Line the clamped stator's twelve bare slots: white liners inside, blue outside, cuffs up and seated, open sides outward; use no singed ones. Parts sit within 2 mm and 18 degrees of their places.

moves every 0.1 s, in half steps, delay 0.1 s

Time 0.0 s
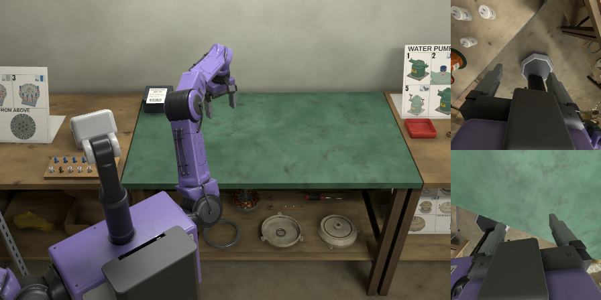C539 R491744603500600500580500560094e468684523 L320727492500600500580500560094e326697412

hold
B500500497
B500500489
B500500477
R503500500 B500500464
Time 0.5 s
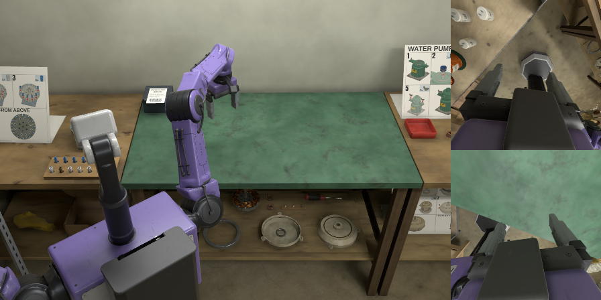C539 R494744602500600500581500559094e469684523 L320727494500600500581500559094e326697413

R506502500 L503498503 B500500453
B500500444
L503500503 B500500437
B500500430
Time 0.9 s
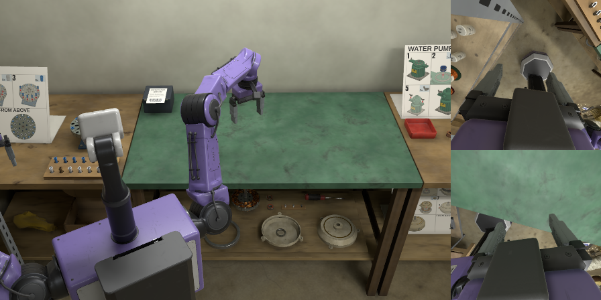C539 R518744593500600500589500547094e480684518 L330727511500600500589500546094e324697428

R501500498 B500500424
R503500500 B500500421
B500500419
R501498498 B500500419
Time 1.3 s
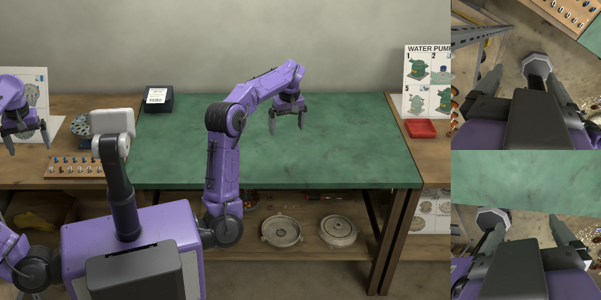C539 R551745572500600500597500526094e497684507 L350727533500600500597500526094e326697453

B500500421
B500500425
B500500431
B500500438
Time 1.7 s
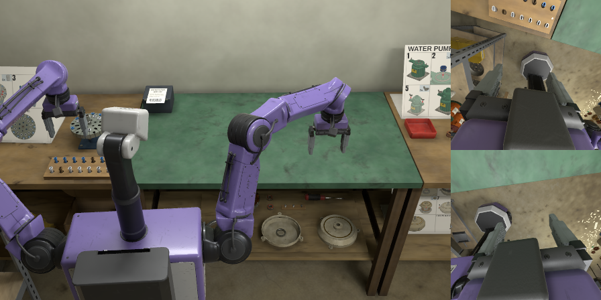C539 R576744546500600500600500506094e512684492 L372727549500600500600500506094e333697479

B500500446
R499500502 B500500455
B500500466
R497500503 L497500500 B500500478
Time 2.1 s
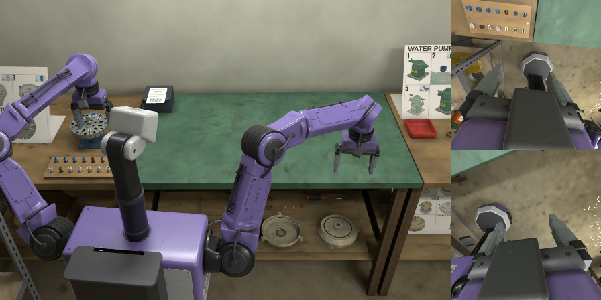C539 R594744521500600500599500488094e521684480 L393727559500600500599500488094e342697496

L496500499 B500500490
R496498505 B507500491
L496500499 B521500481
R502502504 B537499465
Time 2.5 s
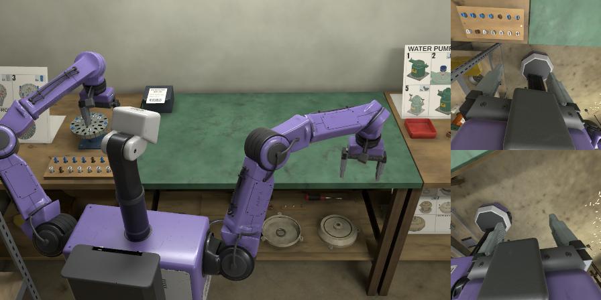C539 R596744516500600500599500485094e523684477 L397726561500600501599500485094e344697501

R506508508 L508504512 B547498454
L509504511 B552498449
B549498453
B539499462
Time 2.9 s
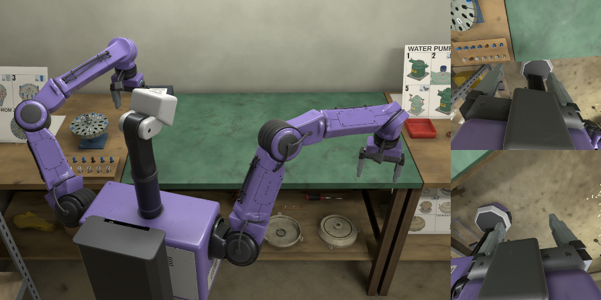C539 R611745515500600500596500471094e531684484 L420727587500600500596500471094e357697530

B523499477
L494496492
R494494495
L492496493
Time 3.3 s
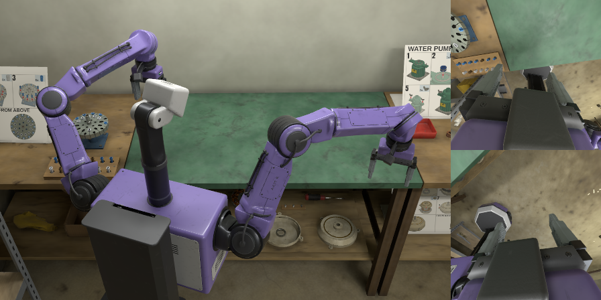C539 R617745513500600500594500465094e537684488 L431727597500600500594500465094e367696547

L497500500
hold
hold
hold
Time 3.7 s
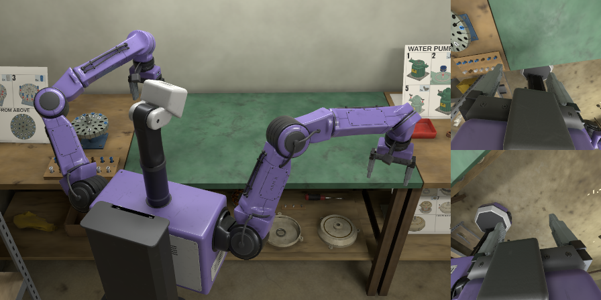C539 R616745513500600500594500466094e536684488 L429727596500600500594500466094e366697546

hold
hold
hold
L496514499500498500489
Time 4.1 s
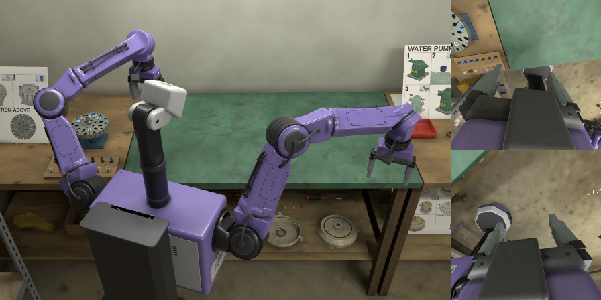C539 R616744513500600500594500466094e536684488 L429727596500600500594500466094e366697546

L488530492500498500479
L473550485500494500500
L460566479500492500489
L443580472500486500500e424552487
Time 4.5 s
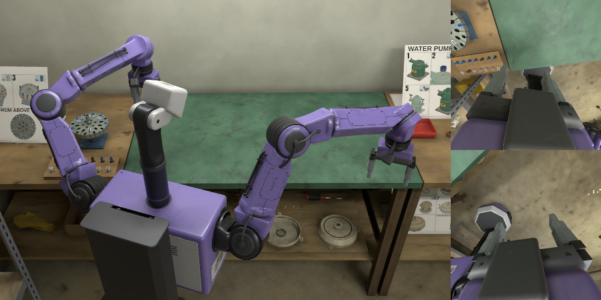C539 R616744513500600500594500466094e536684488 L427732594500600500595500467062e363698546

L429592463500484500490e411568481
L418602458500480500500e403582474
L413608454500480500489e401600470
L410614451498480499500e406622469
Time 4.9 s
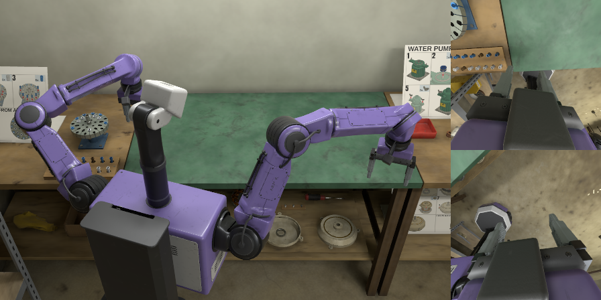C539 R616744513500600500594500466094e536684488 L416746589500600501597500476041e350708543

L410614451497480500490e411638463
L410612451497478500500e423652457
L411608453499478502490
L417598455499480502500
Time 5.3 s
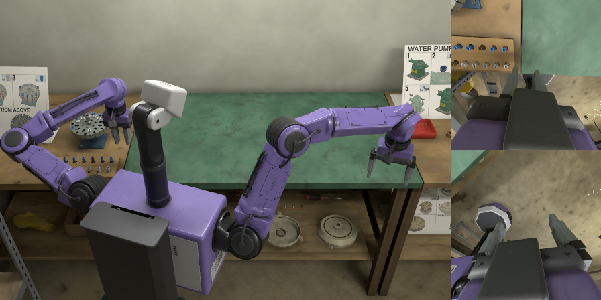C539 R616744513500600500594500466094e536684488 L402764582501600500599499487021e335728538

L426590460499482502500
L441576467499486502500
L454562476500488503500
L469540484
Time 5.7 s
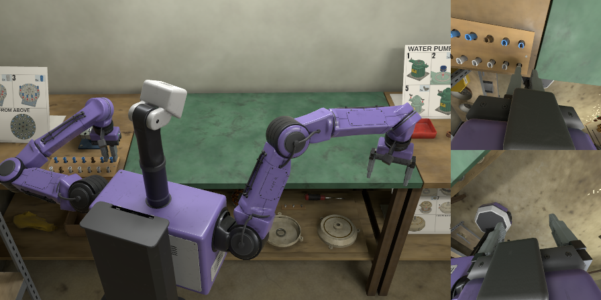C539 R616744513500600500594500466094e536684488 L390778576501600500600499497021e328751529

L481522491
L490510496
hold
hold
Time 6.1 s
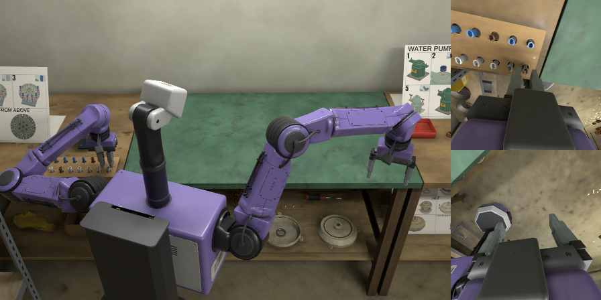C539 R616744513500600500594500466094e536684488 L387782574500600501600500499021e327758524

hold
hold
L501512498
L501520498
L501522498
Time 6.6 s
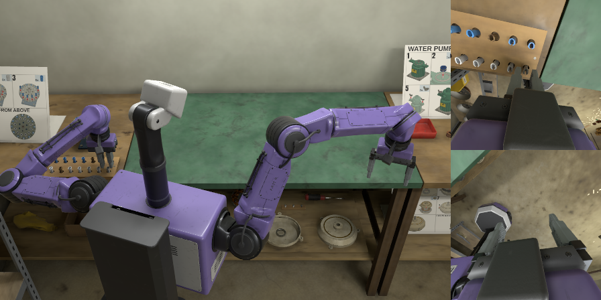C539 R616744513500600500594500466094e536684488 L387783574500600500600500499021e327758524

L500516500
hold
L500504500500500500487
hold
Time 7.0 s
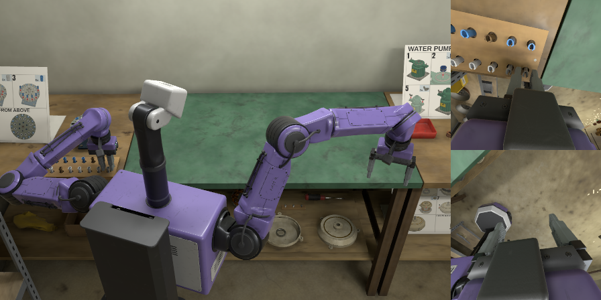C539 R616744513500600500594500466094e536684488 L387785574500600500600500499021e327760523

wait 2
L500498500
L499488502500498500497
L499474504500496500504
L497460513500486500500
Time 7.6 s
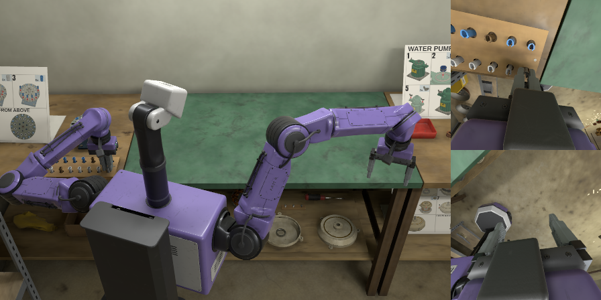C539 R616744513500600500594500466094e536684488 L387785574500600500600500499011e327760523

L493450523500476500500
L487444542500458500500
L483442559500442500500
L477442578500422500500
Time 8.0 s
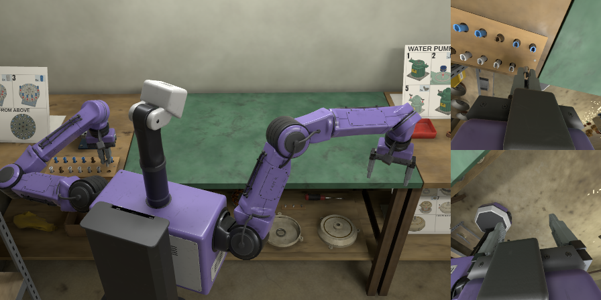C539 R616744513500600500594500466094e536684488 L386778577500600500599500510012e328754526

L474444591501408498500
L471444601501398498500
L468448607503392500500
L467454609502390501500
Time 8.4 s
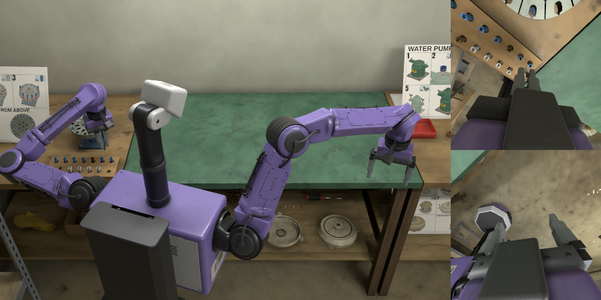C539 R616744513500600500594500466094e536684488 L383769591500600499585500553011e330743533

L467462612502388501500
L468472610503390500500
L468480607503392500500
L469488597504402501500
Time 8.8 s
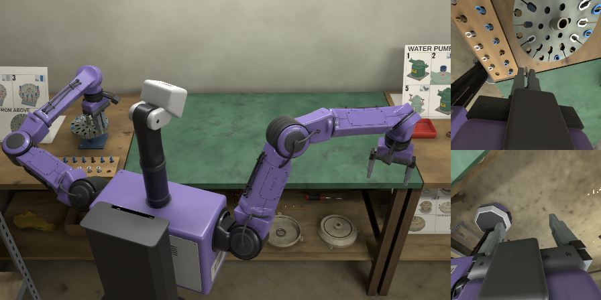C539 R616744513500600500594500466094e536684488 L378763608500600499540501592011e335731540

L472496587503412503500e544464541
L478502568503430503500e537476534
L484506552502446501500e530480526
L488506535503466500500e519482514
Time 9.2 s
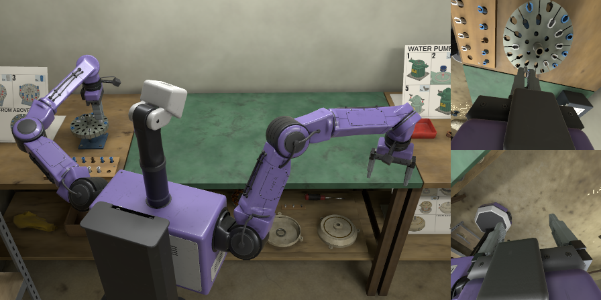C539 R616744513500600500594500466094e536684488 L374761622500600499491501600011e343724546

L493504520503480500500e512484505
hold
L499500504500496500500
L499500502
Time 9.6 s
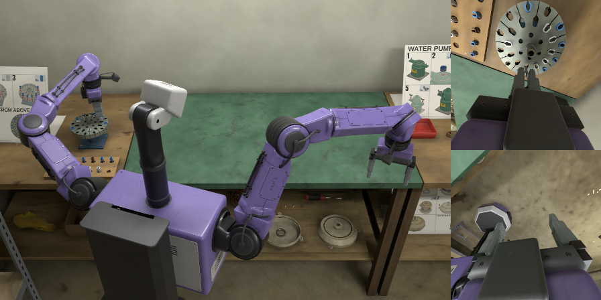C539 R616744513500600500594500466094e536684488 L373762627500600500476500597011e345721548

hold
hold
hold
L500508500
L500516500
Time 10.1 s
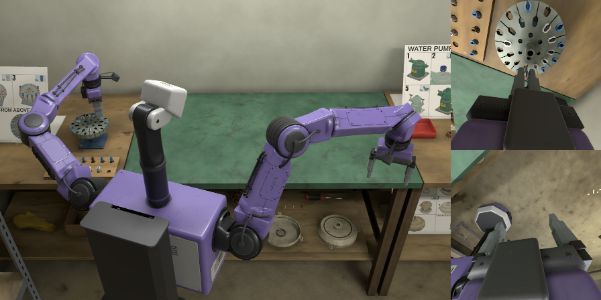C539 R616744513500600500594500466094e536684488 L372762627500600500475500597011e346721548

L500528500e497498495
L500534500e495502496
L500532500
L500528500
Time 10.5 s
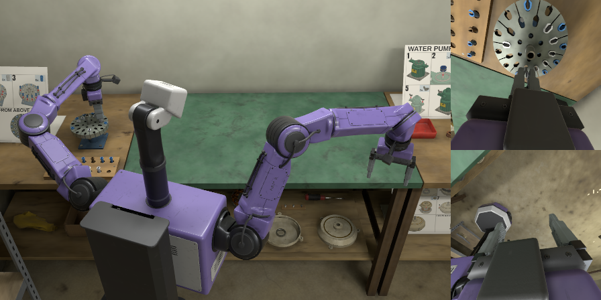C539 R616744513500600500594500466094e536684488 L372765627500600500475500597011e345721548

L500518500
hold
hold
hold
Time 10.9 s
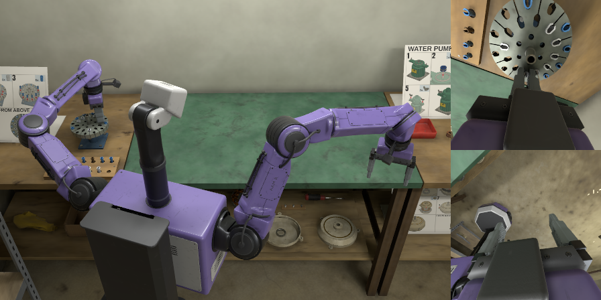C539 R616744513500600500594500466094e536684488 L372769627500600500475500597011e345722548

hold
L500500500500500500510
hold
hold
hold
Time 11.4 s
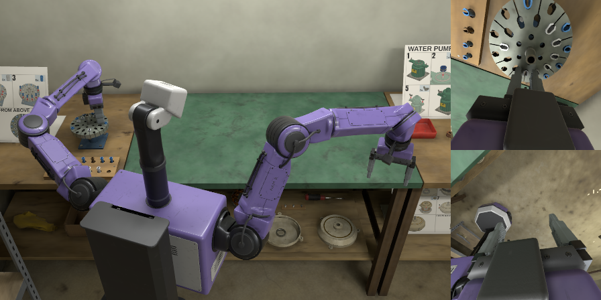C539 R616744513500600500594500466094e536684488 L372769627500600500475500597021e345722548

L500498497500502500500
L501494493500508500500
L503492481500518500500
L505488467500532500500
L506488450500548500500
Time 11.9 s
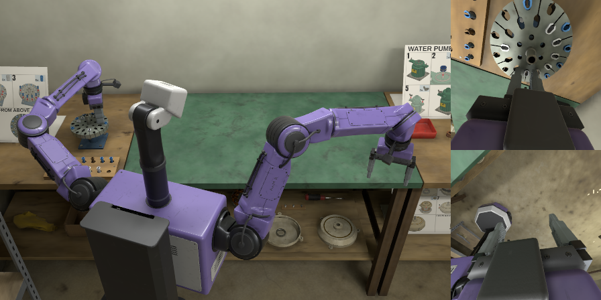C539 R616744513500600500594500466094e536684488 L372769626500600500477500597021e344722547

L507490434500564500500
L508494420500580500500
L510498408500592500500
L513506400500600500500
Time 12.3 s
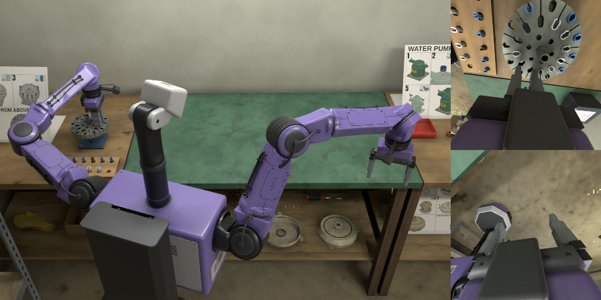C539 R616744513500600500594500466094e536684488 L373767617500600501509499600021e338726542

L515514397500604500500
L515522397499606502500
Re500500500 L515530397497606500500e473592455
L514538398497604500500e477588451
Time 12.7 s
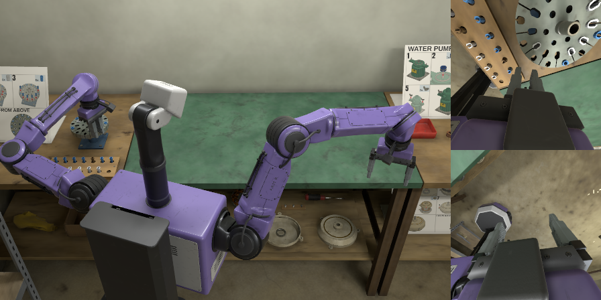C539 R616744513500600500594500466094e536684488 L375769601500600501560499580021e331739534

L511544399497600500500
L509544404499594502500
L508544414499584502500e489560446
L508542430499570502500e492544451
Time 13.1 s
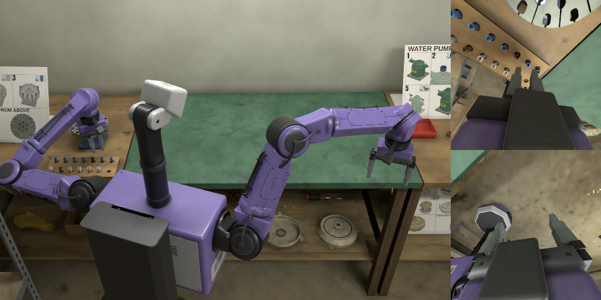C539 R616744513500600500594500466094e536684488 L377775586501600501593499537021e327753526

L507538446497554500500e494528458
L504528461497538500500e496516470
L502518476497524500500e497506482
Le496500489
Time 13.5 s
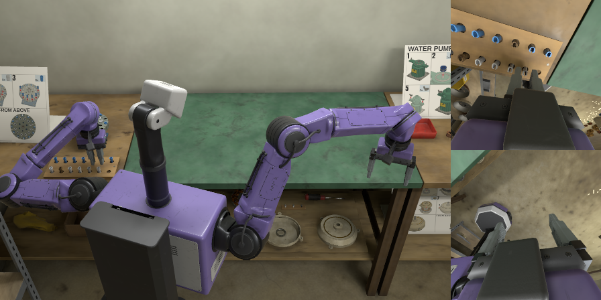C539 R616744513500600500594500466094e536684488 L378781576500600501600500505021e326760519

hold
L501502498500502500500
hold
hold
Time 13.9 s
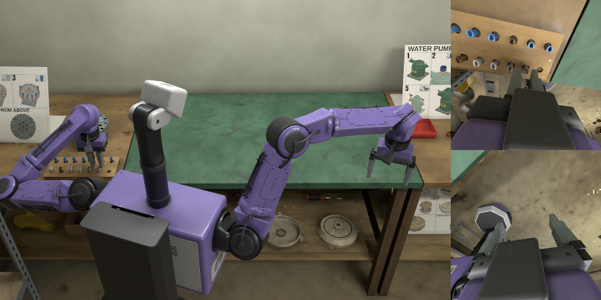C539 R616744513500600500594500466094e536684488 L378782575500600500600500499021e326760518

hold
L500510500
L500518500
L500520500
L500514500
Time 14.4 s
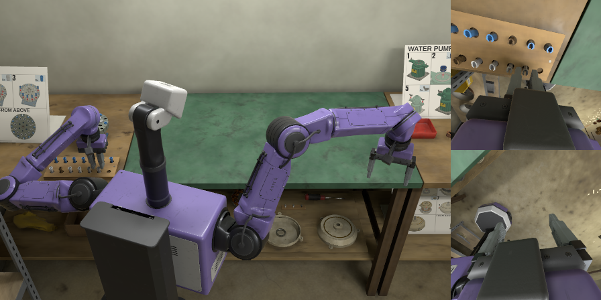C539 R616744513500600500594500466094e536684488 L378784575500600500600500499021e326760517

L500508500
L500504500500500500487
hold
hold
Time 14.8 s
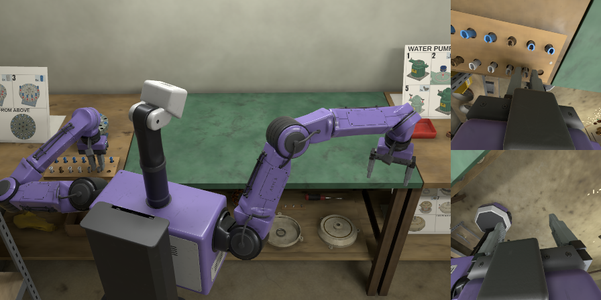C539 R616744513500600500594500466094e536684488 L378785575500600500600500499011e326761517

hold
L500498500
L500488500500498500497
L500474503500496500504
L497460513500488500500
L495448527500478500500
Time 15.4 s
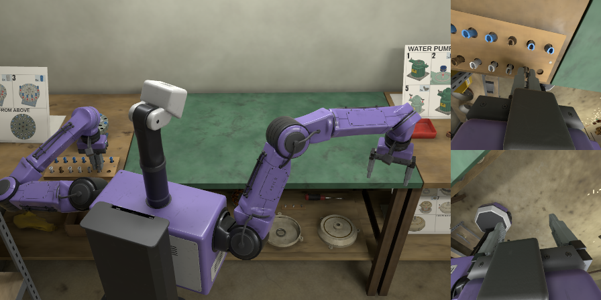C539 R616744513500600500594500466094e536684488 L378784575500600500600500499011e326760517

L494442547500462500500
L492438564500448500500
L489436583500434500500
L487436597502422501500
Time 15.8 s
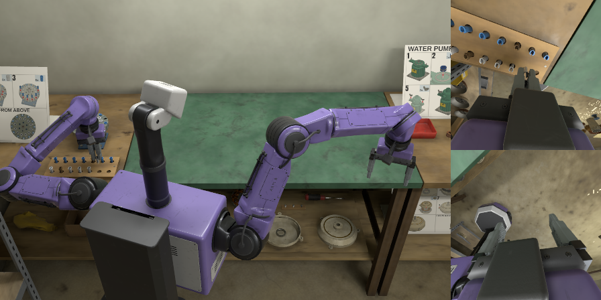C539 R616744513500600500594500466094e536684488 L378776579500600500599500513011e326753523

L486440605502416501500
L485446609502412501500
L485456609503412500500
L484466608503412500500
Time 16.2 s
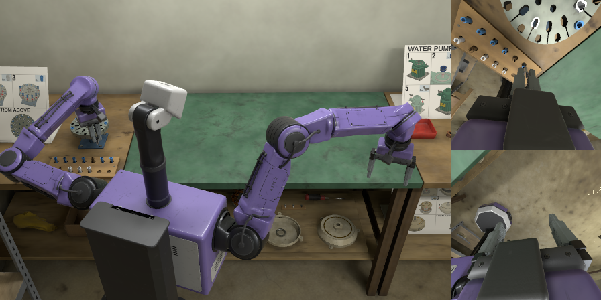C539 R616744513500600500594500466094e536684488 L376766596500600499582501557011e330742533

L483478602503416500500
L484488595502424501500
L487498579503438503500
L490504560503452503500
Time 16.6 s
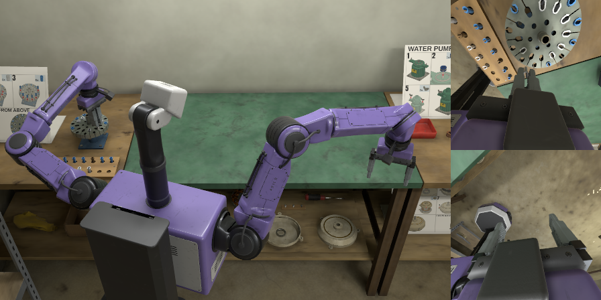C539 R616744513500600500594500466094e536684488 L374761612501600499549501587011e337733542

L493506539503468500500
L494506522503480500500
L496504510
hold
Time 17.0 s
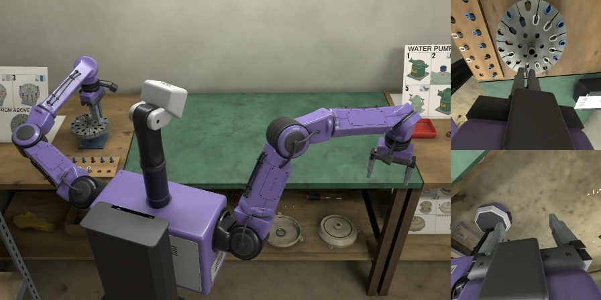C539 R616744513500600500594500466094e536684488 L373762620500600500529500596011e340730546

hold
hold
L499508502
L499516502
L499528502
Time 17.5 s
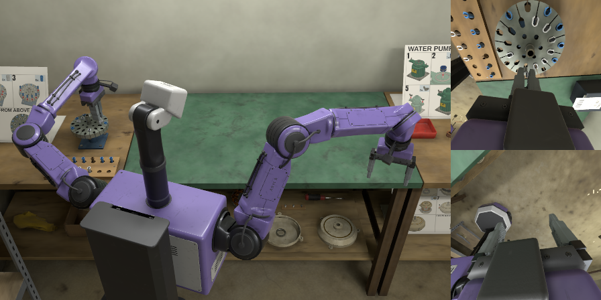C539 R616744513500600500594500466094e536684488 L372762621500600501527499596011e340730546

L500534500
L500534500
L500528500
hold
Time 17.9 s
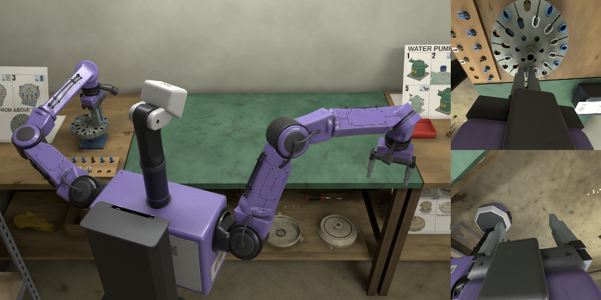C539 R616744513500600500594500466094e536684488 L372767621500600500527499596011e340732546

L500508500
hold
hold
hold
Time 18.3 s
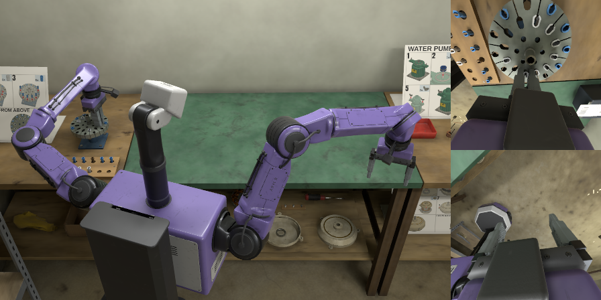C539 R616744513500600500594500466094e536684488 L372769621500600501527499596011e339733546

L500500500500500500510
hold
hold
hold
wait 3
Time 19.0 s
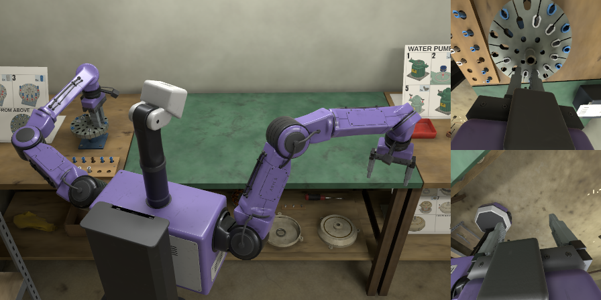C539 R616744513500600500594500466094e536684488 L372769621500600501527499596021e339733546

hold
L500496494500504500500
L499490486500512500500
L498486466500526500500
L497484442500546500500
L497490415499566502500
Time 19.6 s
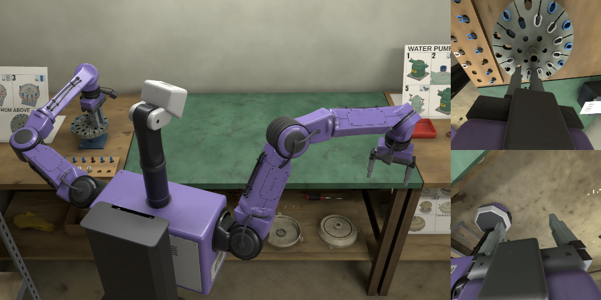C539 R616744513500600500594500466094e536684488 L372768618500600501534499594021e338733545

L495500393499586502500
L495514377499598502500
L493532370498604499500
L495546369497606500500
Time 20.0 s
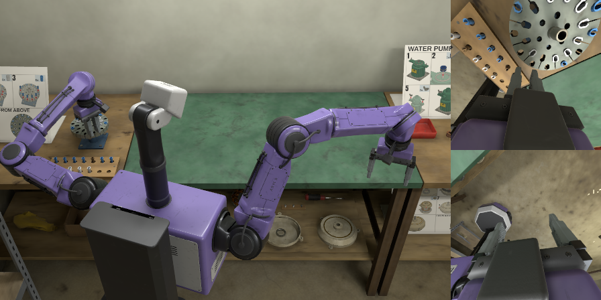C539 R616744513500600500594500466094e536684488 L371768602500600501572499570021e331740536

L495558371497604500500
L497562384499594502500e481578409
L498560401499580502500e485562410
L499548425497560500500e491538428
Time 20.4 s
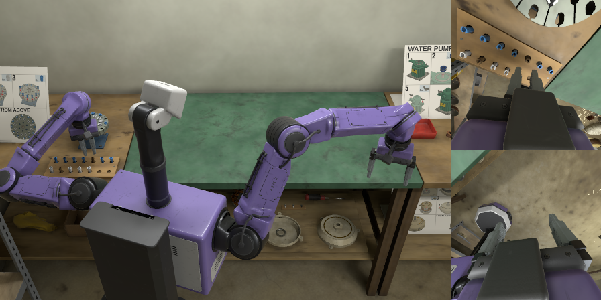C539 R616744513500600500594500466094e536684488 L370776583500600501597499522021e326755521

L498532451497540500500e495520451
L498518472497522500500
hold
hold
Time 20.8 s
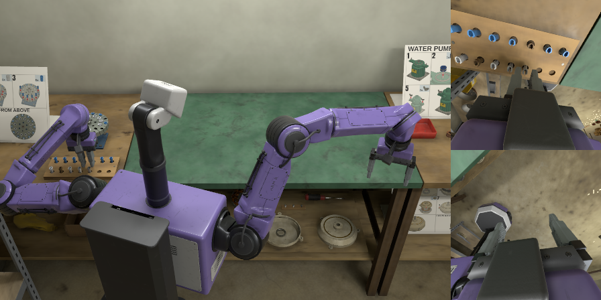C539 R616744513500600500594500466094e536684488 L370782575500600501600500500021e325760512

hold
hold
L500510500500502500500
L500520500
L500522500
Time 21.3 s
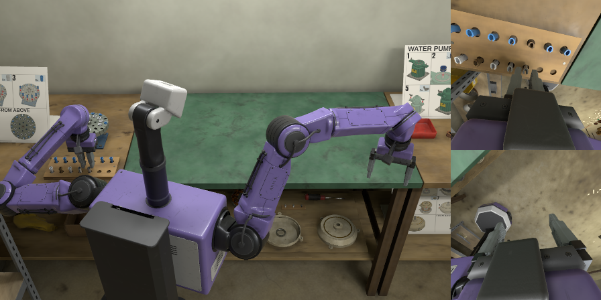C539 R616744513500600500594500466094e536684488 L370782575500600500600500499021e325760511

L500516500
hold
L500504500500500500487
hold
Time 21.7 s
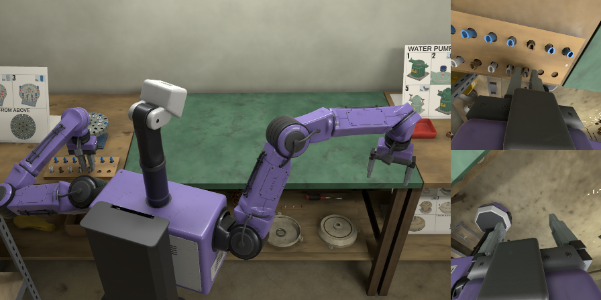C539 R616744513500600500594500466094e536684488 L370785575500600500600500499021e325762511

hold
hold
hold
hold
L500498500
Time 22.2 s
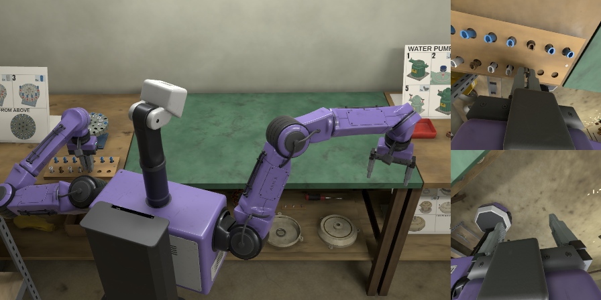C539 R616744513500600500594500466094e536684488 L370785575500600500600500499011e325762511

L500486500500498500497
L500472503500496500504
L500456516500490500500
L499444531500484500500
L500436552500472500500
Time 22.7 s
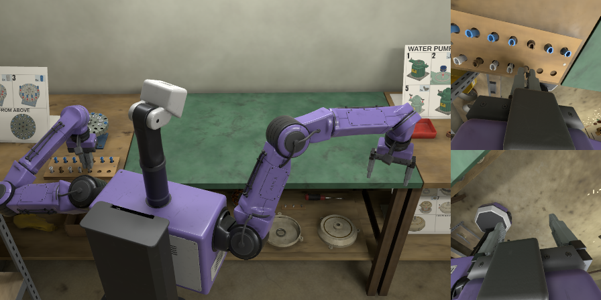C539 R616744513500600500594500466094e536684488 L370783575500600500600500500011e325759512

L500430574500460500500
L499428589500450500500
L499430602500444500500
L499438608502442501500
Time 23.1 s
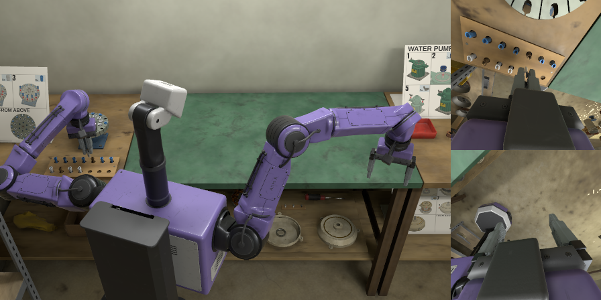C539 R616744513500600500594500466094e536684488 L369771585500600500598500519011e326750522

L500448611502440501500
L499462608503442500500
L499476602503444500500
L499490587503452500500
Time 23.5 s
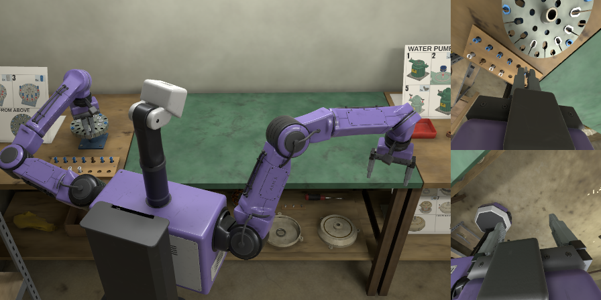C539 R616744513500600500594500466094e536684488 L369763602500600499587500549011e331740535

L498500570503462500500
L499504547503474500500
L496506529502484501500
L498504514502492501500
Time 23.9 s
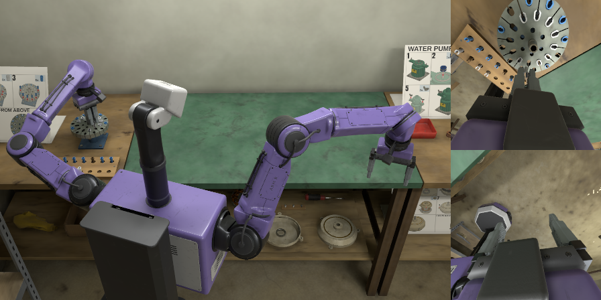C539 R616744513500600500594500466094e536684488 L370762614500600500574500568011e336736543

hold
hold
hold
L500508500
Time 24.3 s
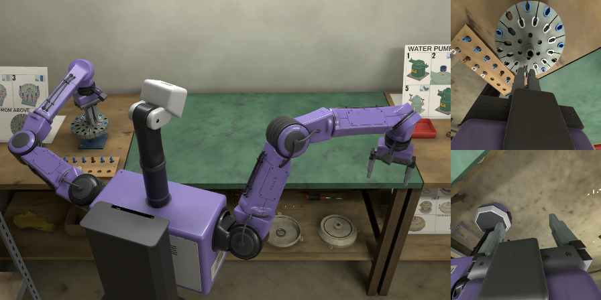C539 R616744513500600500594500466094e536684488 L369762616500600500571500570011e337735544

L500516500
L500528500
L498534499
L498534499
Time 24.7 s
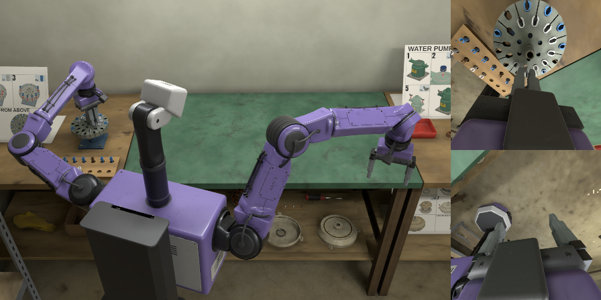C539 R616744513500600500594500466094e536684488 L369765616500600500571500570011e337736543

L498528499
L500516500
hold
hold
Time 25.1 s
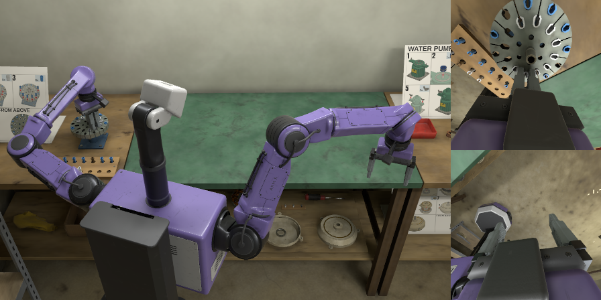C539 R616744513500600500594500466094e536684488 L369769616500600500571500570011e336737542

hold
L500500500500500500510
hold
hold
hold
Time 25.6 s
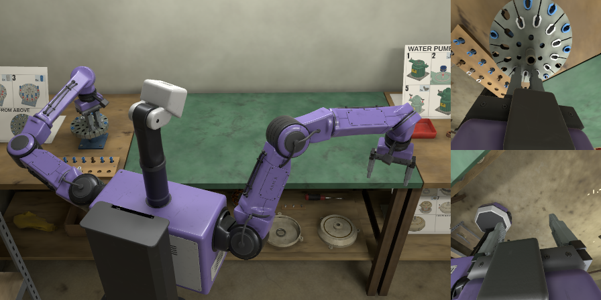C539 R616744513500600500594500466094e536684488 L369769616500600500571500570021e336737542

hold
L499494492500504500500
L496490480500510500500
L491486458500522500500
L487488436500534500500
L484496415500546500500
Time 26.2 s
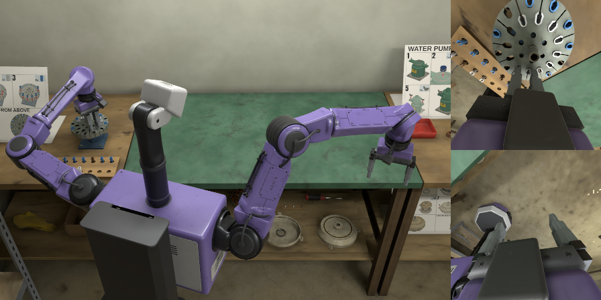C539 R616744513500600500594500466094e536684488 L369768614500600500574500567021e335738541

L480508398500556500500
L479524387500562500500
L477540383497564500500
L479552384497562500500
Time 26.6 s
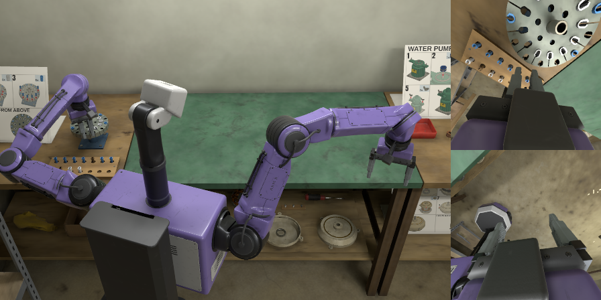C539 R616744513500600500594500466094e536684488 L366768599500600501590499544021e328744530

L479560390497560500500
L483560403497552500500
L487554420497544500500e494548418
L490538444497530500500e497528439
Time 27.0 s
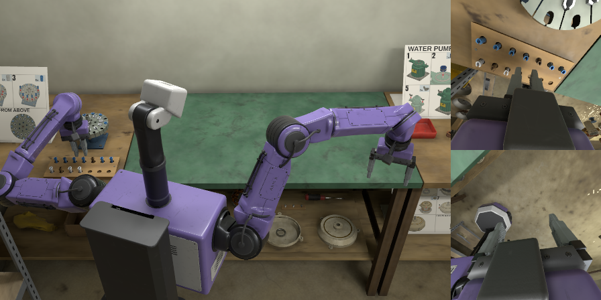C539 R616744513500600500594500466094e536684488 L362777582500600501599500513021e324755514

L495524466497518500500e497512461
L496512483500510500500e500504479
L499506492500504500500
L500502497
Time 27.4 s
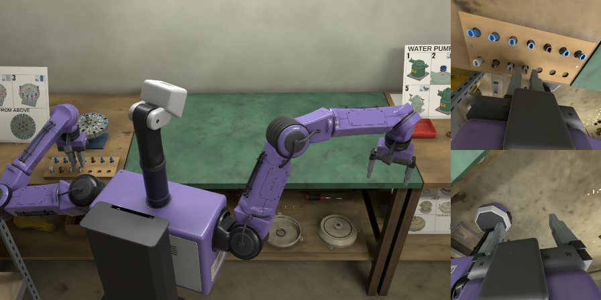C539 R616744513500600500594500466094e536684488 L361782575500600500600500500021e324759506

hold
hold
L500510500
L500518500
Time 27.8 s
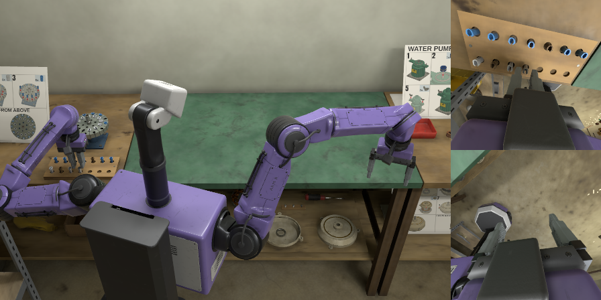C539 R616744513500600500594500466094e536684488 L361782574500600501600500499021e324759506

L500520500
L500514500
L500508500
hold
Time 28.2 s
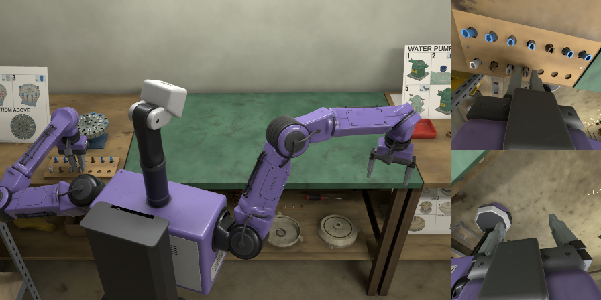C539 R616744513500600500594500466094e536684488 L361785574500600500600500499021e324760505

hold
hold
L500500500500500500487
hold
hold
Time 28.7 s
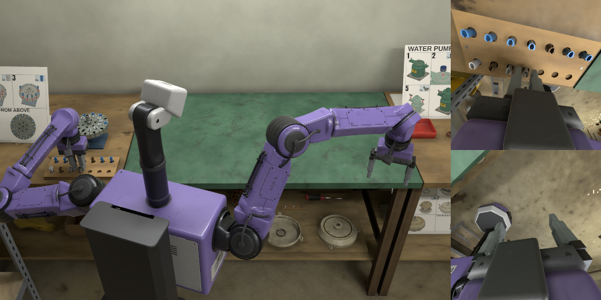C539 R616744513500600500594500466094e536684488 L361785574500600500600500499012e324761505

hold
L500498500
L500484503500500500497
L500468506500502500497
L499448520500504500504
L497434537500508500500
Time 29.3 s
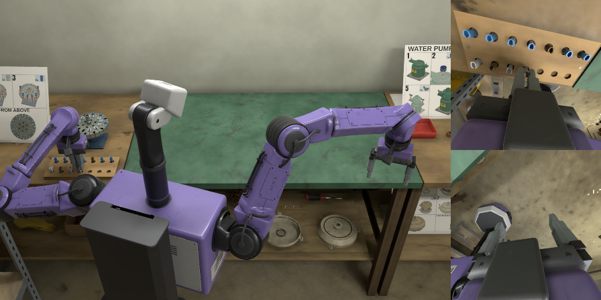C539 R616744513500600500594500466094e536684488 L361783575500600500600500499011e324760506

L495426564500512500500
L494422587500516500500
L494424605500520500500
L493428613500522500500
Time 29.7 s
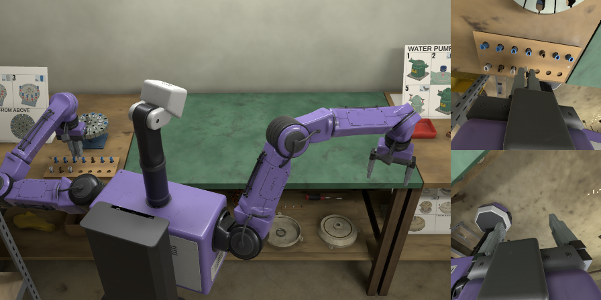C539 R616744513500600500594500466094e536684488 L360772583500600500600500494011e324752515

L492442617502524501500
L491458614502522501500
L492478601502520501500
L492492586503516500500
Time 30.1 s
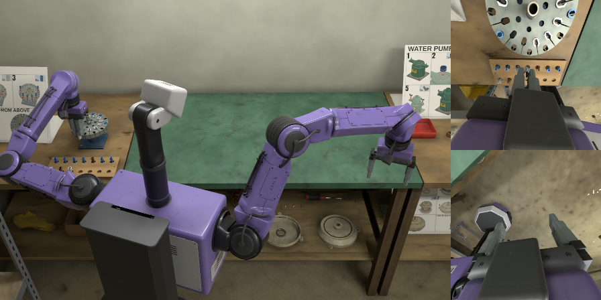C539 R616744513500600500594500466094e536684488 L359763601501600499598499481011e329743531

L496502560504512501500
L497504537
L497504519
hold
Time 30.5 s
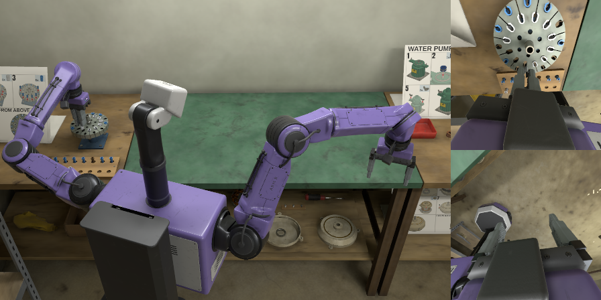C539 R616744513500600500594500466094e536684488 L359762612500600500597500474011e333739539

L499500502500500500500
hold
L500500500
hold
L500502500
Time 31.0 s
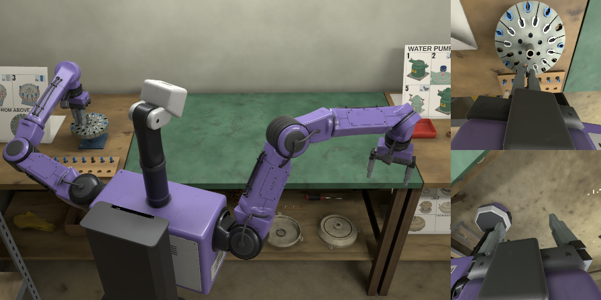C539 R616744513500600500594500466094e536684488 L358762613500600500596500474011e334739539

L500508500
L500516500
L500526500
L498534499
L498532499
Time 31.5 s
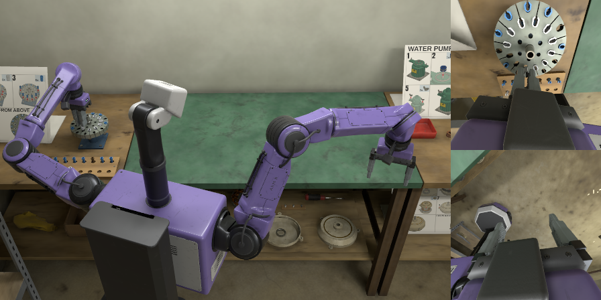C539 R616744513500600500594500466094e536684488 L358764613500600500596500474011e333739539

L500526500
L500516500
hold
hold
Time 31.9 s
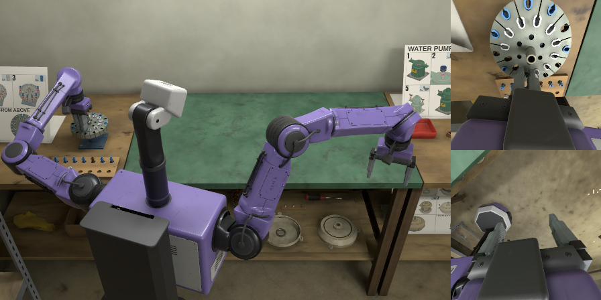C539 R616744513500600500594500466094e536684488 L358769613500600500596500474011e333741538

hold
hold
L500500500500500500510
hold
hold
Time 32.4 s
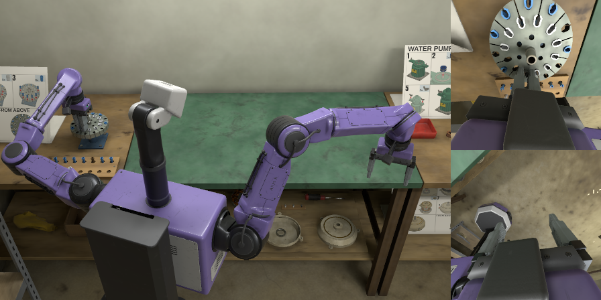C539 R616744513500600500594500466094e536684488 L358769613500600500596500474021e332741537

hold
L500498494
L499492489500498500500
L495488472500496500500
L494486452500490500500
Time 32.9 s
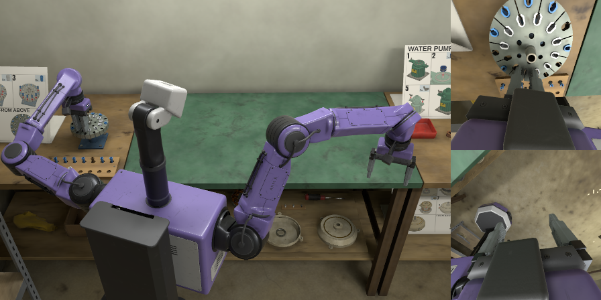C539 R616744513500600500594500466094e536684488 L358769612500600500597500474021e332741537

L489492430500486500500
L486504412500482500500
L486518400500482500500
L484534393498480499500
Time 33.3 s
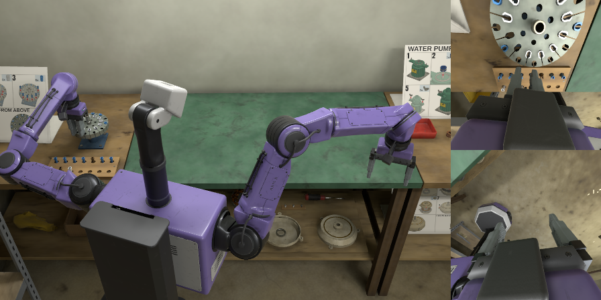C539 R616744513500600500594500466094e536684488 L357767603500600501598500480021e329744530

L485546392498480499500
L484556393497480500500
L486558403497480500500
L490556417497484500500
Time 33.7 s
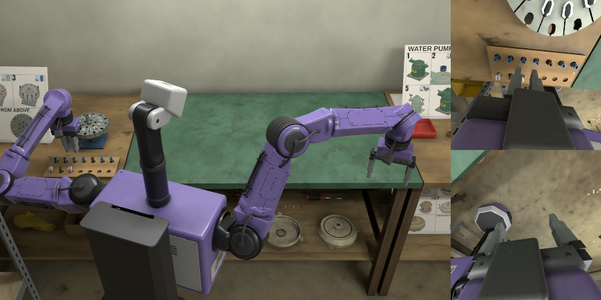C539 R616744513500600500594500466094e536684488 L354775585500600501600500492021e324752515

L493544438498488499500
L496530459498492499500
L497516479
hold
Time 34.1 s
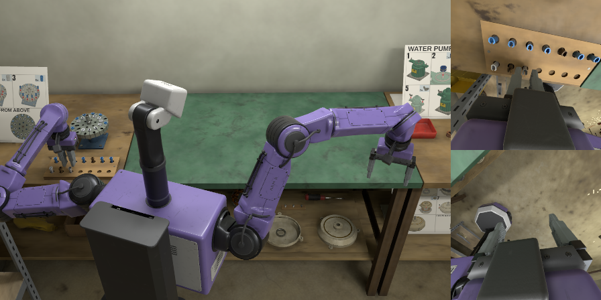C539 R616744513500600500594500466094e536684488 L352781575500600501600500499021e324757503

hold
L500500497
hold
hold
L500500500
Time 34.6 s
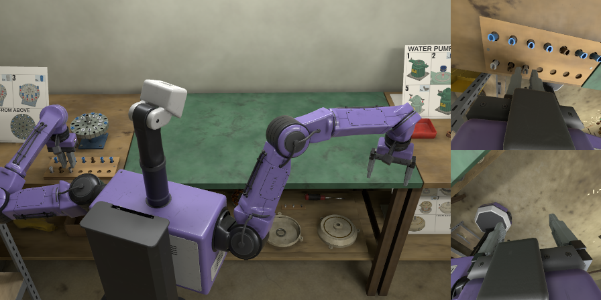C539 R616744513500600500594500466094e536684488 L352782575500600500600500499021e324758502

L500506500
L500516500
L500520500
L500518500
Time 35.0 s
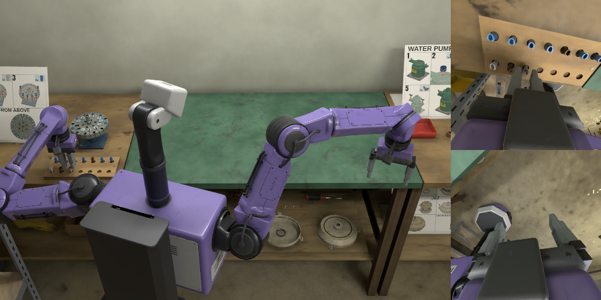C539 R616744513500600500594500466094e536684488 L352783575500600500600500499021e324758501

hold
L500506500
L500502500500500500487
hold
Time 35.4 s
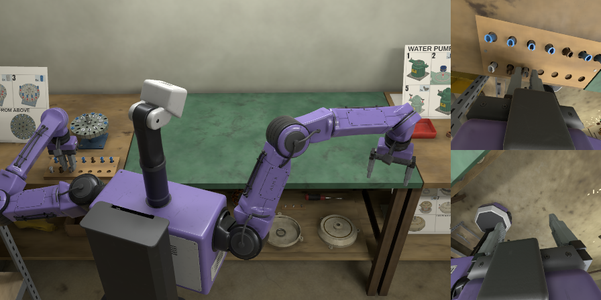C539 R616744513500600500594500466094e536684488 L352785575500600500600500499015e324759501

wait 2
L500494500
L500482503
L499466510500504500500
L502450523500512500500
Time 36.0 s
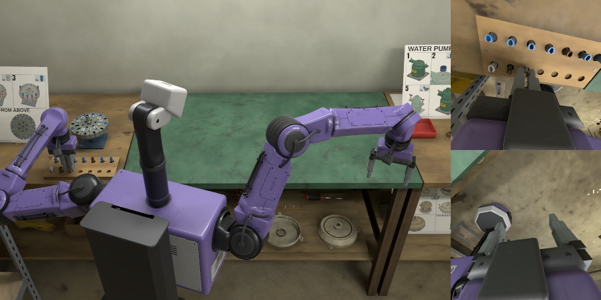C539 R616744513500600500594500466094e536684488 L352784575500600500600500499011e324759501

L502438541500524500500
L502430562500536500500
L502428584502546501500
L503430598502552501500
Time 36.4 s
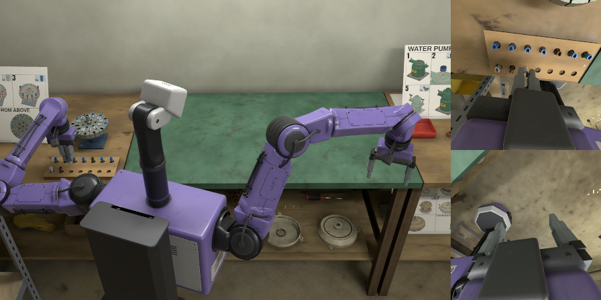C539 R616744513500600500594500466094e536684488 L352776580501600500599499489011e323754508

L503434606502556501500
L502442610502560501500
L501454609502560501500
L502468605502558501500
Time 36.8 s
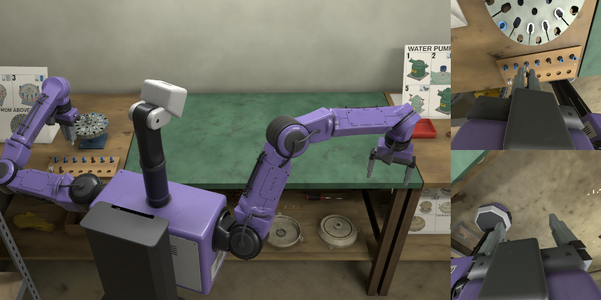C539 R616744513500600500594500466094e536684488 L353765596501600500592499461011e326746525

L501482594503552500500
L501496578503542500500
L500504558503532500500
L500506537502520501500
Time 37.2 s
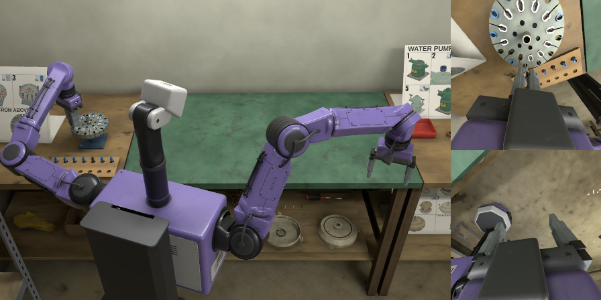C539 R616744513500600500594500466094e536684488 L353761611501600499576499436011e332740537

L499504520
L499502510502506501500
hold
hold
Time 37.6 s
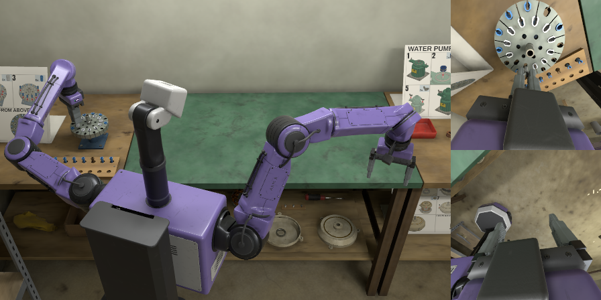C539 R616744513500600500594500466094e536684488 L353762616500600500570500429011e334739540

hold
hold
L498508499
L498516499
L498528499
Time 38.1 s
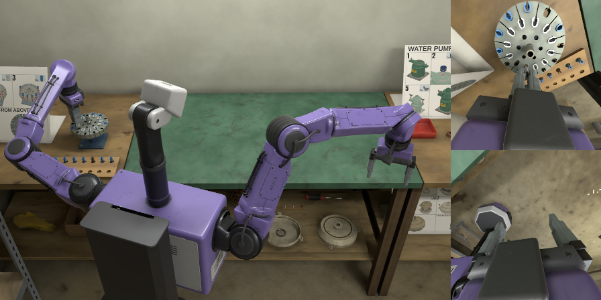C539 R616744513500600500594500466094e536684488 L353763616500600500570500428011e334739540

L500534500
L500532500
L500526500
L500516500
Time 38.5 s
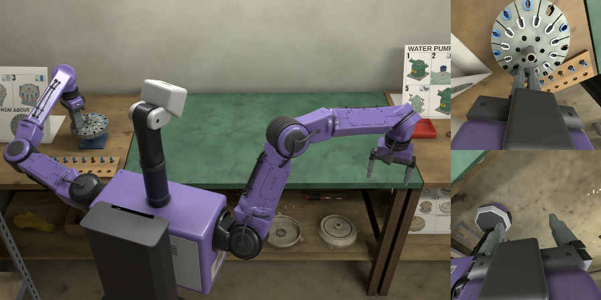C539 R616744513500600500594500466094e536684488 L353767616500600500570500428011e334740539

hold
hold
hold
hold
L500500500500500500510
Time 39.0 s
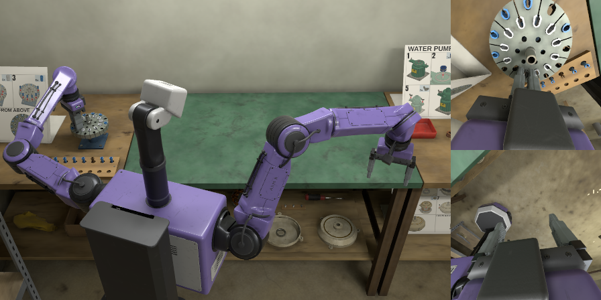C539 R616744513500600500594500466094e536684488 L353769616500600500570500428011e333740539

hold
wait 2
L498498496500496500500
L495492488500492500500
L488488468500484500500
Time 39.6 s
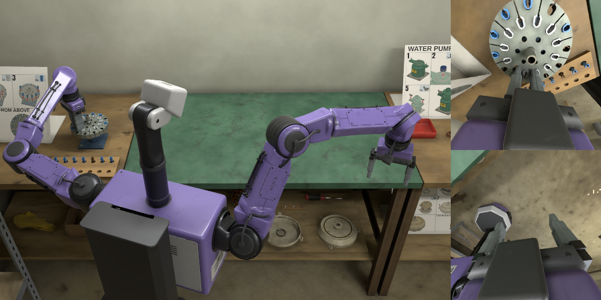C539 R616744513500600500594500466094e536684488 L353769616500600500570500428021e333740539

L478488446500472500500
L468494424500460500500
L458506405500448500500
L452520393500442500500
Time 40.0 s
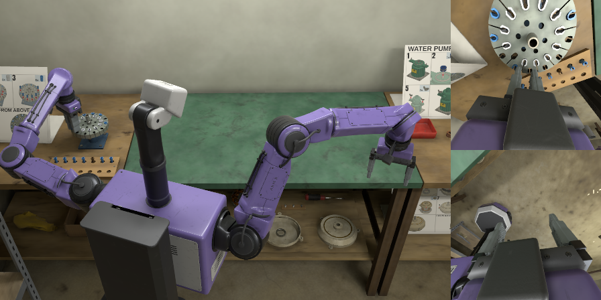C539 R616744513500600500594500466094e536684488 L350767609500600500579500438021e330742533

L451536386498438499500
L450548383498438499500
L452556384498438499500
L455556395497444500500
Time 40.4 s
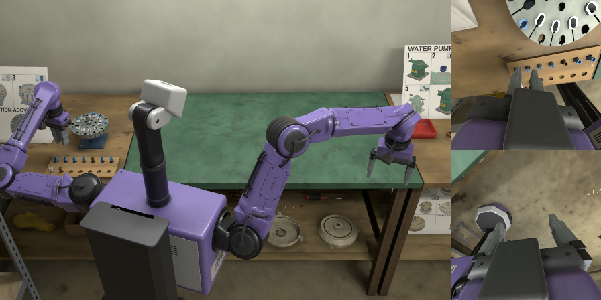C539 R616744513500600500594500466094e536684488 L342772593500600501594500466021e324750517

L461552411497452500500
L472542434497464500500
L483528456498476499500
L490516475498486499500
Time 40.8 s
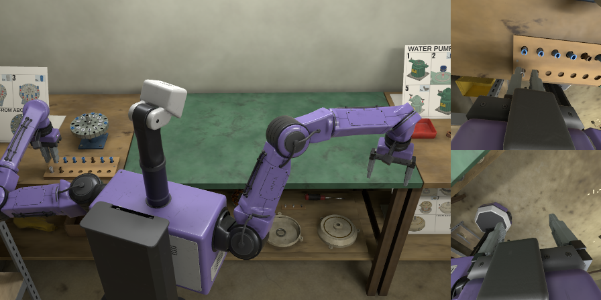C539 R616744513500600500594500466094e536684488 L336780578500600501600500493021e323756500

hold
hold
hold
hold
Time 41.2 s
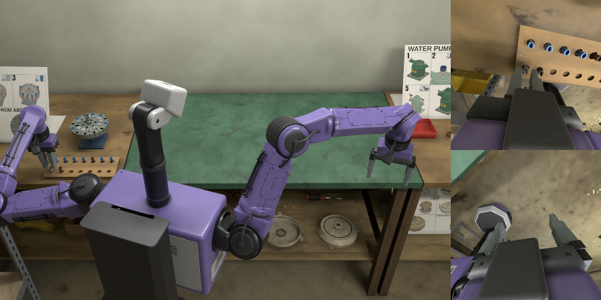C539 R616744513500600500594500466094e536684488 L335782575500600500600500499021e324757497

L500510500
L500520500
L501522498
L500516500
hold
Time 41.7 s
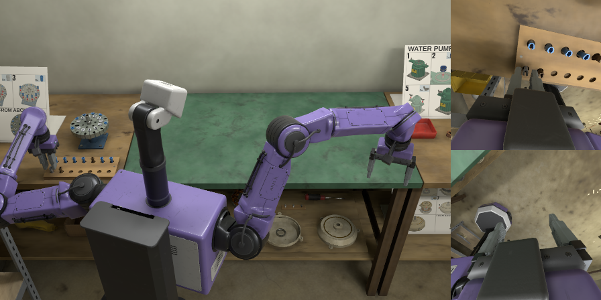C539 R616744513500600500594500466094e536684488 L335784575500600500600500499021e324758496

L500502500500498500487
hold
hold
hold
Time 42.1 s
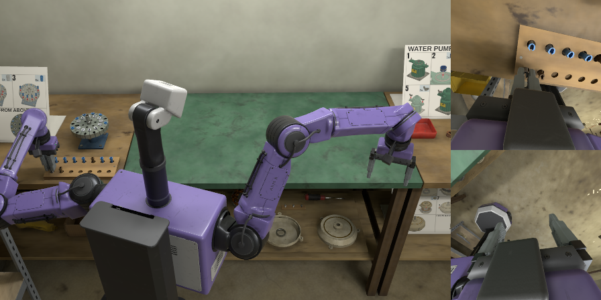C539 R616744513500600500594500466094e536684488 L335785575500600500600500500011e324758496

L500498500
L502488501500502500497
L502474504500504500497
L506456518500516500504
L511444533500528500500
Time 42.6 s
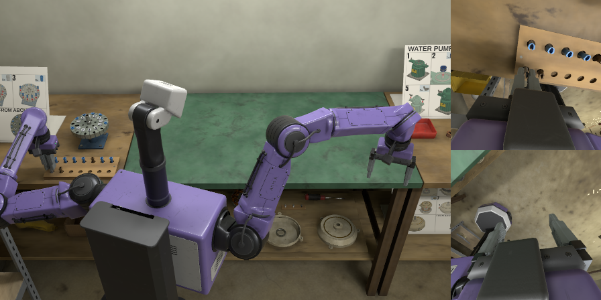C539 R616744513500600500594500466094e536684488 L335784575500600500600500499011e324757497

L520436560500550500500
L527432584502566501500
L535430604502582501500
L538432615502592501500
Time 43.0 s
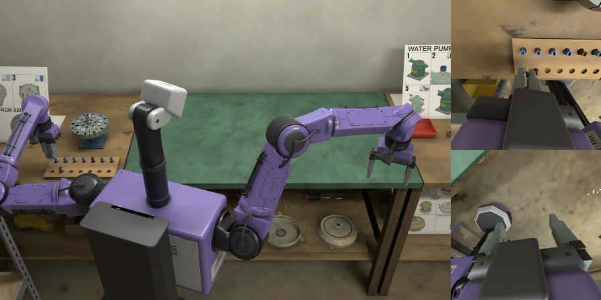C539 R616744513500600500594500466094e536684488 L337774582501600500597499477011e323752506

L540438622502598501500
L542448623502600501500
L541460620502598501500
L539474613503594500500
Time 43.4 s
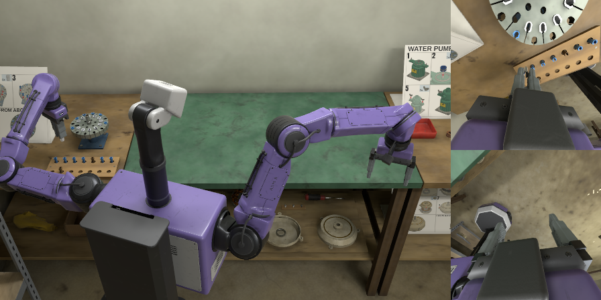C539 R616744513500600500594500466094e536684488 L342766598501600499578499438011e327745527

L533486597503580500500
L526498578503564500500
L515504553504544501500
L509504532503526500500
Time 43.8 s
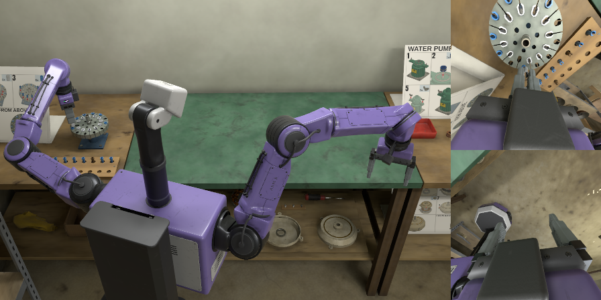C539 R616744513500600500594500466094e536684488 L349761617501600499536499407011e335739541

hold
L500500506502506501500
hold
hold
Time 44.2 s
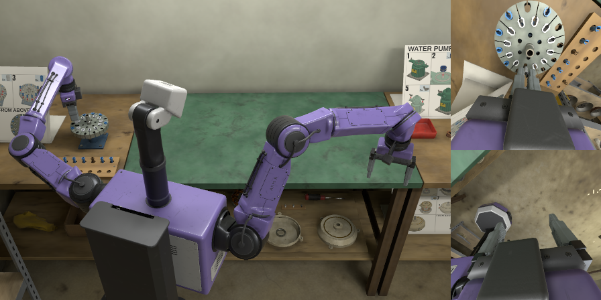C539 R616744513500600500594500466094e536684488 L350762621501600500525500403011e337738544

L500502500
hold
hold
L500508500
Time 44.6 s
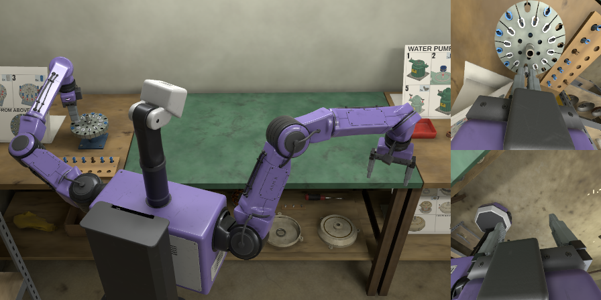C539 R616744513500600500594500466094e536684488 L350762621500600501525501403011e337738544

L500516500
L500528500
L500534500
L500532500
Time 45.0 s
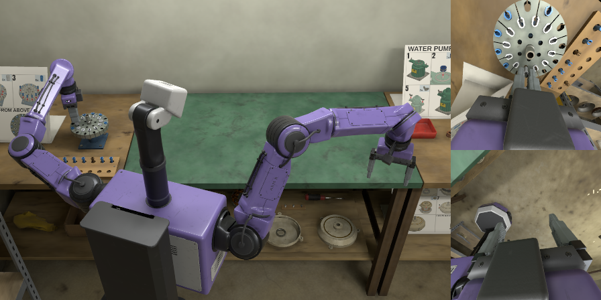C539 R616744513500600500594500466094e536684488 L350765621500600500525500403011e336738543

L500526500
L500516500
hold
hold
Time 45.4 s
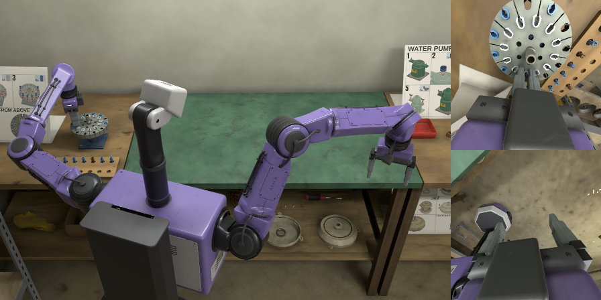C539 R616744513500600500594500466094e536684488 L350769621500600500525500403011e336740542

hold
hold
L500500500500500500510
hold
hold
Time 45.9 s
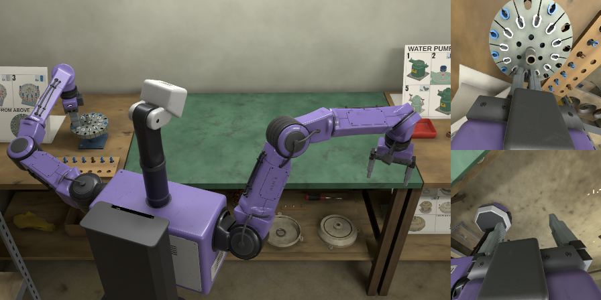C539 R616744513500600500594500466094e536684488 L350769621500600501525501403021e335740542

hold
L498496496500496500500
L496490489500488500500
L490486475500472500500
L481484457500454500500
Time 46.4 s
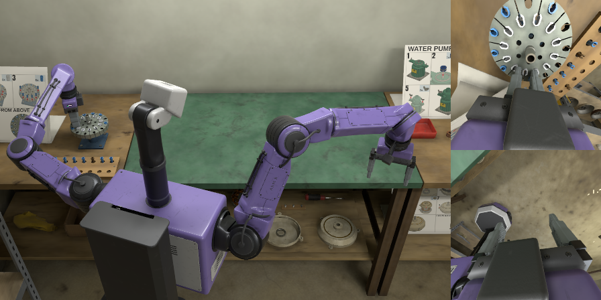C539 R616744513500600500594500466094e536684488 L350768620500600500528500404021e335740542

L473490440500432500500
L466500423498416499500
L460516412498402499500
L456532407498396499500
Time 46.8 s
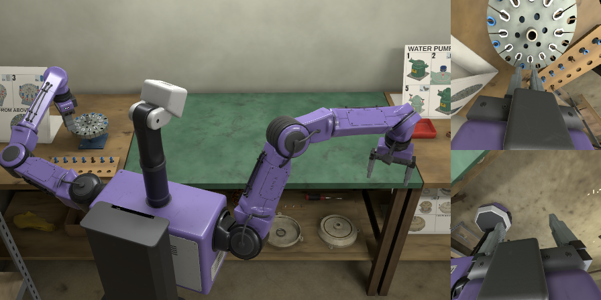C539 R616744513500600500594500466094e536684488 L346767611500600501560501420021e331742535

L458546405498394499500e463534402
L459556407498396499500
L463560415498406499500
L468558427498420499500
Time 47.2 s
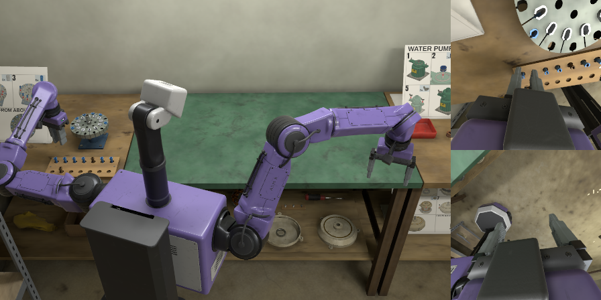C539 R616744513500600500594500466094e536684488 L340773598500600501591500458021e325747521

L476548445498440499500
L486534464498462499500
L493518481500478500500
L497508492
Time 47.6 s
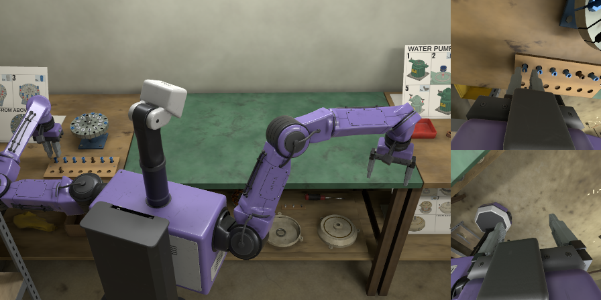C539 R616744513500600500594500466094e536684488 L335781588500600501600500496021e323750509

hold
hold
hold
L500510500
L500520500500498500500
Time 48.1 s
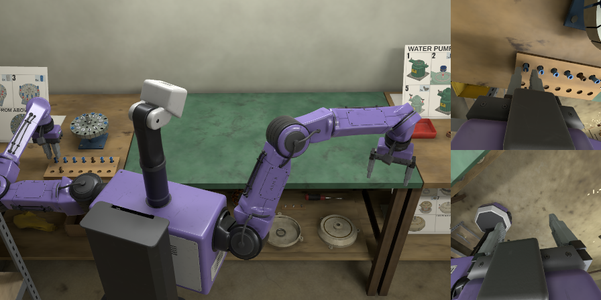C539 R616744513500600500594500466094e536684488 L335782588500600501600500499021e323751507

L500522500
hold
L500508500
L498504499500500500487
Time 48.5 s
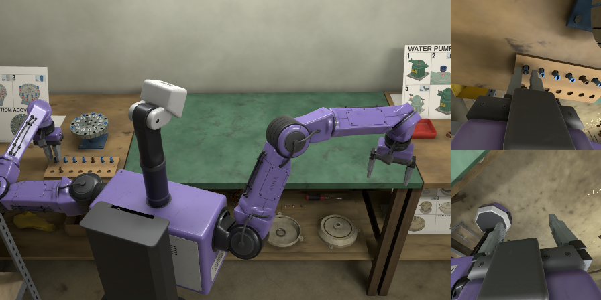C539 R616744513500600500594500466094e536684488 L335785588500600501600500500021e323751507

hold
hold
L500500500
L500498500500500500496
L500488500499502502504
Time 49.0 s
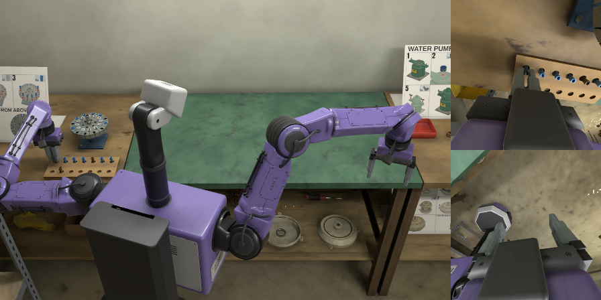C539 R616744513500600500594500466094e536684488 L335785588500600501600500500011e323751507

L502474504500506500500
L504456514500518500500
L508444528500534500500
L512436547500558500500
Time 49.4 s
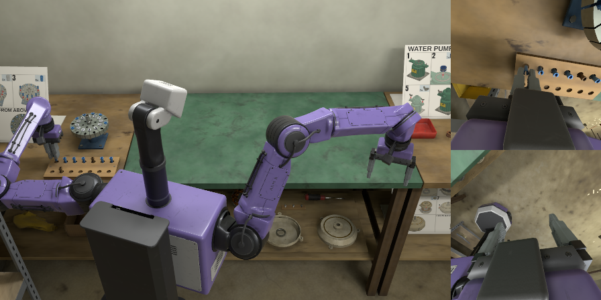C539 R616744513500600500594500466094e536684488 L335781589500600501600500495011e323751508

L515432566499580502500
L520430581500598500500
L522432591500612500500
L525438596502618501500
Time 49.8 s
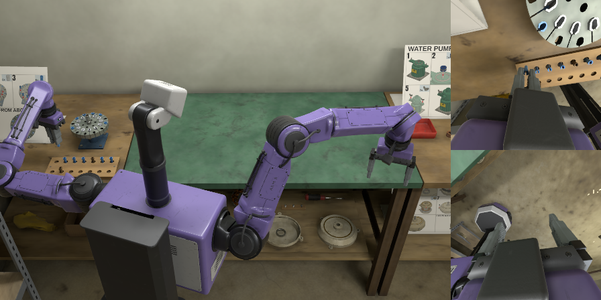C539 R616744513500600500594500466094e536684488 L337770599501600500589499454011e325747519

L524448597502620501500
L524460595502618501500
L522474591502612501500
L518488577503596500500
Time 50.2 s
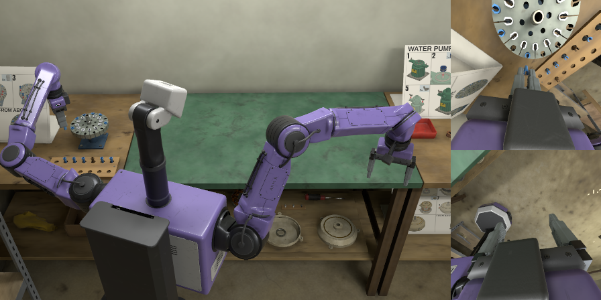C539 R616744513500600500594500466094e536684488 L341763612501600499550499413011e331741536

L516500561503576500500
L510504540503552500500
L505506525502532501500
L502504513
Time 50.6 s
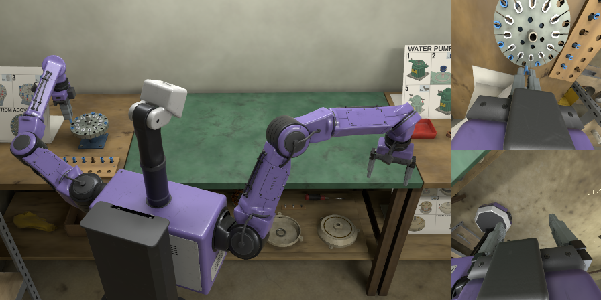C539 R616744513500600500594500466094e536684488 L344762623501600500504500400011e338738545

hold
hold
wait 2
L500508500
L500518500
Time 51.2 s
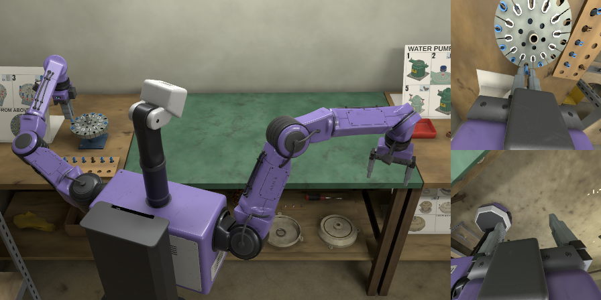C539 R616744513500600500594500466094e536684488 L344762624500600500499500400011e339738546

L498532499
L498538499
L500536500
L500530500
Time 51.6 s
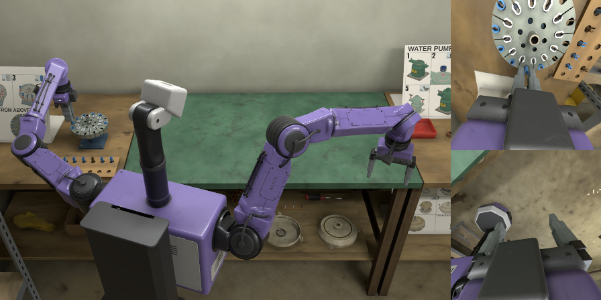C539 R616744513500600500594500466094e536684488 L344766624500600500499500400011e338739545

hold
L501510498
hold
hold
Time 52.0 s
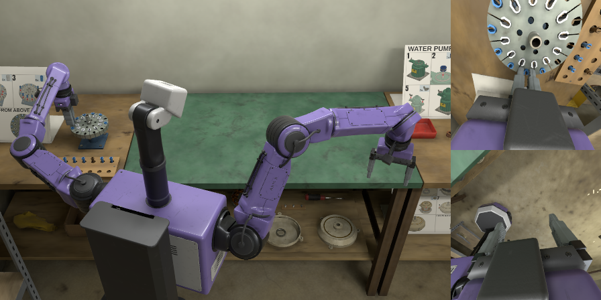C539 R616744513500600500594500466094e536684488 L344770624500600500499500400011e337740544

L500500500
hold
L500500500500500500510
hold
hold
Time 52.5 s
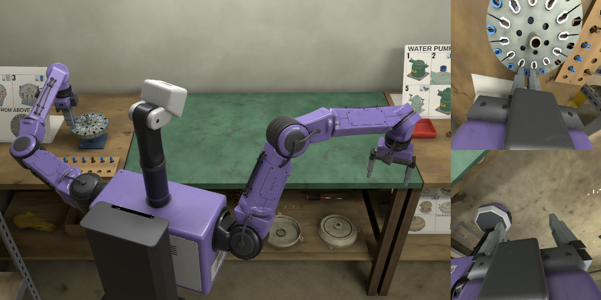C539 R616744513500600500594500466094e536684488 L344770624500600500499500400011e337740544

hold
L498496499
L499480492500492500500
L499464483500478500500
L500462463500456500500
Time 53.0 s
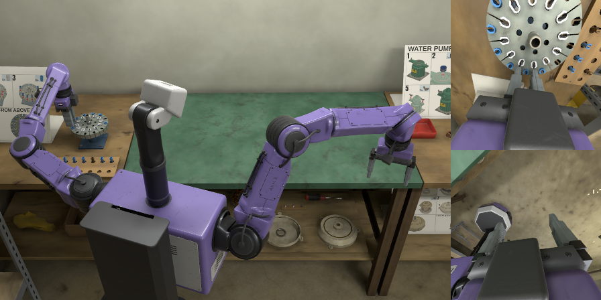C539 R616744513500600500594500466094e536684488 L344770624500600500500500400021e337740544

L500472445500432500500
L500494423500408500500
L499514409500390500500
L498536401500378500500
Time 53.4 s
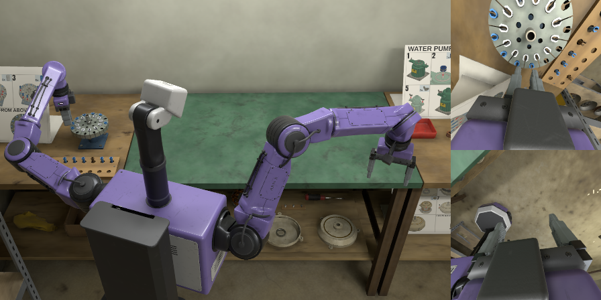C539 R616744513500600500594500466094e536684488 L344765617500600500530501405021e333740539

Re500502500 L500550397498374499500e459534401
L501562398498374499500
L500566402498380499500
L499562415498394499500
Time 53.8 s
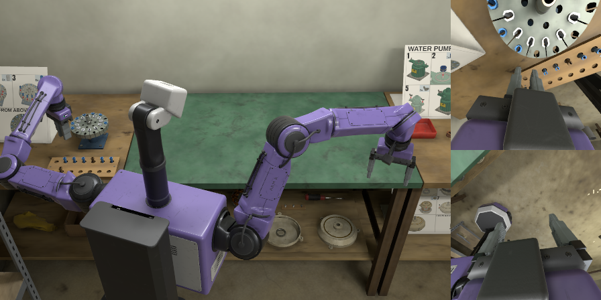C539 R616744513500600500594500466094e536684488 L344771601500600501582501443021e326746524

L500556429498414499500
L501542450498440499500
L501526469498464499500
L500512484498482499500
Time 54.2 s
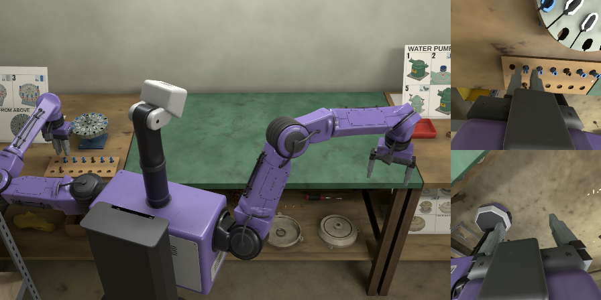C539 R616744513500600500594500466094e536684488 L343780589499600501600501491021e323748511

hold
hold
hold
L500500500
hold
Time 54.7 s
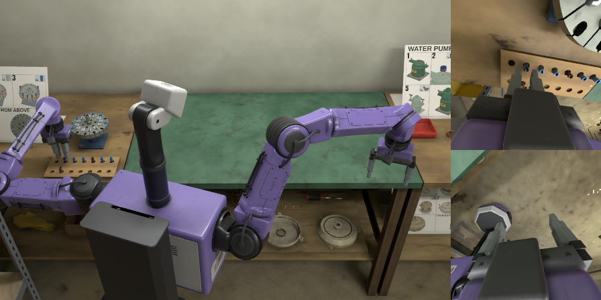C539 R616744513500600500594500466094e536684488 L343782587500600500600500499021e323748509

L500502500
L500512500
L500520500
L500520500
L500516500
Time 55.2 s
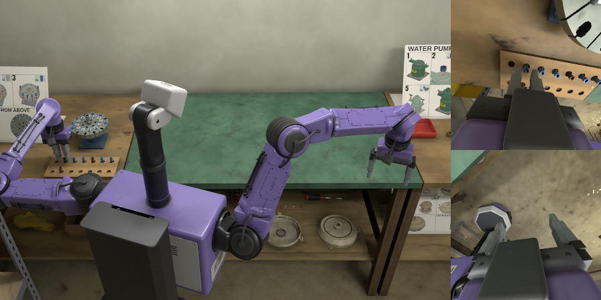C539 R616744513500600500594500466094e536684488 L343784587500600500600500499021e323749508

hold
hold
hold
hold
L500500500500500500487
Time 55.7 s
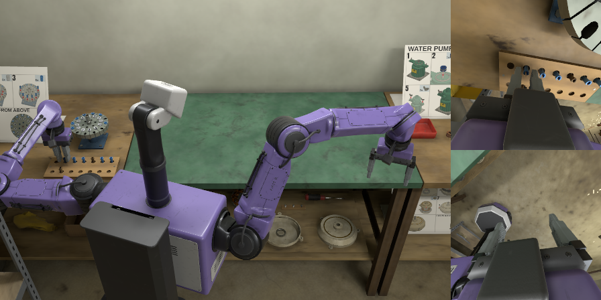C539 R616744513500600500594500466094e536684488 L343785587500600500600500499021e323749508

hold
hold
hold
L500492500
L502480501500500500496
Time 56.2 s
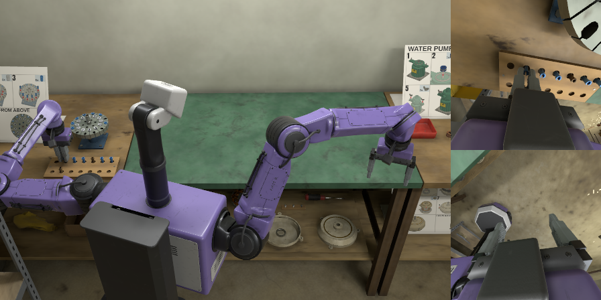C539 R616744513500600500594500466094e536684488 L343785588500600500600500499011e323749508

L505462507500504500500
L508446515500510500500
L512436529500520500500
L517428544500530500500
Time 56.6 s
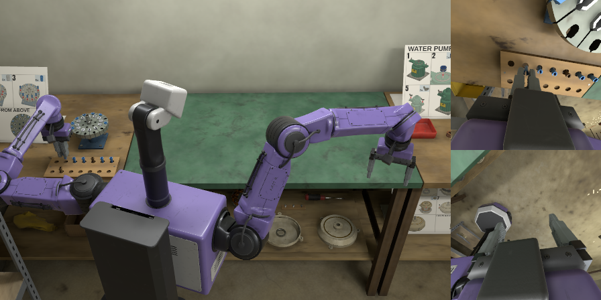C539 R616744513500600500594500466094e536684488 L344779589500600500600500496011e323748510

L522426554500538500500
L526428562500544500500
L526436565500544500500
L528446566500546500500
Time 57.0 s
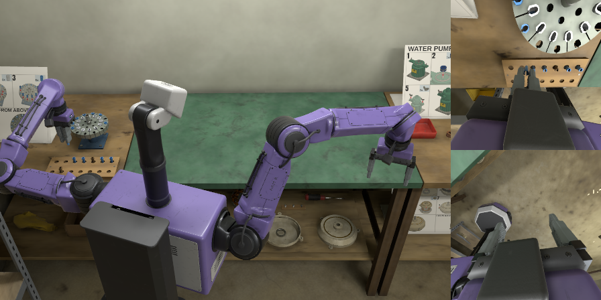C539 R616744513500600500594500466094e536684488 L347768597500600500597500476011e325745521

L526460562502542501500
L522476554502538501500
L517490541502528501500
L512500526502518501500
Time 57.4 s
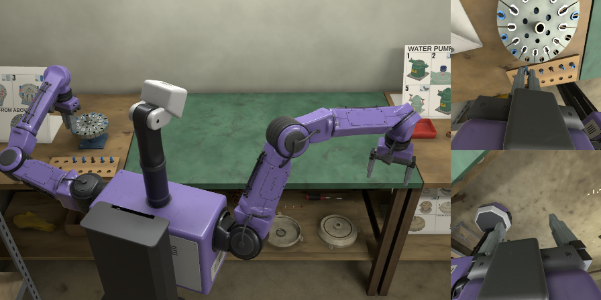C539 R616744513500600500594500466094e536684488 L351762606500600500589500455011e330742533

L507502514501510498500
hold
hold
hold
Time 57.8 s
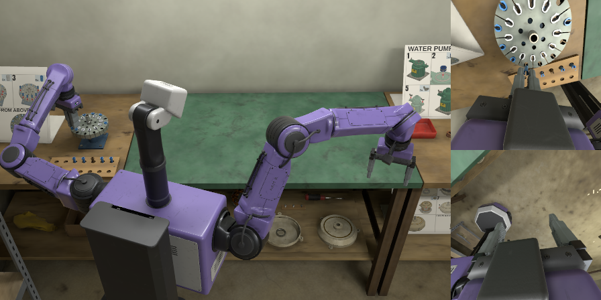C539 R616744513500600500594500466094e536684488 L352762609500600500586500450011e331742535

hold
L499510502
L499520502
L499532502
L500538500
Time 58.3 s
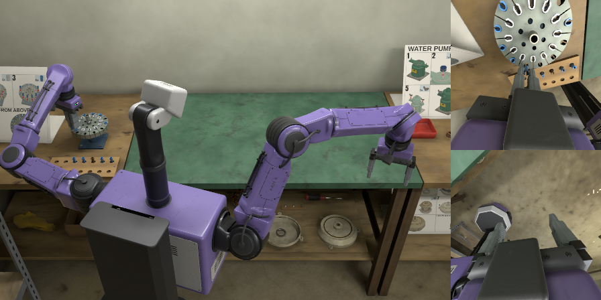C539 R616744513500600500594500466094e536684488 L352763609501600500586500449011e331742535

L500536500
L500530500
L500520500
hold
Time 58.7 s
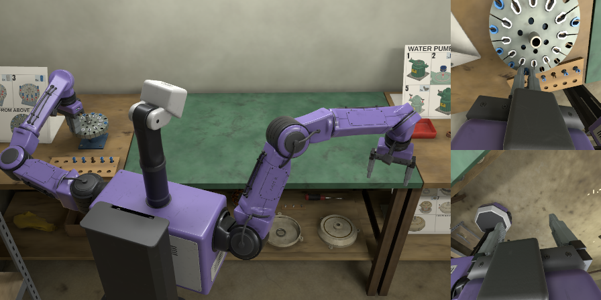C539 R616744513500600500594500466094e536684488 L352769609501600500586500449011e330743534

hold
hold
hold
L500500500502500501510
hold
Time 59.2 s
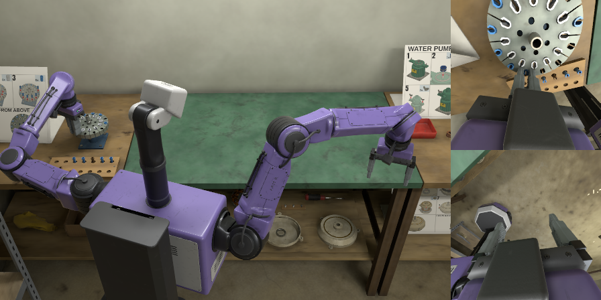C539 R616744513500600500594500466094e536684488 L352770609501600500586500449011e330743533

hold
hold
L501492496500498500500
L501478490500494500500
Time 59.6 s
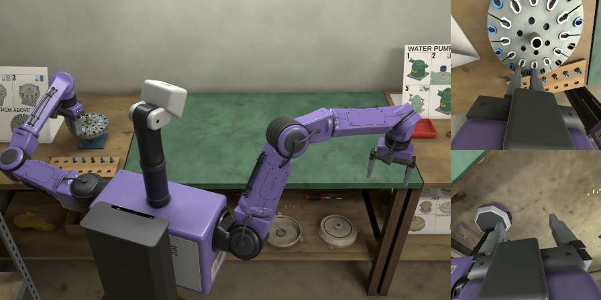C539 R616744513500600500594500466094e536684488 L352770609500600501586500449021e330743533

L500472479500486500500
L500478463500476500500
L499496449498466499500
L500516436498458499500
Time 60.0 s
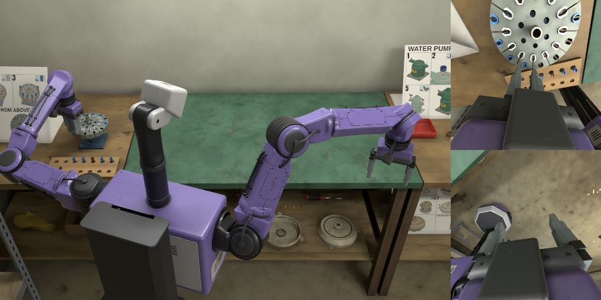C539 R616744513500600500594500466094e536684488 L352767607500600501589500455021e329743531

L501538432498454499500
L500556429497452500500
L501566432498454499500
L501570440498458499500
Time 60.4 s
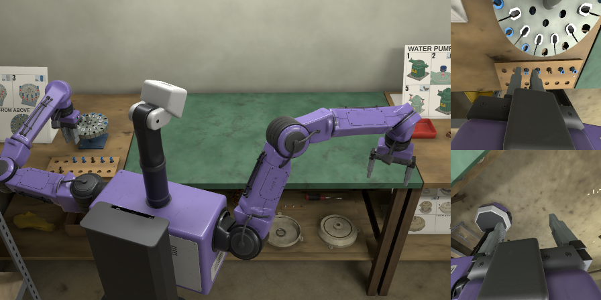C539 R616744513500600500594500466094e536684488 L352773595500600501598500480021e326745522

L501558453500468500500
L501540469500478500500
L500522482
hold
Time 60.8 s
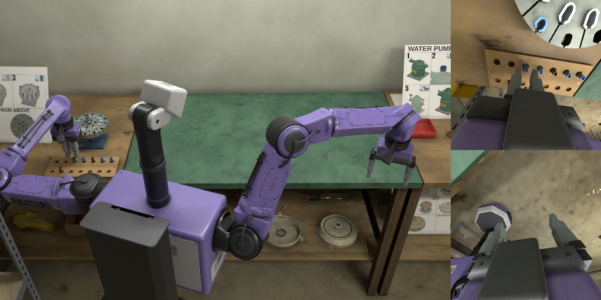C539 R616744513500600500594500466094e536684488 L352781588500600501600500497021e323747512

hold
hold
hold
L500510500
L500520500500498500500
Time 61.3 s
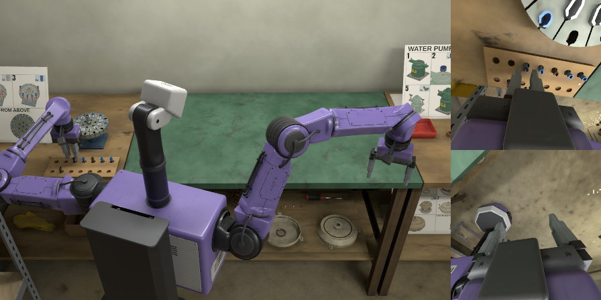C539 R616744513500600500594500466094e536684488 L352782587500600501600500499021e323747511

L500520500
L500516500
hold
hold
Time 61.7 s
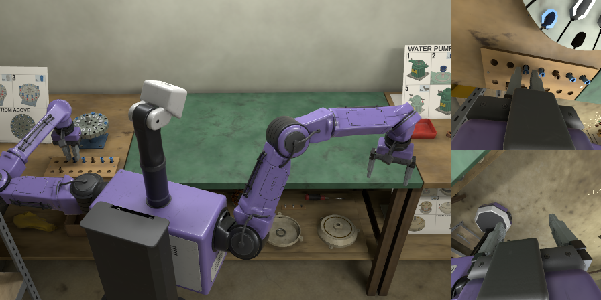C539 R616744513500600500594500466094e536684488 L352785587500600500600500500021e323747510

hold
hold
L500500500500500500487
hold
hold
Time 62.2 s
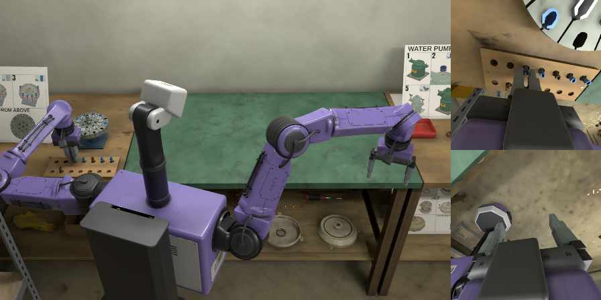C539 R616744513500600500594500466094e536684488 L352785587500600501600500500011e323747510

hold
L500490500
L502472501500500500496
L503450508
L509432521
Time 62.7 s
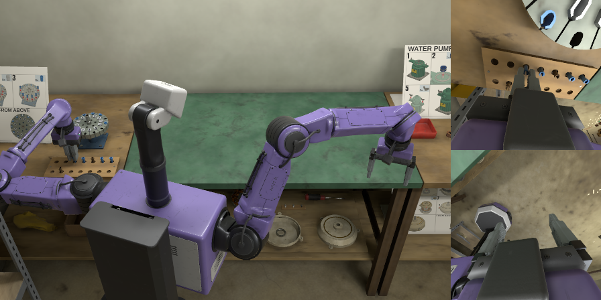C539 R616744513500600500594500466094e536684488 L352784587500600501600500500011e323747510

L517418536
L522414551
L529418562
L531426569
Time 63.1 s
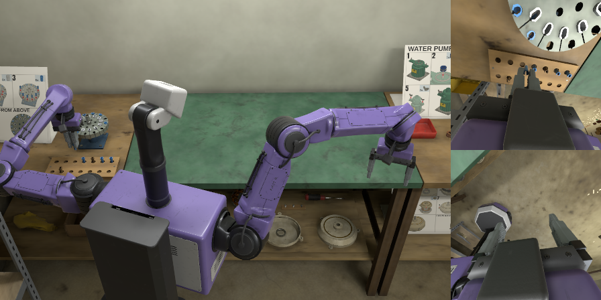C539 R616744513500600500594500466094e536684488 L355771593500600500600500500011e325745518

L530444566
L529464562
L523484549
L515496534
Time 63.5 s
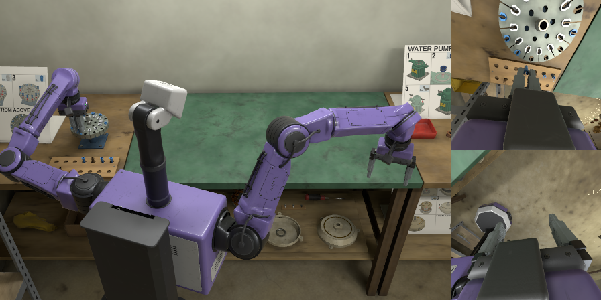C539 R616744513500600500594500466094e536684488 L359762603500600500600500500011e329743532

L509502521
hold
hold
hold
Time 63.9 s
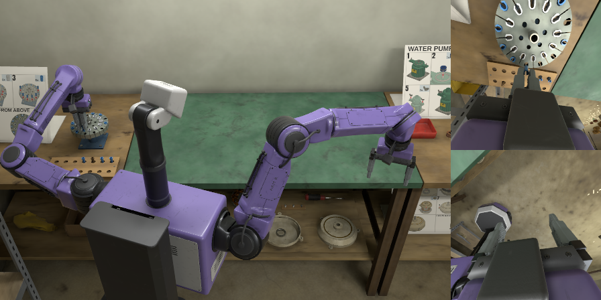C539 R616744513500600500594500466094e536684488 L361762607500600500600500500011e332742536

hold
L501508498
L501518498
L501532498
L500538500
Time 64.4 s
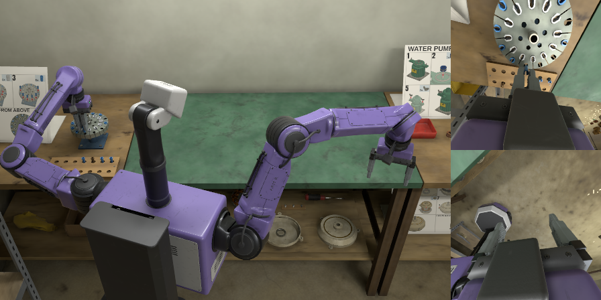C539 R616744513500600500594500466094e536684488 L361764607500600500600500500011e331742536

L500538500
L500530500
L500520500
hold
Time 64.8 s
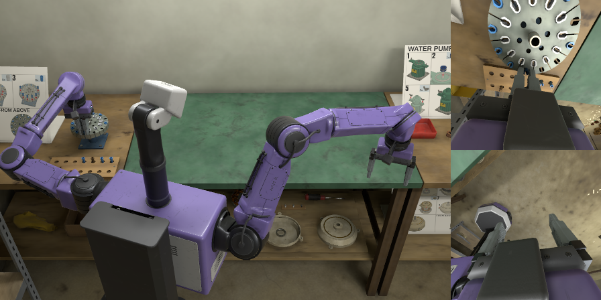C539 R616744513500600500594500466094e536684488 L361769607500600500600500500011e330743534

hold
hold
hold
L500500500500500500510
hold
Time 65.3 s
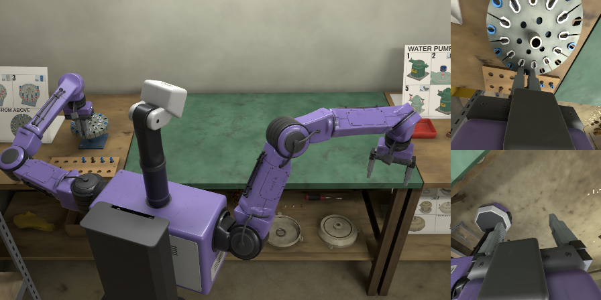C539 R616744513500600500594500466094e536684488 L361770607500600501600500500011e330743534

hold
hold
L500492497
L499480492
L501474480
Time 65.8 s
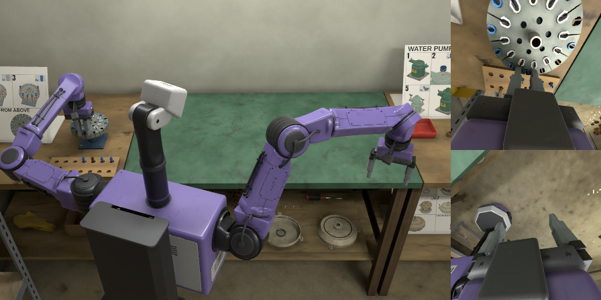C539 R616744513500600500594500466094e536684488 L361770607500600500600500500021e330743534

L500478466
L500494455
L500514445
L500536439
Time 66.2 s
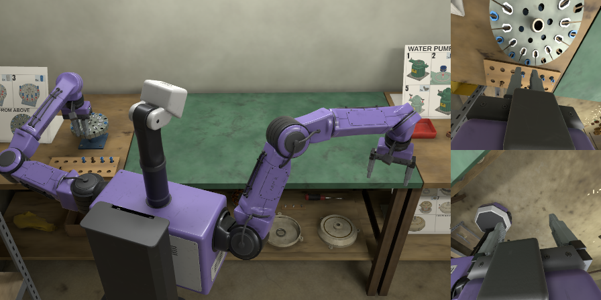C539 R616744513500600500594500466094e536684488 L361767601500600501600500500021e329743531

L501556438
L500566442
L500568448e485502437
L500558460e489496448
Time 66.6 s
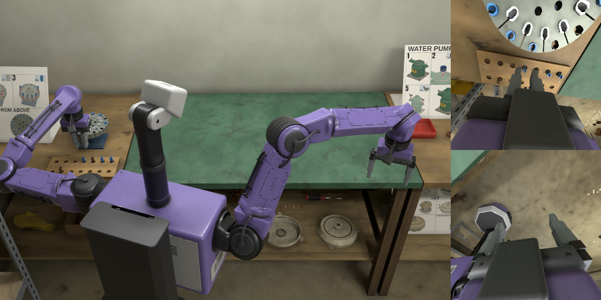C539 R616744513500600500594500466094e536684488 L361775592500600501600500500021e325744521

L501540472e493498468
L500522484e497498482
hold
hold
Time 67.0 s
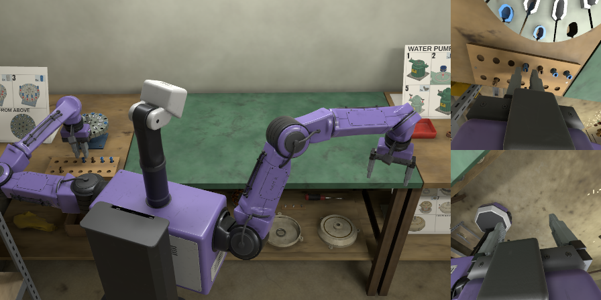C539 R616744513500600500594500466094e536684488 L361782588500600501600500500021e324744514

hold
hold
L498510499
L498520499
L498522499
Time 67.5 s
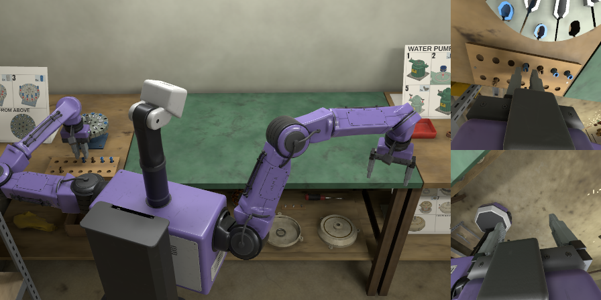C539 R616744513500600500594500466094e536684488 L361782587500600500600500500021e324744514

hold
L500508500
hold
hold
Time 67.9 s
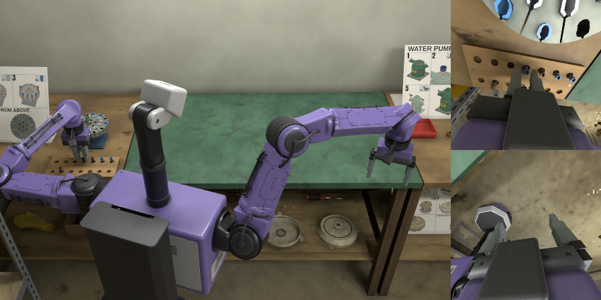C539 R616744513500600500594500466094e536684488 L361785587500600500600500500021e324744513

hold
L500500500500500500487
hold
hold
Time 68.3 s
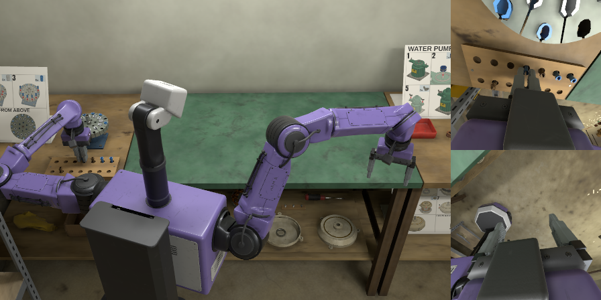C539 R616744513500600500594500466094e536684488 L361785587500600501600500500011e324744513

hold
L500496500500500500496
L502484501
L503468503500498500500
L505450510500492500500
L509434521500486500500
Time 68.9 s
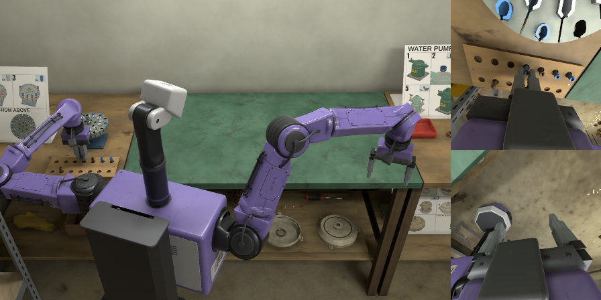C539 R616744513500600500594500466094e536684488 L361783587500600501600500500011e324744514

L514426536498476499500
L519420551500466500500
L524424561500460500500
L526430565500456500500
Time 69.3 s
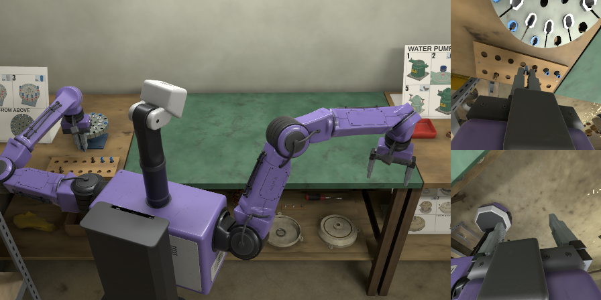C539 R616744513500600500594500466094e536684488 L363772592500600500599500511011e325743521

L526444565500456500500
L526458565500456500500
L524476558502460501500
L519492548502466501500
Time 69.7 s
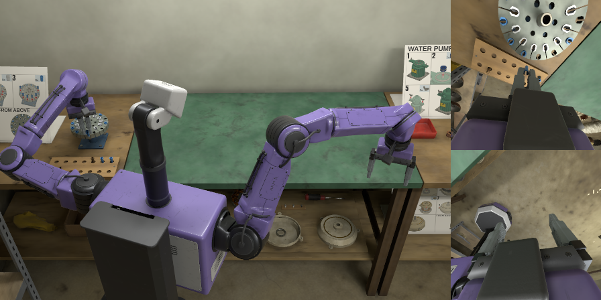C539 R616744513500600500594500466094e536684488 L367763602500600500594500534011e331742535

L514500533502476501500
L509504521
L505502510501492498500
hold
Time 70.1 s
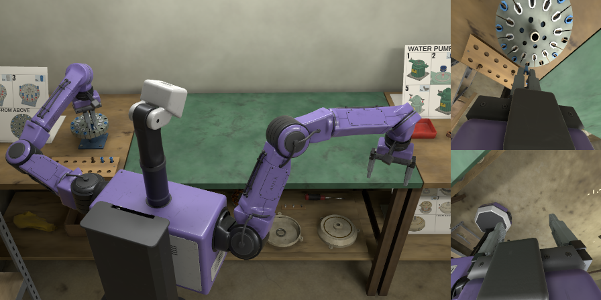C539 R616744513500600500594500466094e536684488 L370762608500600500588500548011e334742541

hold
L500500500500500500500
hold
hold
L498510499
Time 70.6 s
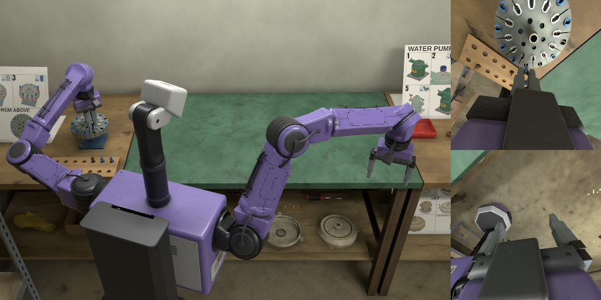C539 R616744513500600500594500466094e536684488 L370762609500600500587500549011e335742541

L498520499
L498532499
L500538500
L500536500
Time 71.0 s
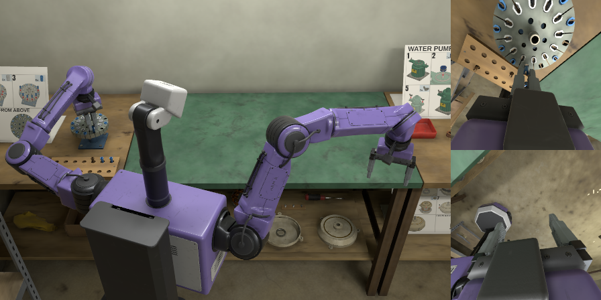C539 R616744513500600500594500466094e536684488 L370765609500600500587500549011e334743540

L500530500
hold
L500510500
hold
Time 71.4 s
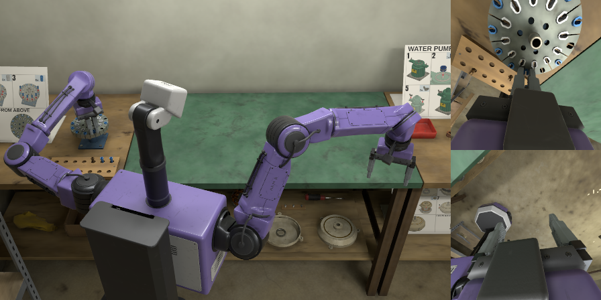C539 R616744513500600500594500466094e536684488 L370770609500600500587500549011e333744539

hold
hold
hold
L498500499500500500510
hold
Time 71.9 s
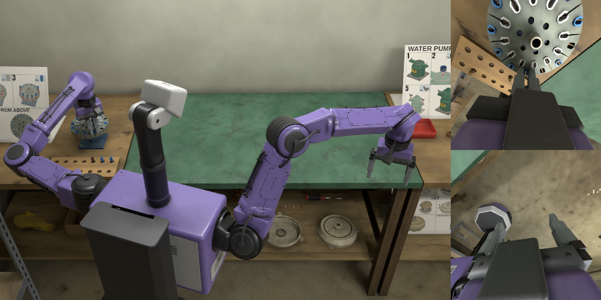C539 R616744513500600500594500466094e536684488 L370770609500600500587500549011e333744539

hold
hold
L503490497500502500500
L505472491500506500500
L510468479500514500500
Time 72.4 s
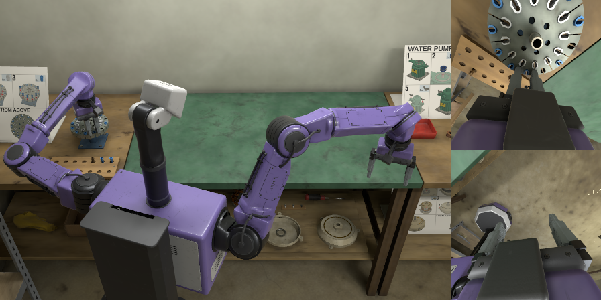C539 R616744513500600500594500466094e536684488 L370770609500600500587500549021e333744539

L516478463500524500500
L520504449500534500500
L527528438500542500500
L526548433500546500500
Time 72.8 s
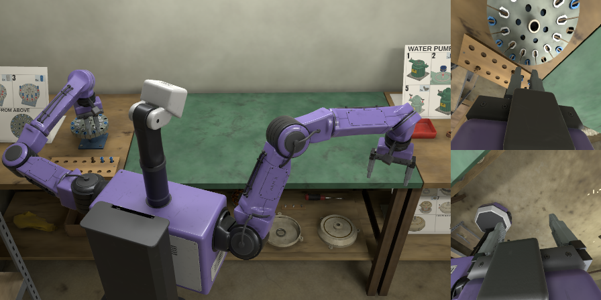C539 R616744513500600500594500466094e536684488 L372766604500600500592500539021e332743537

L529562430500550500500
L528566434500546500500
L525564440498542499500
L519552453498532499500
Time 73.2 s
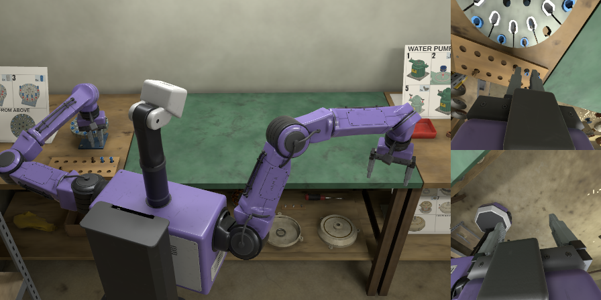C539 R616744513500600500594500466094e536684488 L376775594500600501599500515021e328743528

L513534469498522499500
L507518482
L504508493500506500500
hold
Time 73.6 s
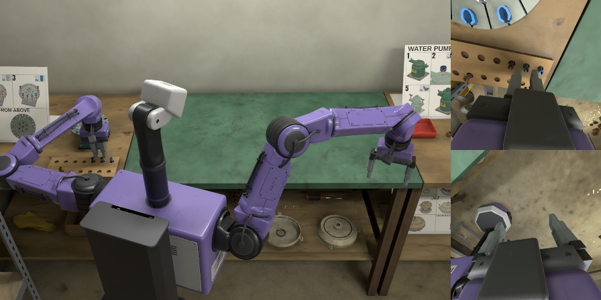C539 R616744513500600500594500466094e536684488 L378782588500600501600500500021e326743524

hold
hold
L500510500
L500518500
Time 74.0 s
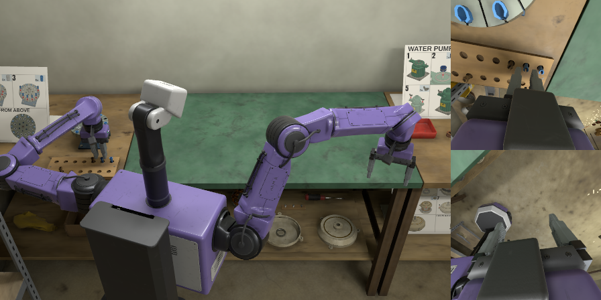C539 R616744513500600500594500466094e536684488 L378782587500600501600500499021e326743523

L498520499
L498516499
hold
L500504500500500500487
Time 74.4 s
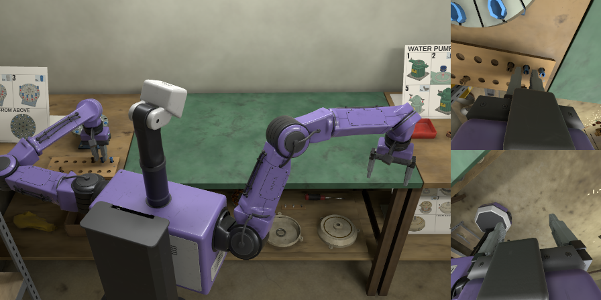C539 R616744513500600500594500466094e536684488 L378785587500600501600500499021e326743523

hold
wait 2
L500498500500500500496
L500486500500500500504
L500470503500496500500
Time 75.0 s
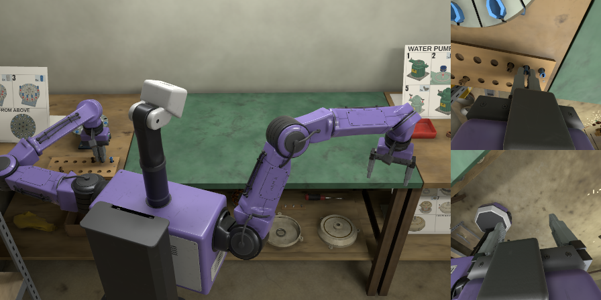C539 R616744513500600500594500466094e536684488 L378785587500600500600500499011e326743523

L498450514500484500500
L498436527500470500500
L496426547500450500500
L495422564500432500500
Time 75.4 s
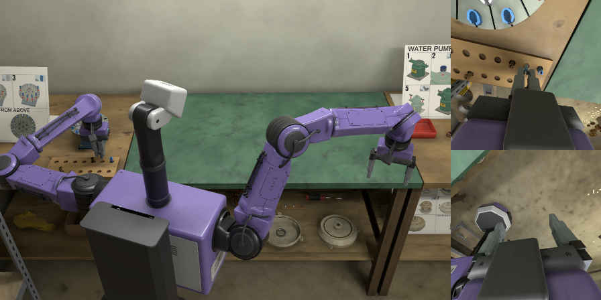C539 R616744513500600500594500466094e536684488 L378779589500600500600500506011e327743525

L494424577500420500500
L495430583500412500500
L493442584500410500500
L495456583500410500500
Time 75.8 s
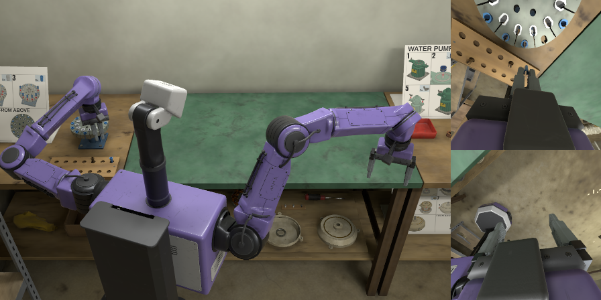C539 R616744513500600500594500466094e536684488 L377767600500600500590500544011e332743536

L494476574502420501500
L495490561502432501500e528478535
L495500543502452501500e517478520
L495502527502470501500
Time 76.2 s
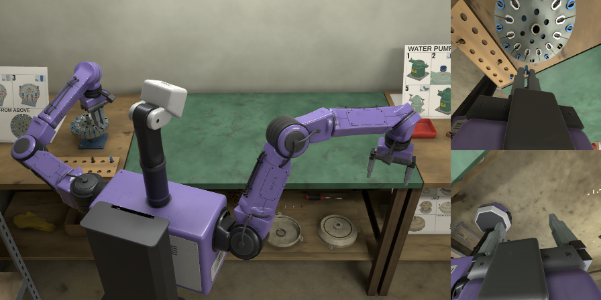C539 R616744513500600500594500466094e536684488 L377762612500600499562500578011e338741546

L497502513502484501500
hold
hold
hold
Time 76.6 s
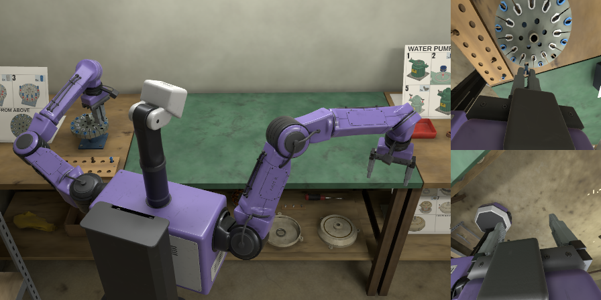C539 R616744513500600500594500466094e536684488 L376762615500600500551500586011e339739547

hold
L500510500
L500520500
L500532500
L500538500
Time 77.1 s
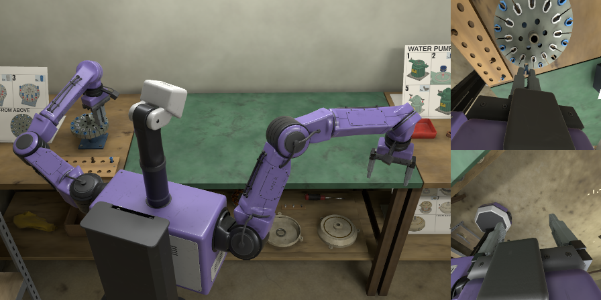C539 R616744513500600500594500466094e536684488 L376764615500600500551500586011e339739547

L501538498
L501530498501500498500
L501520498
hold
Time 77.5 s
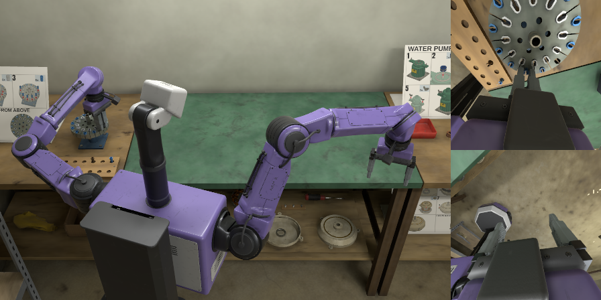C539 R616744513500600500594500466094e536684488 L376769615500600500551500586011e338741545

hold
hold
hold
L500500500500500500510
hold
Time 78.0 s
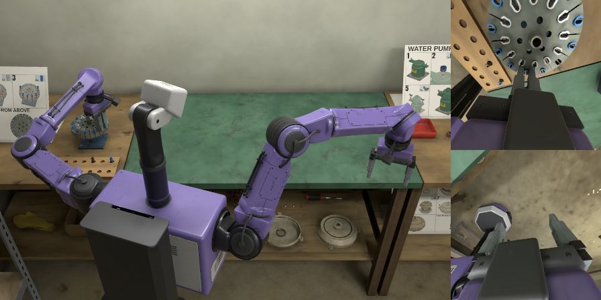C539 R616744513500600500594500466094e536684488 L376770615500600500551499586011e337741545

hold
hold
L500492497500504500500
L502480491500510500500
L507474480500522500500
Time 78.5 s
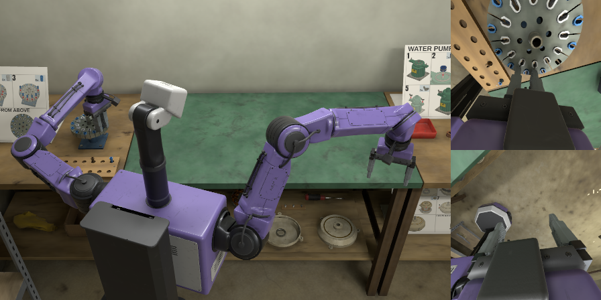C539 R616744513500600500594500466094e536684488 L376770615500600500551499586021e337741545

L514480465500536500500
L520496449500552500500
L526512436499568502500
L529528427499578502500
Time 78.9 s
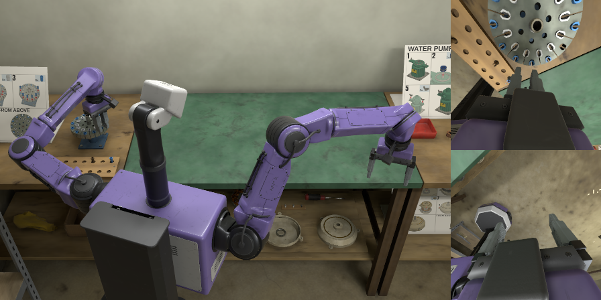C539 R616744513500600500594500466094e536684488 L378767609500600501568499574021e336741543

L531540424499584502500
L530550423498584499500
L531556424498582499500
L529554430498574499500
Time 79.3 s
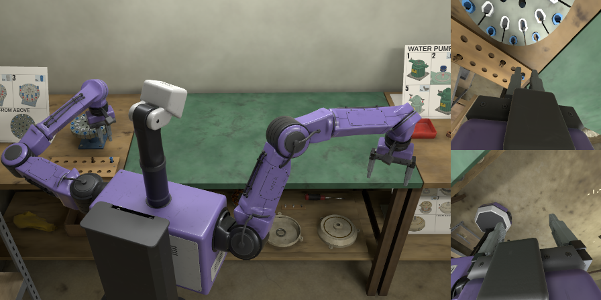C539 R616744513500600500594500466094e536684488 L383773598500600501593500537021e332742537

L525550440500564500500
L518540455500548500500
L512526471498532499500
L506514484
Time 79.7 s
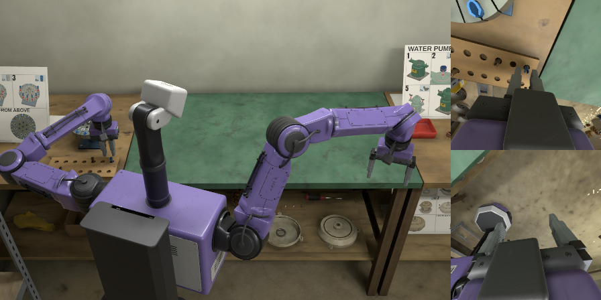C539 R616744513500600500594500466094e536684488 L387781589500600501600500505021e329744531

hold
hold
L501500498500502500500
hold
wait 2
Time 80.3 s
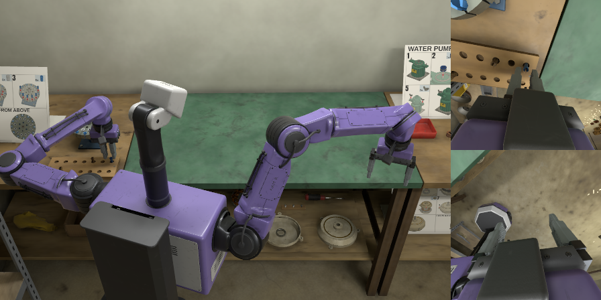C539 R616744513500600500594500466094e536684488 L387782587500600500600500499021e328744529

L500510500
L500520500
L500522500
hold
L500508500
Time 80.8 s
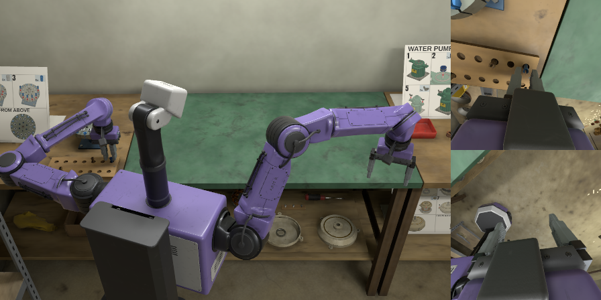C539 R616744513500600500594500466094e536684488 L387784587500600500600500499021e328745529

L500504500500500500487
hold
hold
hold
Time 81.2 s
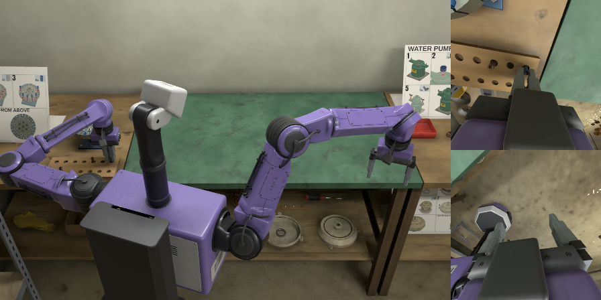C539 R616744513500600500594500466094e536684488 L387785587500600500600500499011e328745529

L500498500
L499490502500498500496
L497480503500496500504
L496464510500486500500
L496454520500472500500
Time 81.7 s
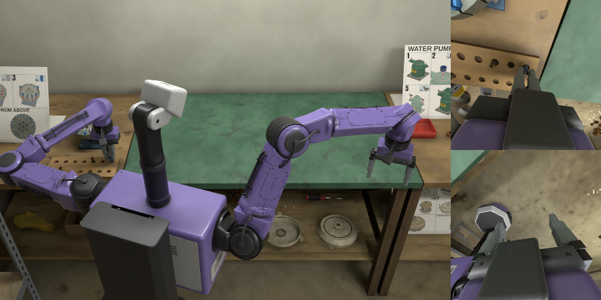C539 R616744513500600500594500466094e536684488 L387783587500600500600500500011e328745529

L493444536500452500500
L487440552499432502500
L484436568500410500500
L480434581500394500500
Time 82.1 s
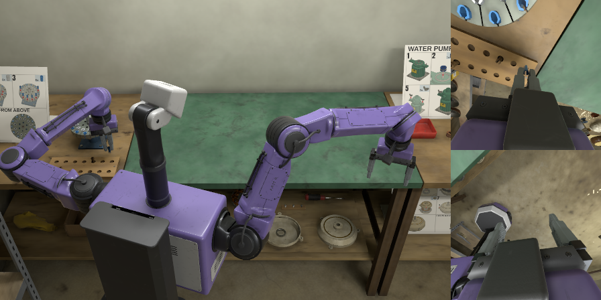C539 R616744513500600500594500466094e536684488 L386775593500600500596500527011e330743533

L478438587500382500500e536484560
L477442591502376501500e540478558
L477452594502374501500e542466555
L477460594502376501500e542454547
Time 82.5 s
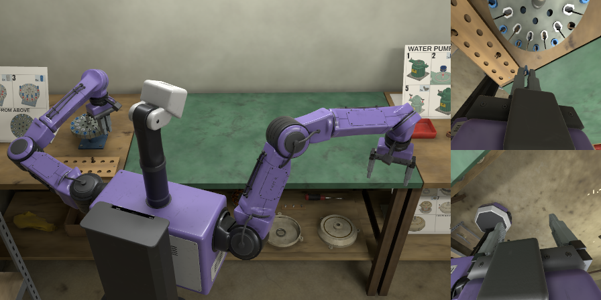C539 R616744513500600500594500466094e536684488 L383766605501600499569500573011e335741542

L478472584502388501500e537448534
L483484572502402501500e534440524
L485492564502414501500e534424513
L485498561502418501500e540404506
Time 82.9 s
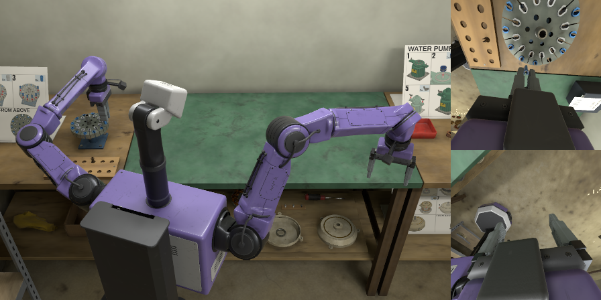C539 R616744513500600500594500466094e536684488 L380761620500600499507501600011e342733549

L480500562502418501500e554388502
L477502557504424501500e558396503
L477504549506436502500e557416502
L481502534506454502500e543444503
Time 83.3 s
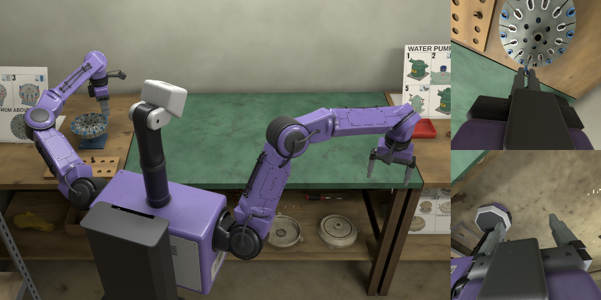C539 R616744513500600500594500466094e536684488 L378762629501600498466502594011e350717551

L487502521504472501500e527466499
hold
L496502505
hold
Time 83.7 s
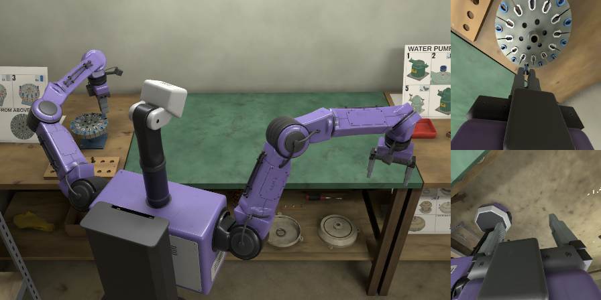C539 R616744513500600500594500466094e536684488 L376762632500600500451500587011e355710551

hold
hold
L500510500
L500520500e503498503
L499532502e504496501
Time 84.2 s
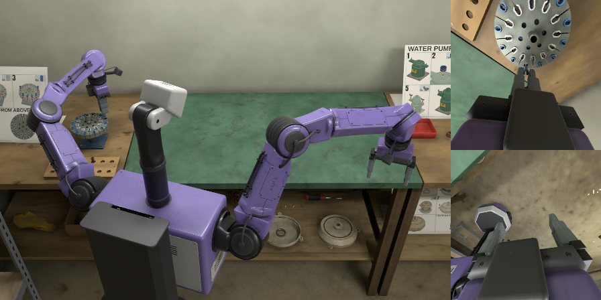C539 R616744513500600500594500466094e536684488 L376762632500600501451500587011e356710551

L499538502e507492501
L500536500e507492501
L500530500e506494500
hold
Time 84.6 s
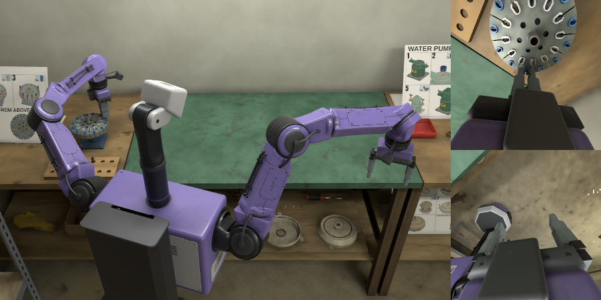C539 R616744513500600500594500466094e536684488 L376768633500600500451500587011e357709551

hold
hold
hold
L500502500500500500510
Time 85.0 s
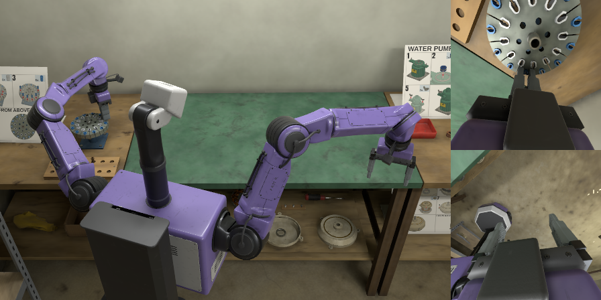C539 R616744513500600500594500466094e536684488 L376770633500600500451500587011e357709551

hold
hold
hold
L501496498
L504478493500508500500e504486493
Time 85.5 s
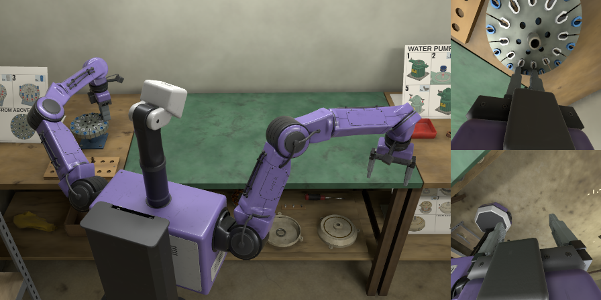C539 R616744513500600500594500466094e536684488 L376770633500600500451500587021e357709551

L509458484500520500515e506472484
L517438465500542500500e496468470
L526424446500562500514e481472460
L533416431500582500500e468480451
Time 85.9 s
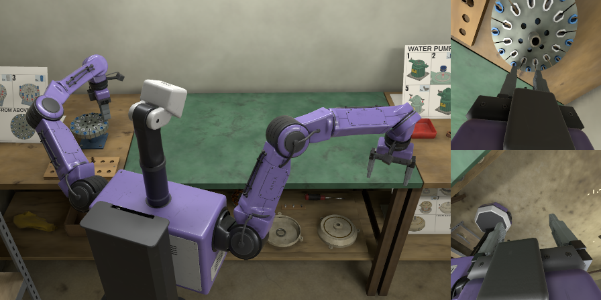C539 R616744513500600500594500466094e536684488 L377765631500600501459500591036e357706549

L538412422500594500515e464486450
L541414416499602502500e464492453
L541418416499602502514e467496458
L537428424499594502500e473498466
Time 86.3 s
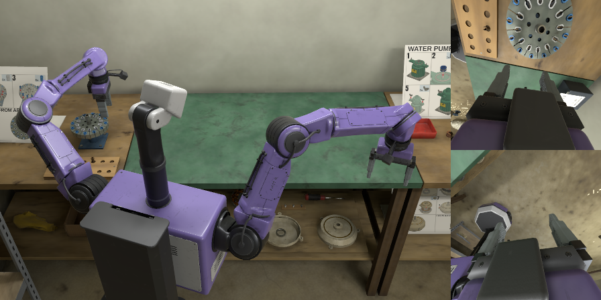C539 R616744513500600500594500466094e536684488 L383752619500600501504499600065e352703541

L532440435497580500515e477506478
L522458453497558500500e482512490
L512476471497536500500e486514498
hold
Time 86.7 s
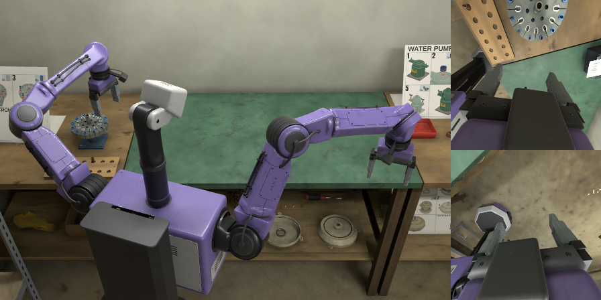C539 R616744513500600500594500466094e536684488 L388742608500600501548499588094e347704537

L502496494
hold
L501500498500502500500
hold
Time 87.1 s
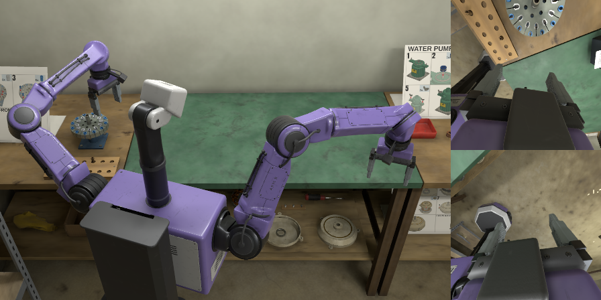C539 R616744513500600500594500466094e536684488 L389741607500600500555500584094e346705537

hold
hold
hold
hold
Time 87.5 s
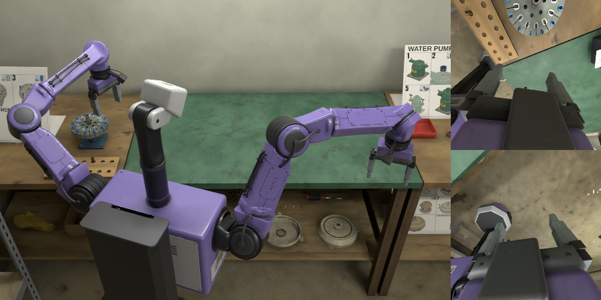C539 R616744513500600500594500466094e536684488 L389741607500600500555500583094e346705537

hold
hold
hold
hold
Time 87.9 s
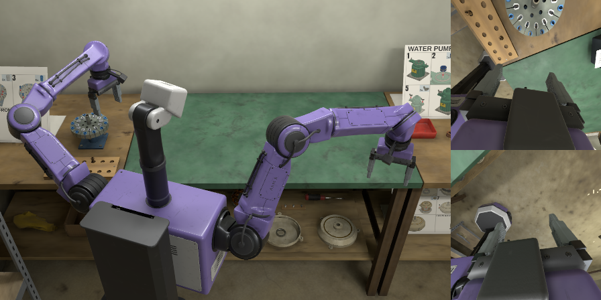C539 R616744513500600500594500466094e536684488 L389741607500600500555500583094e346705537

hold
hold
hold
hold
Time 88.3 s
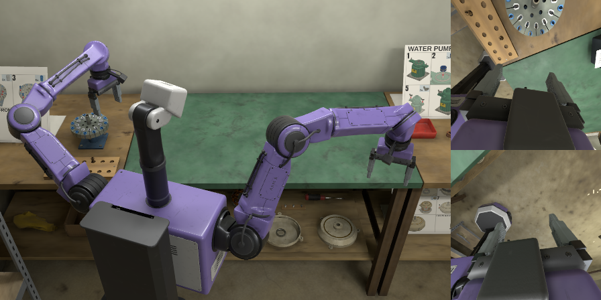C539 R616744513500600500594500466094e536684488 L389741607500600500555500583094e346705537

done
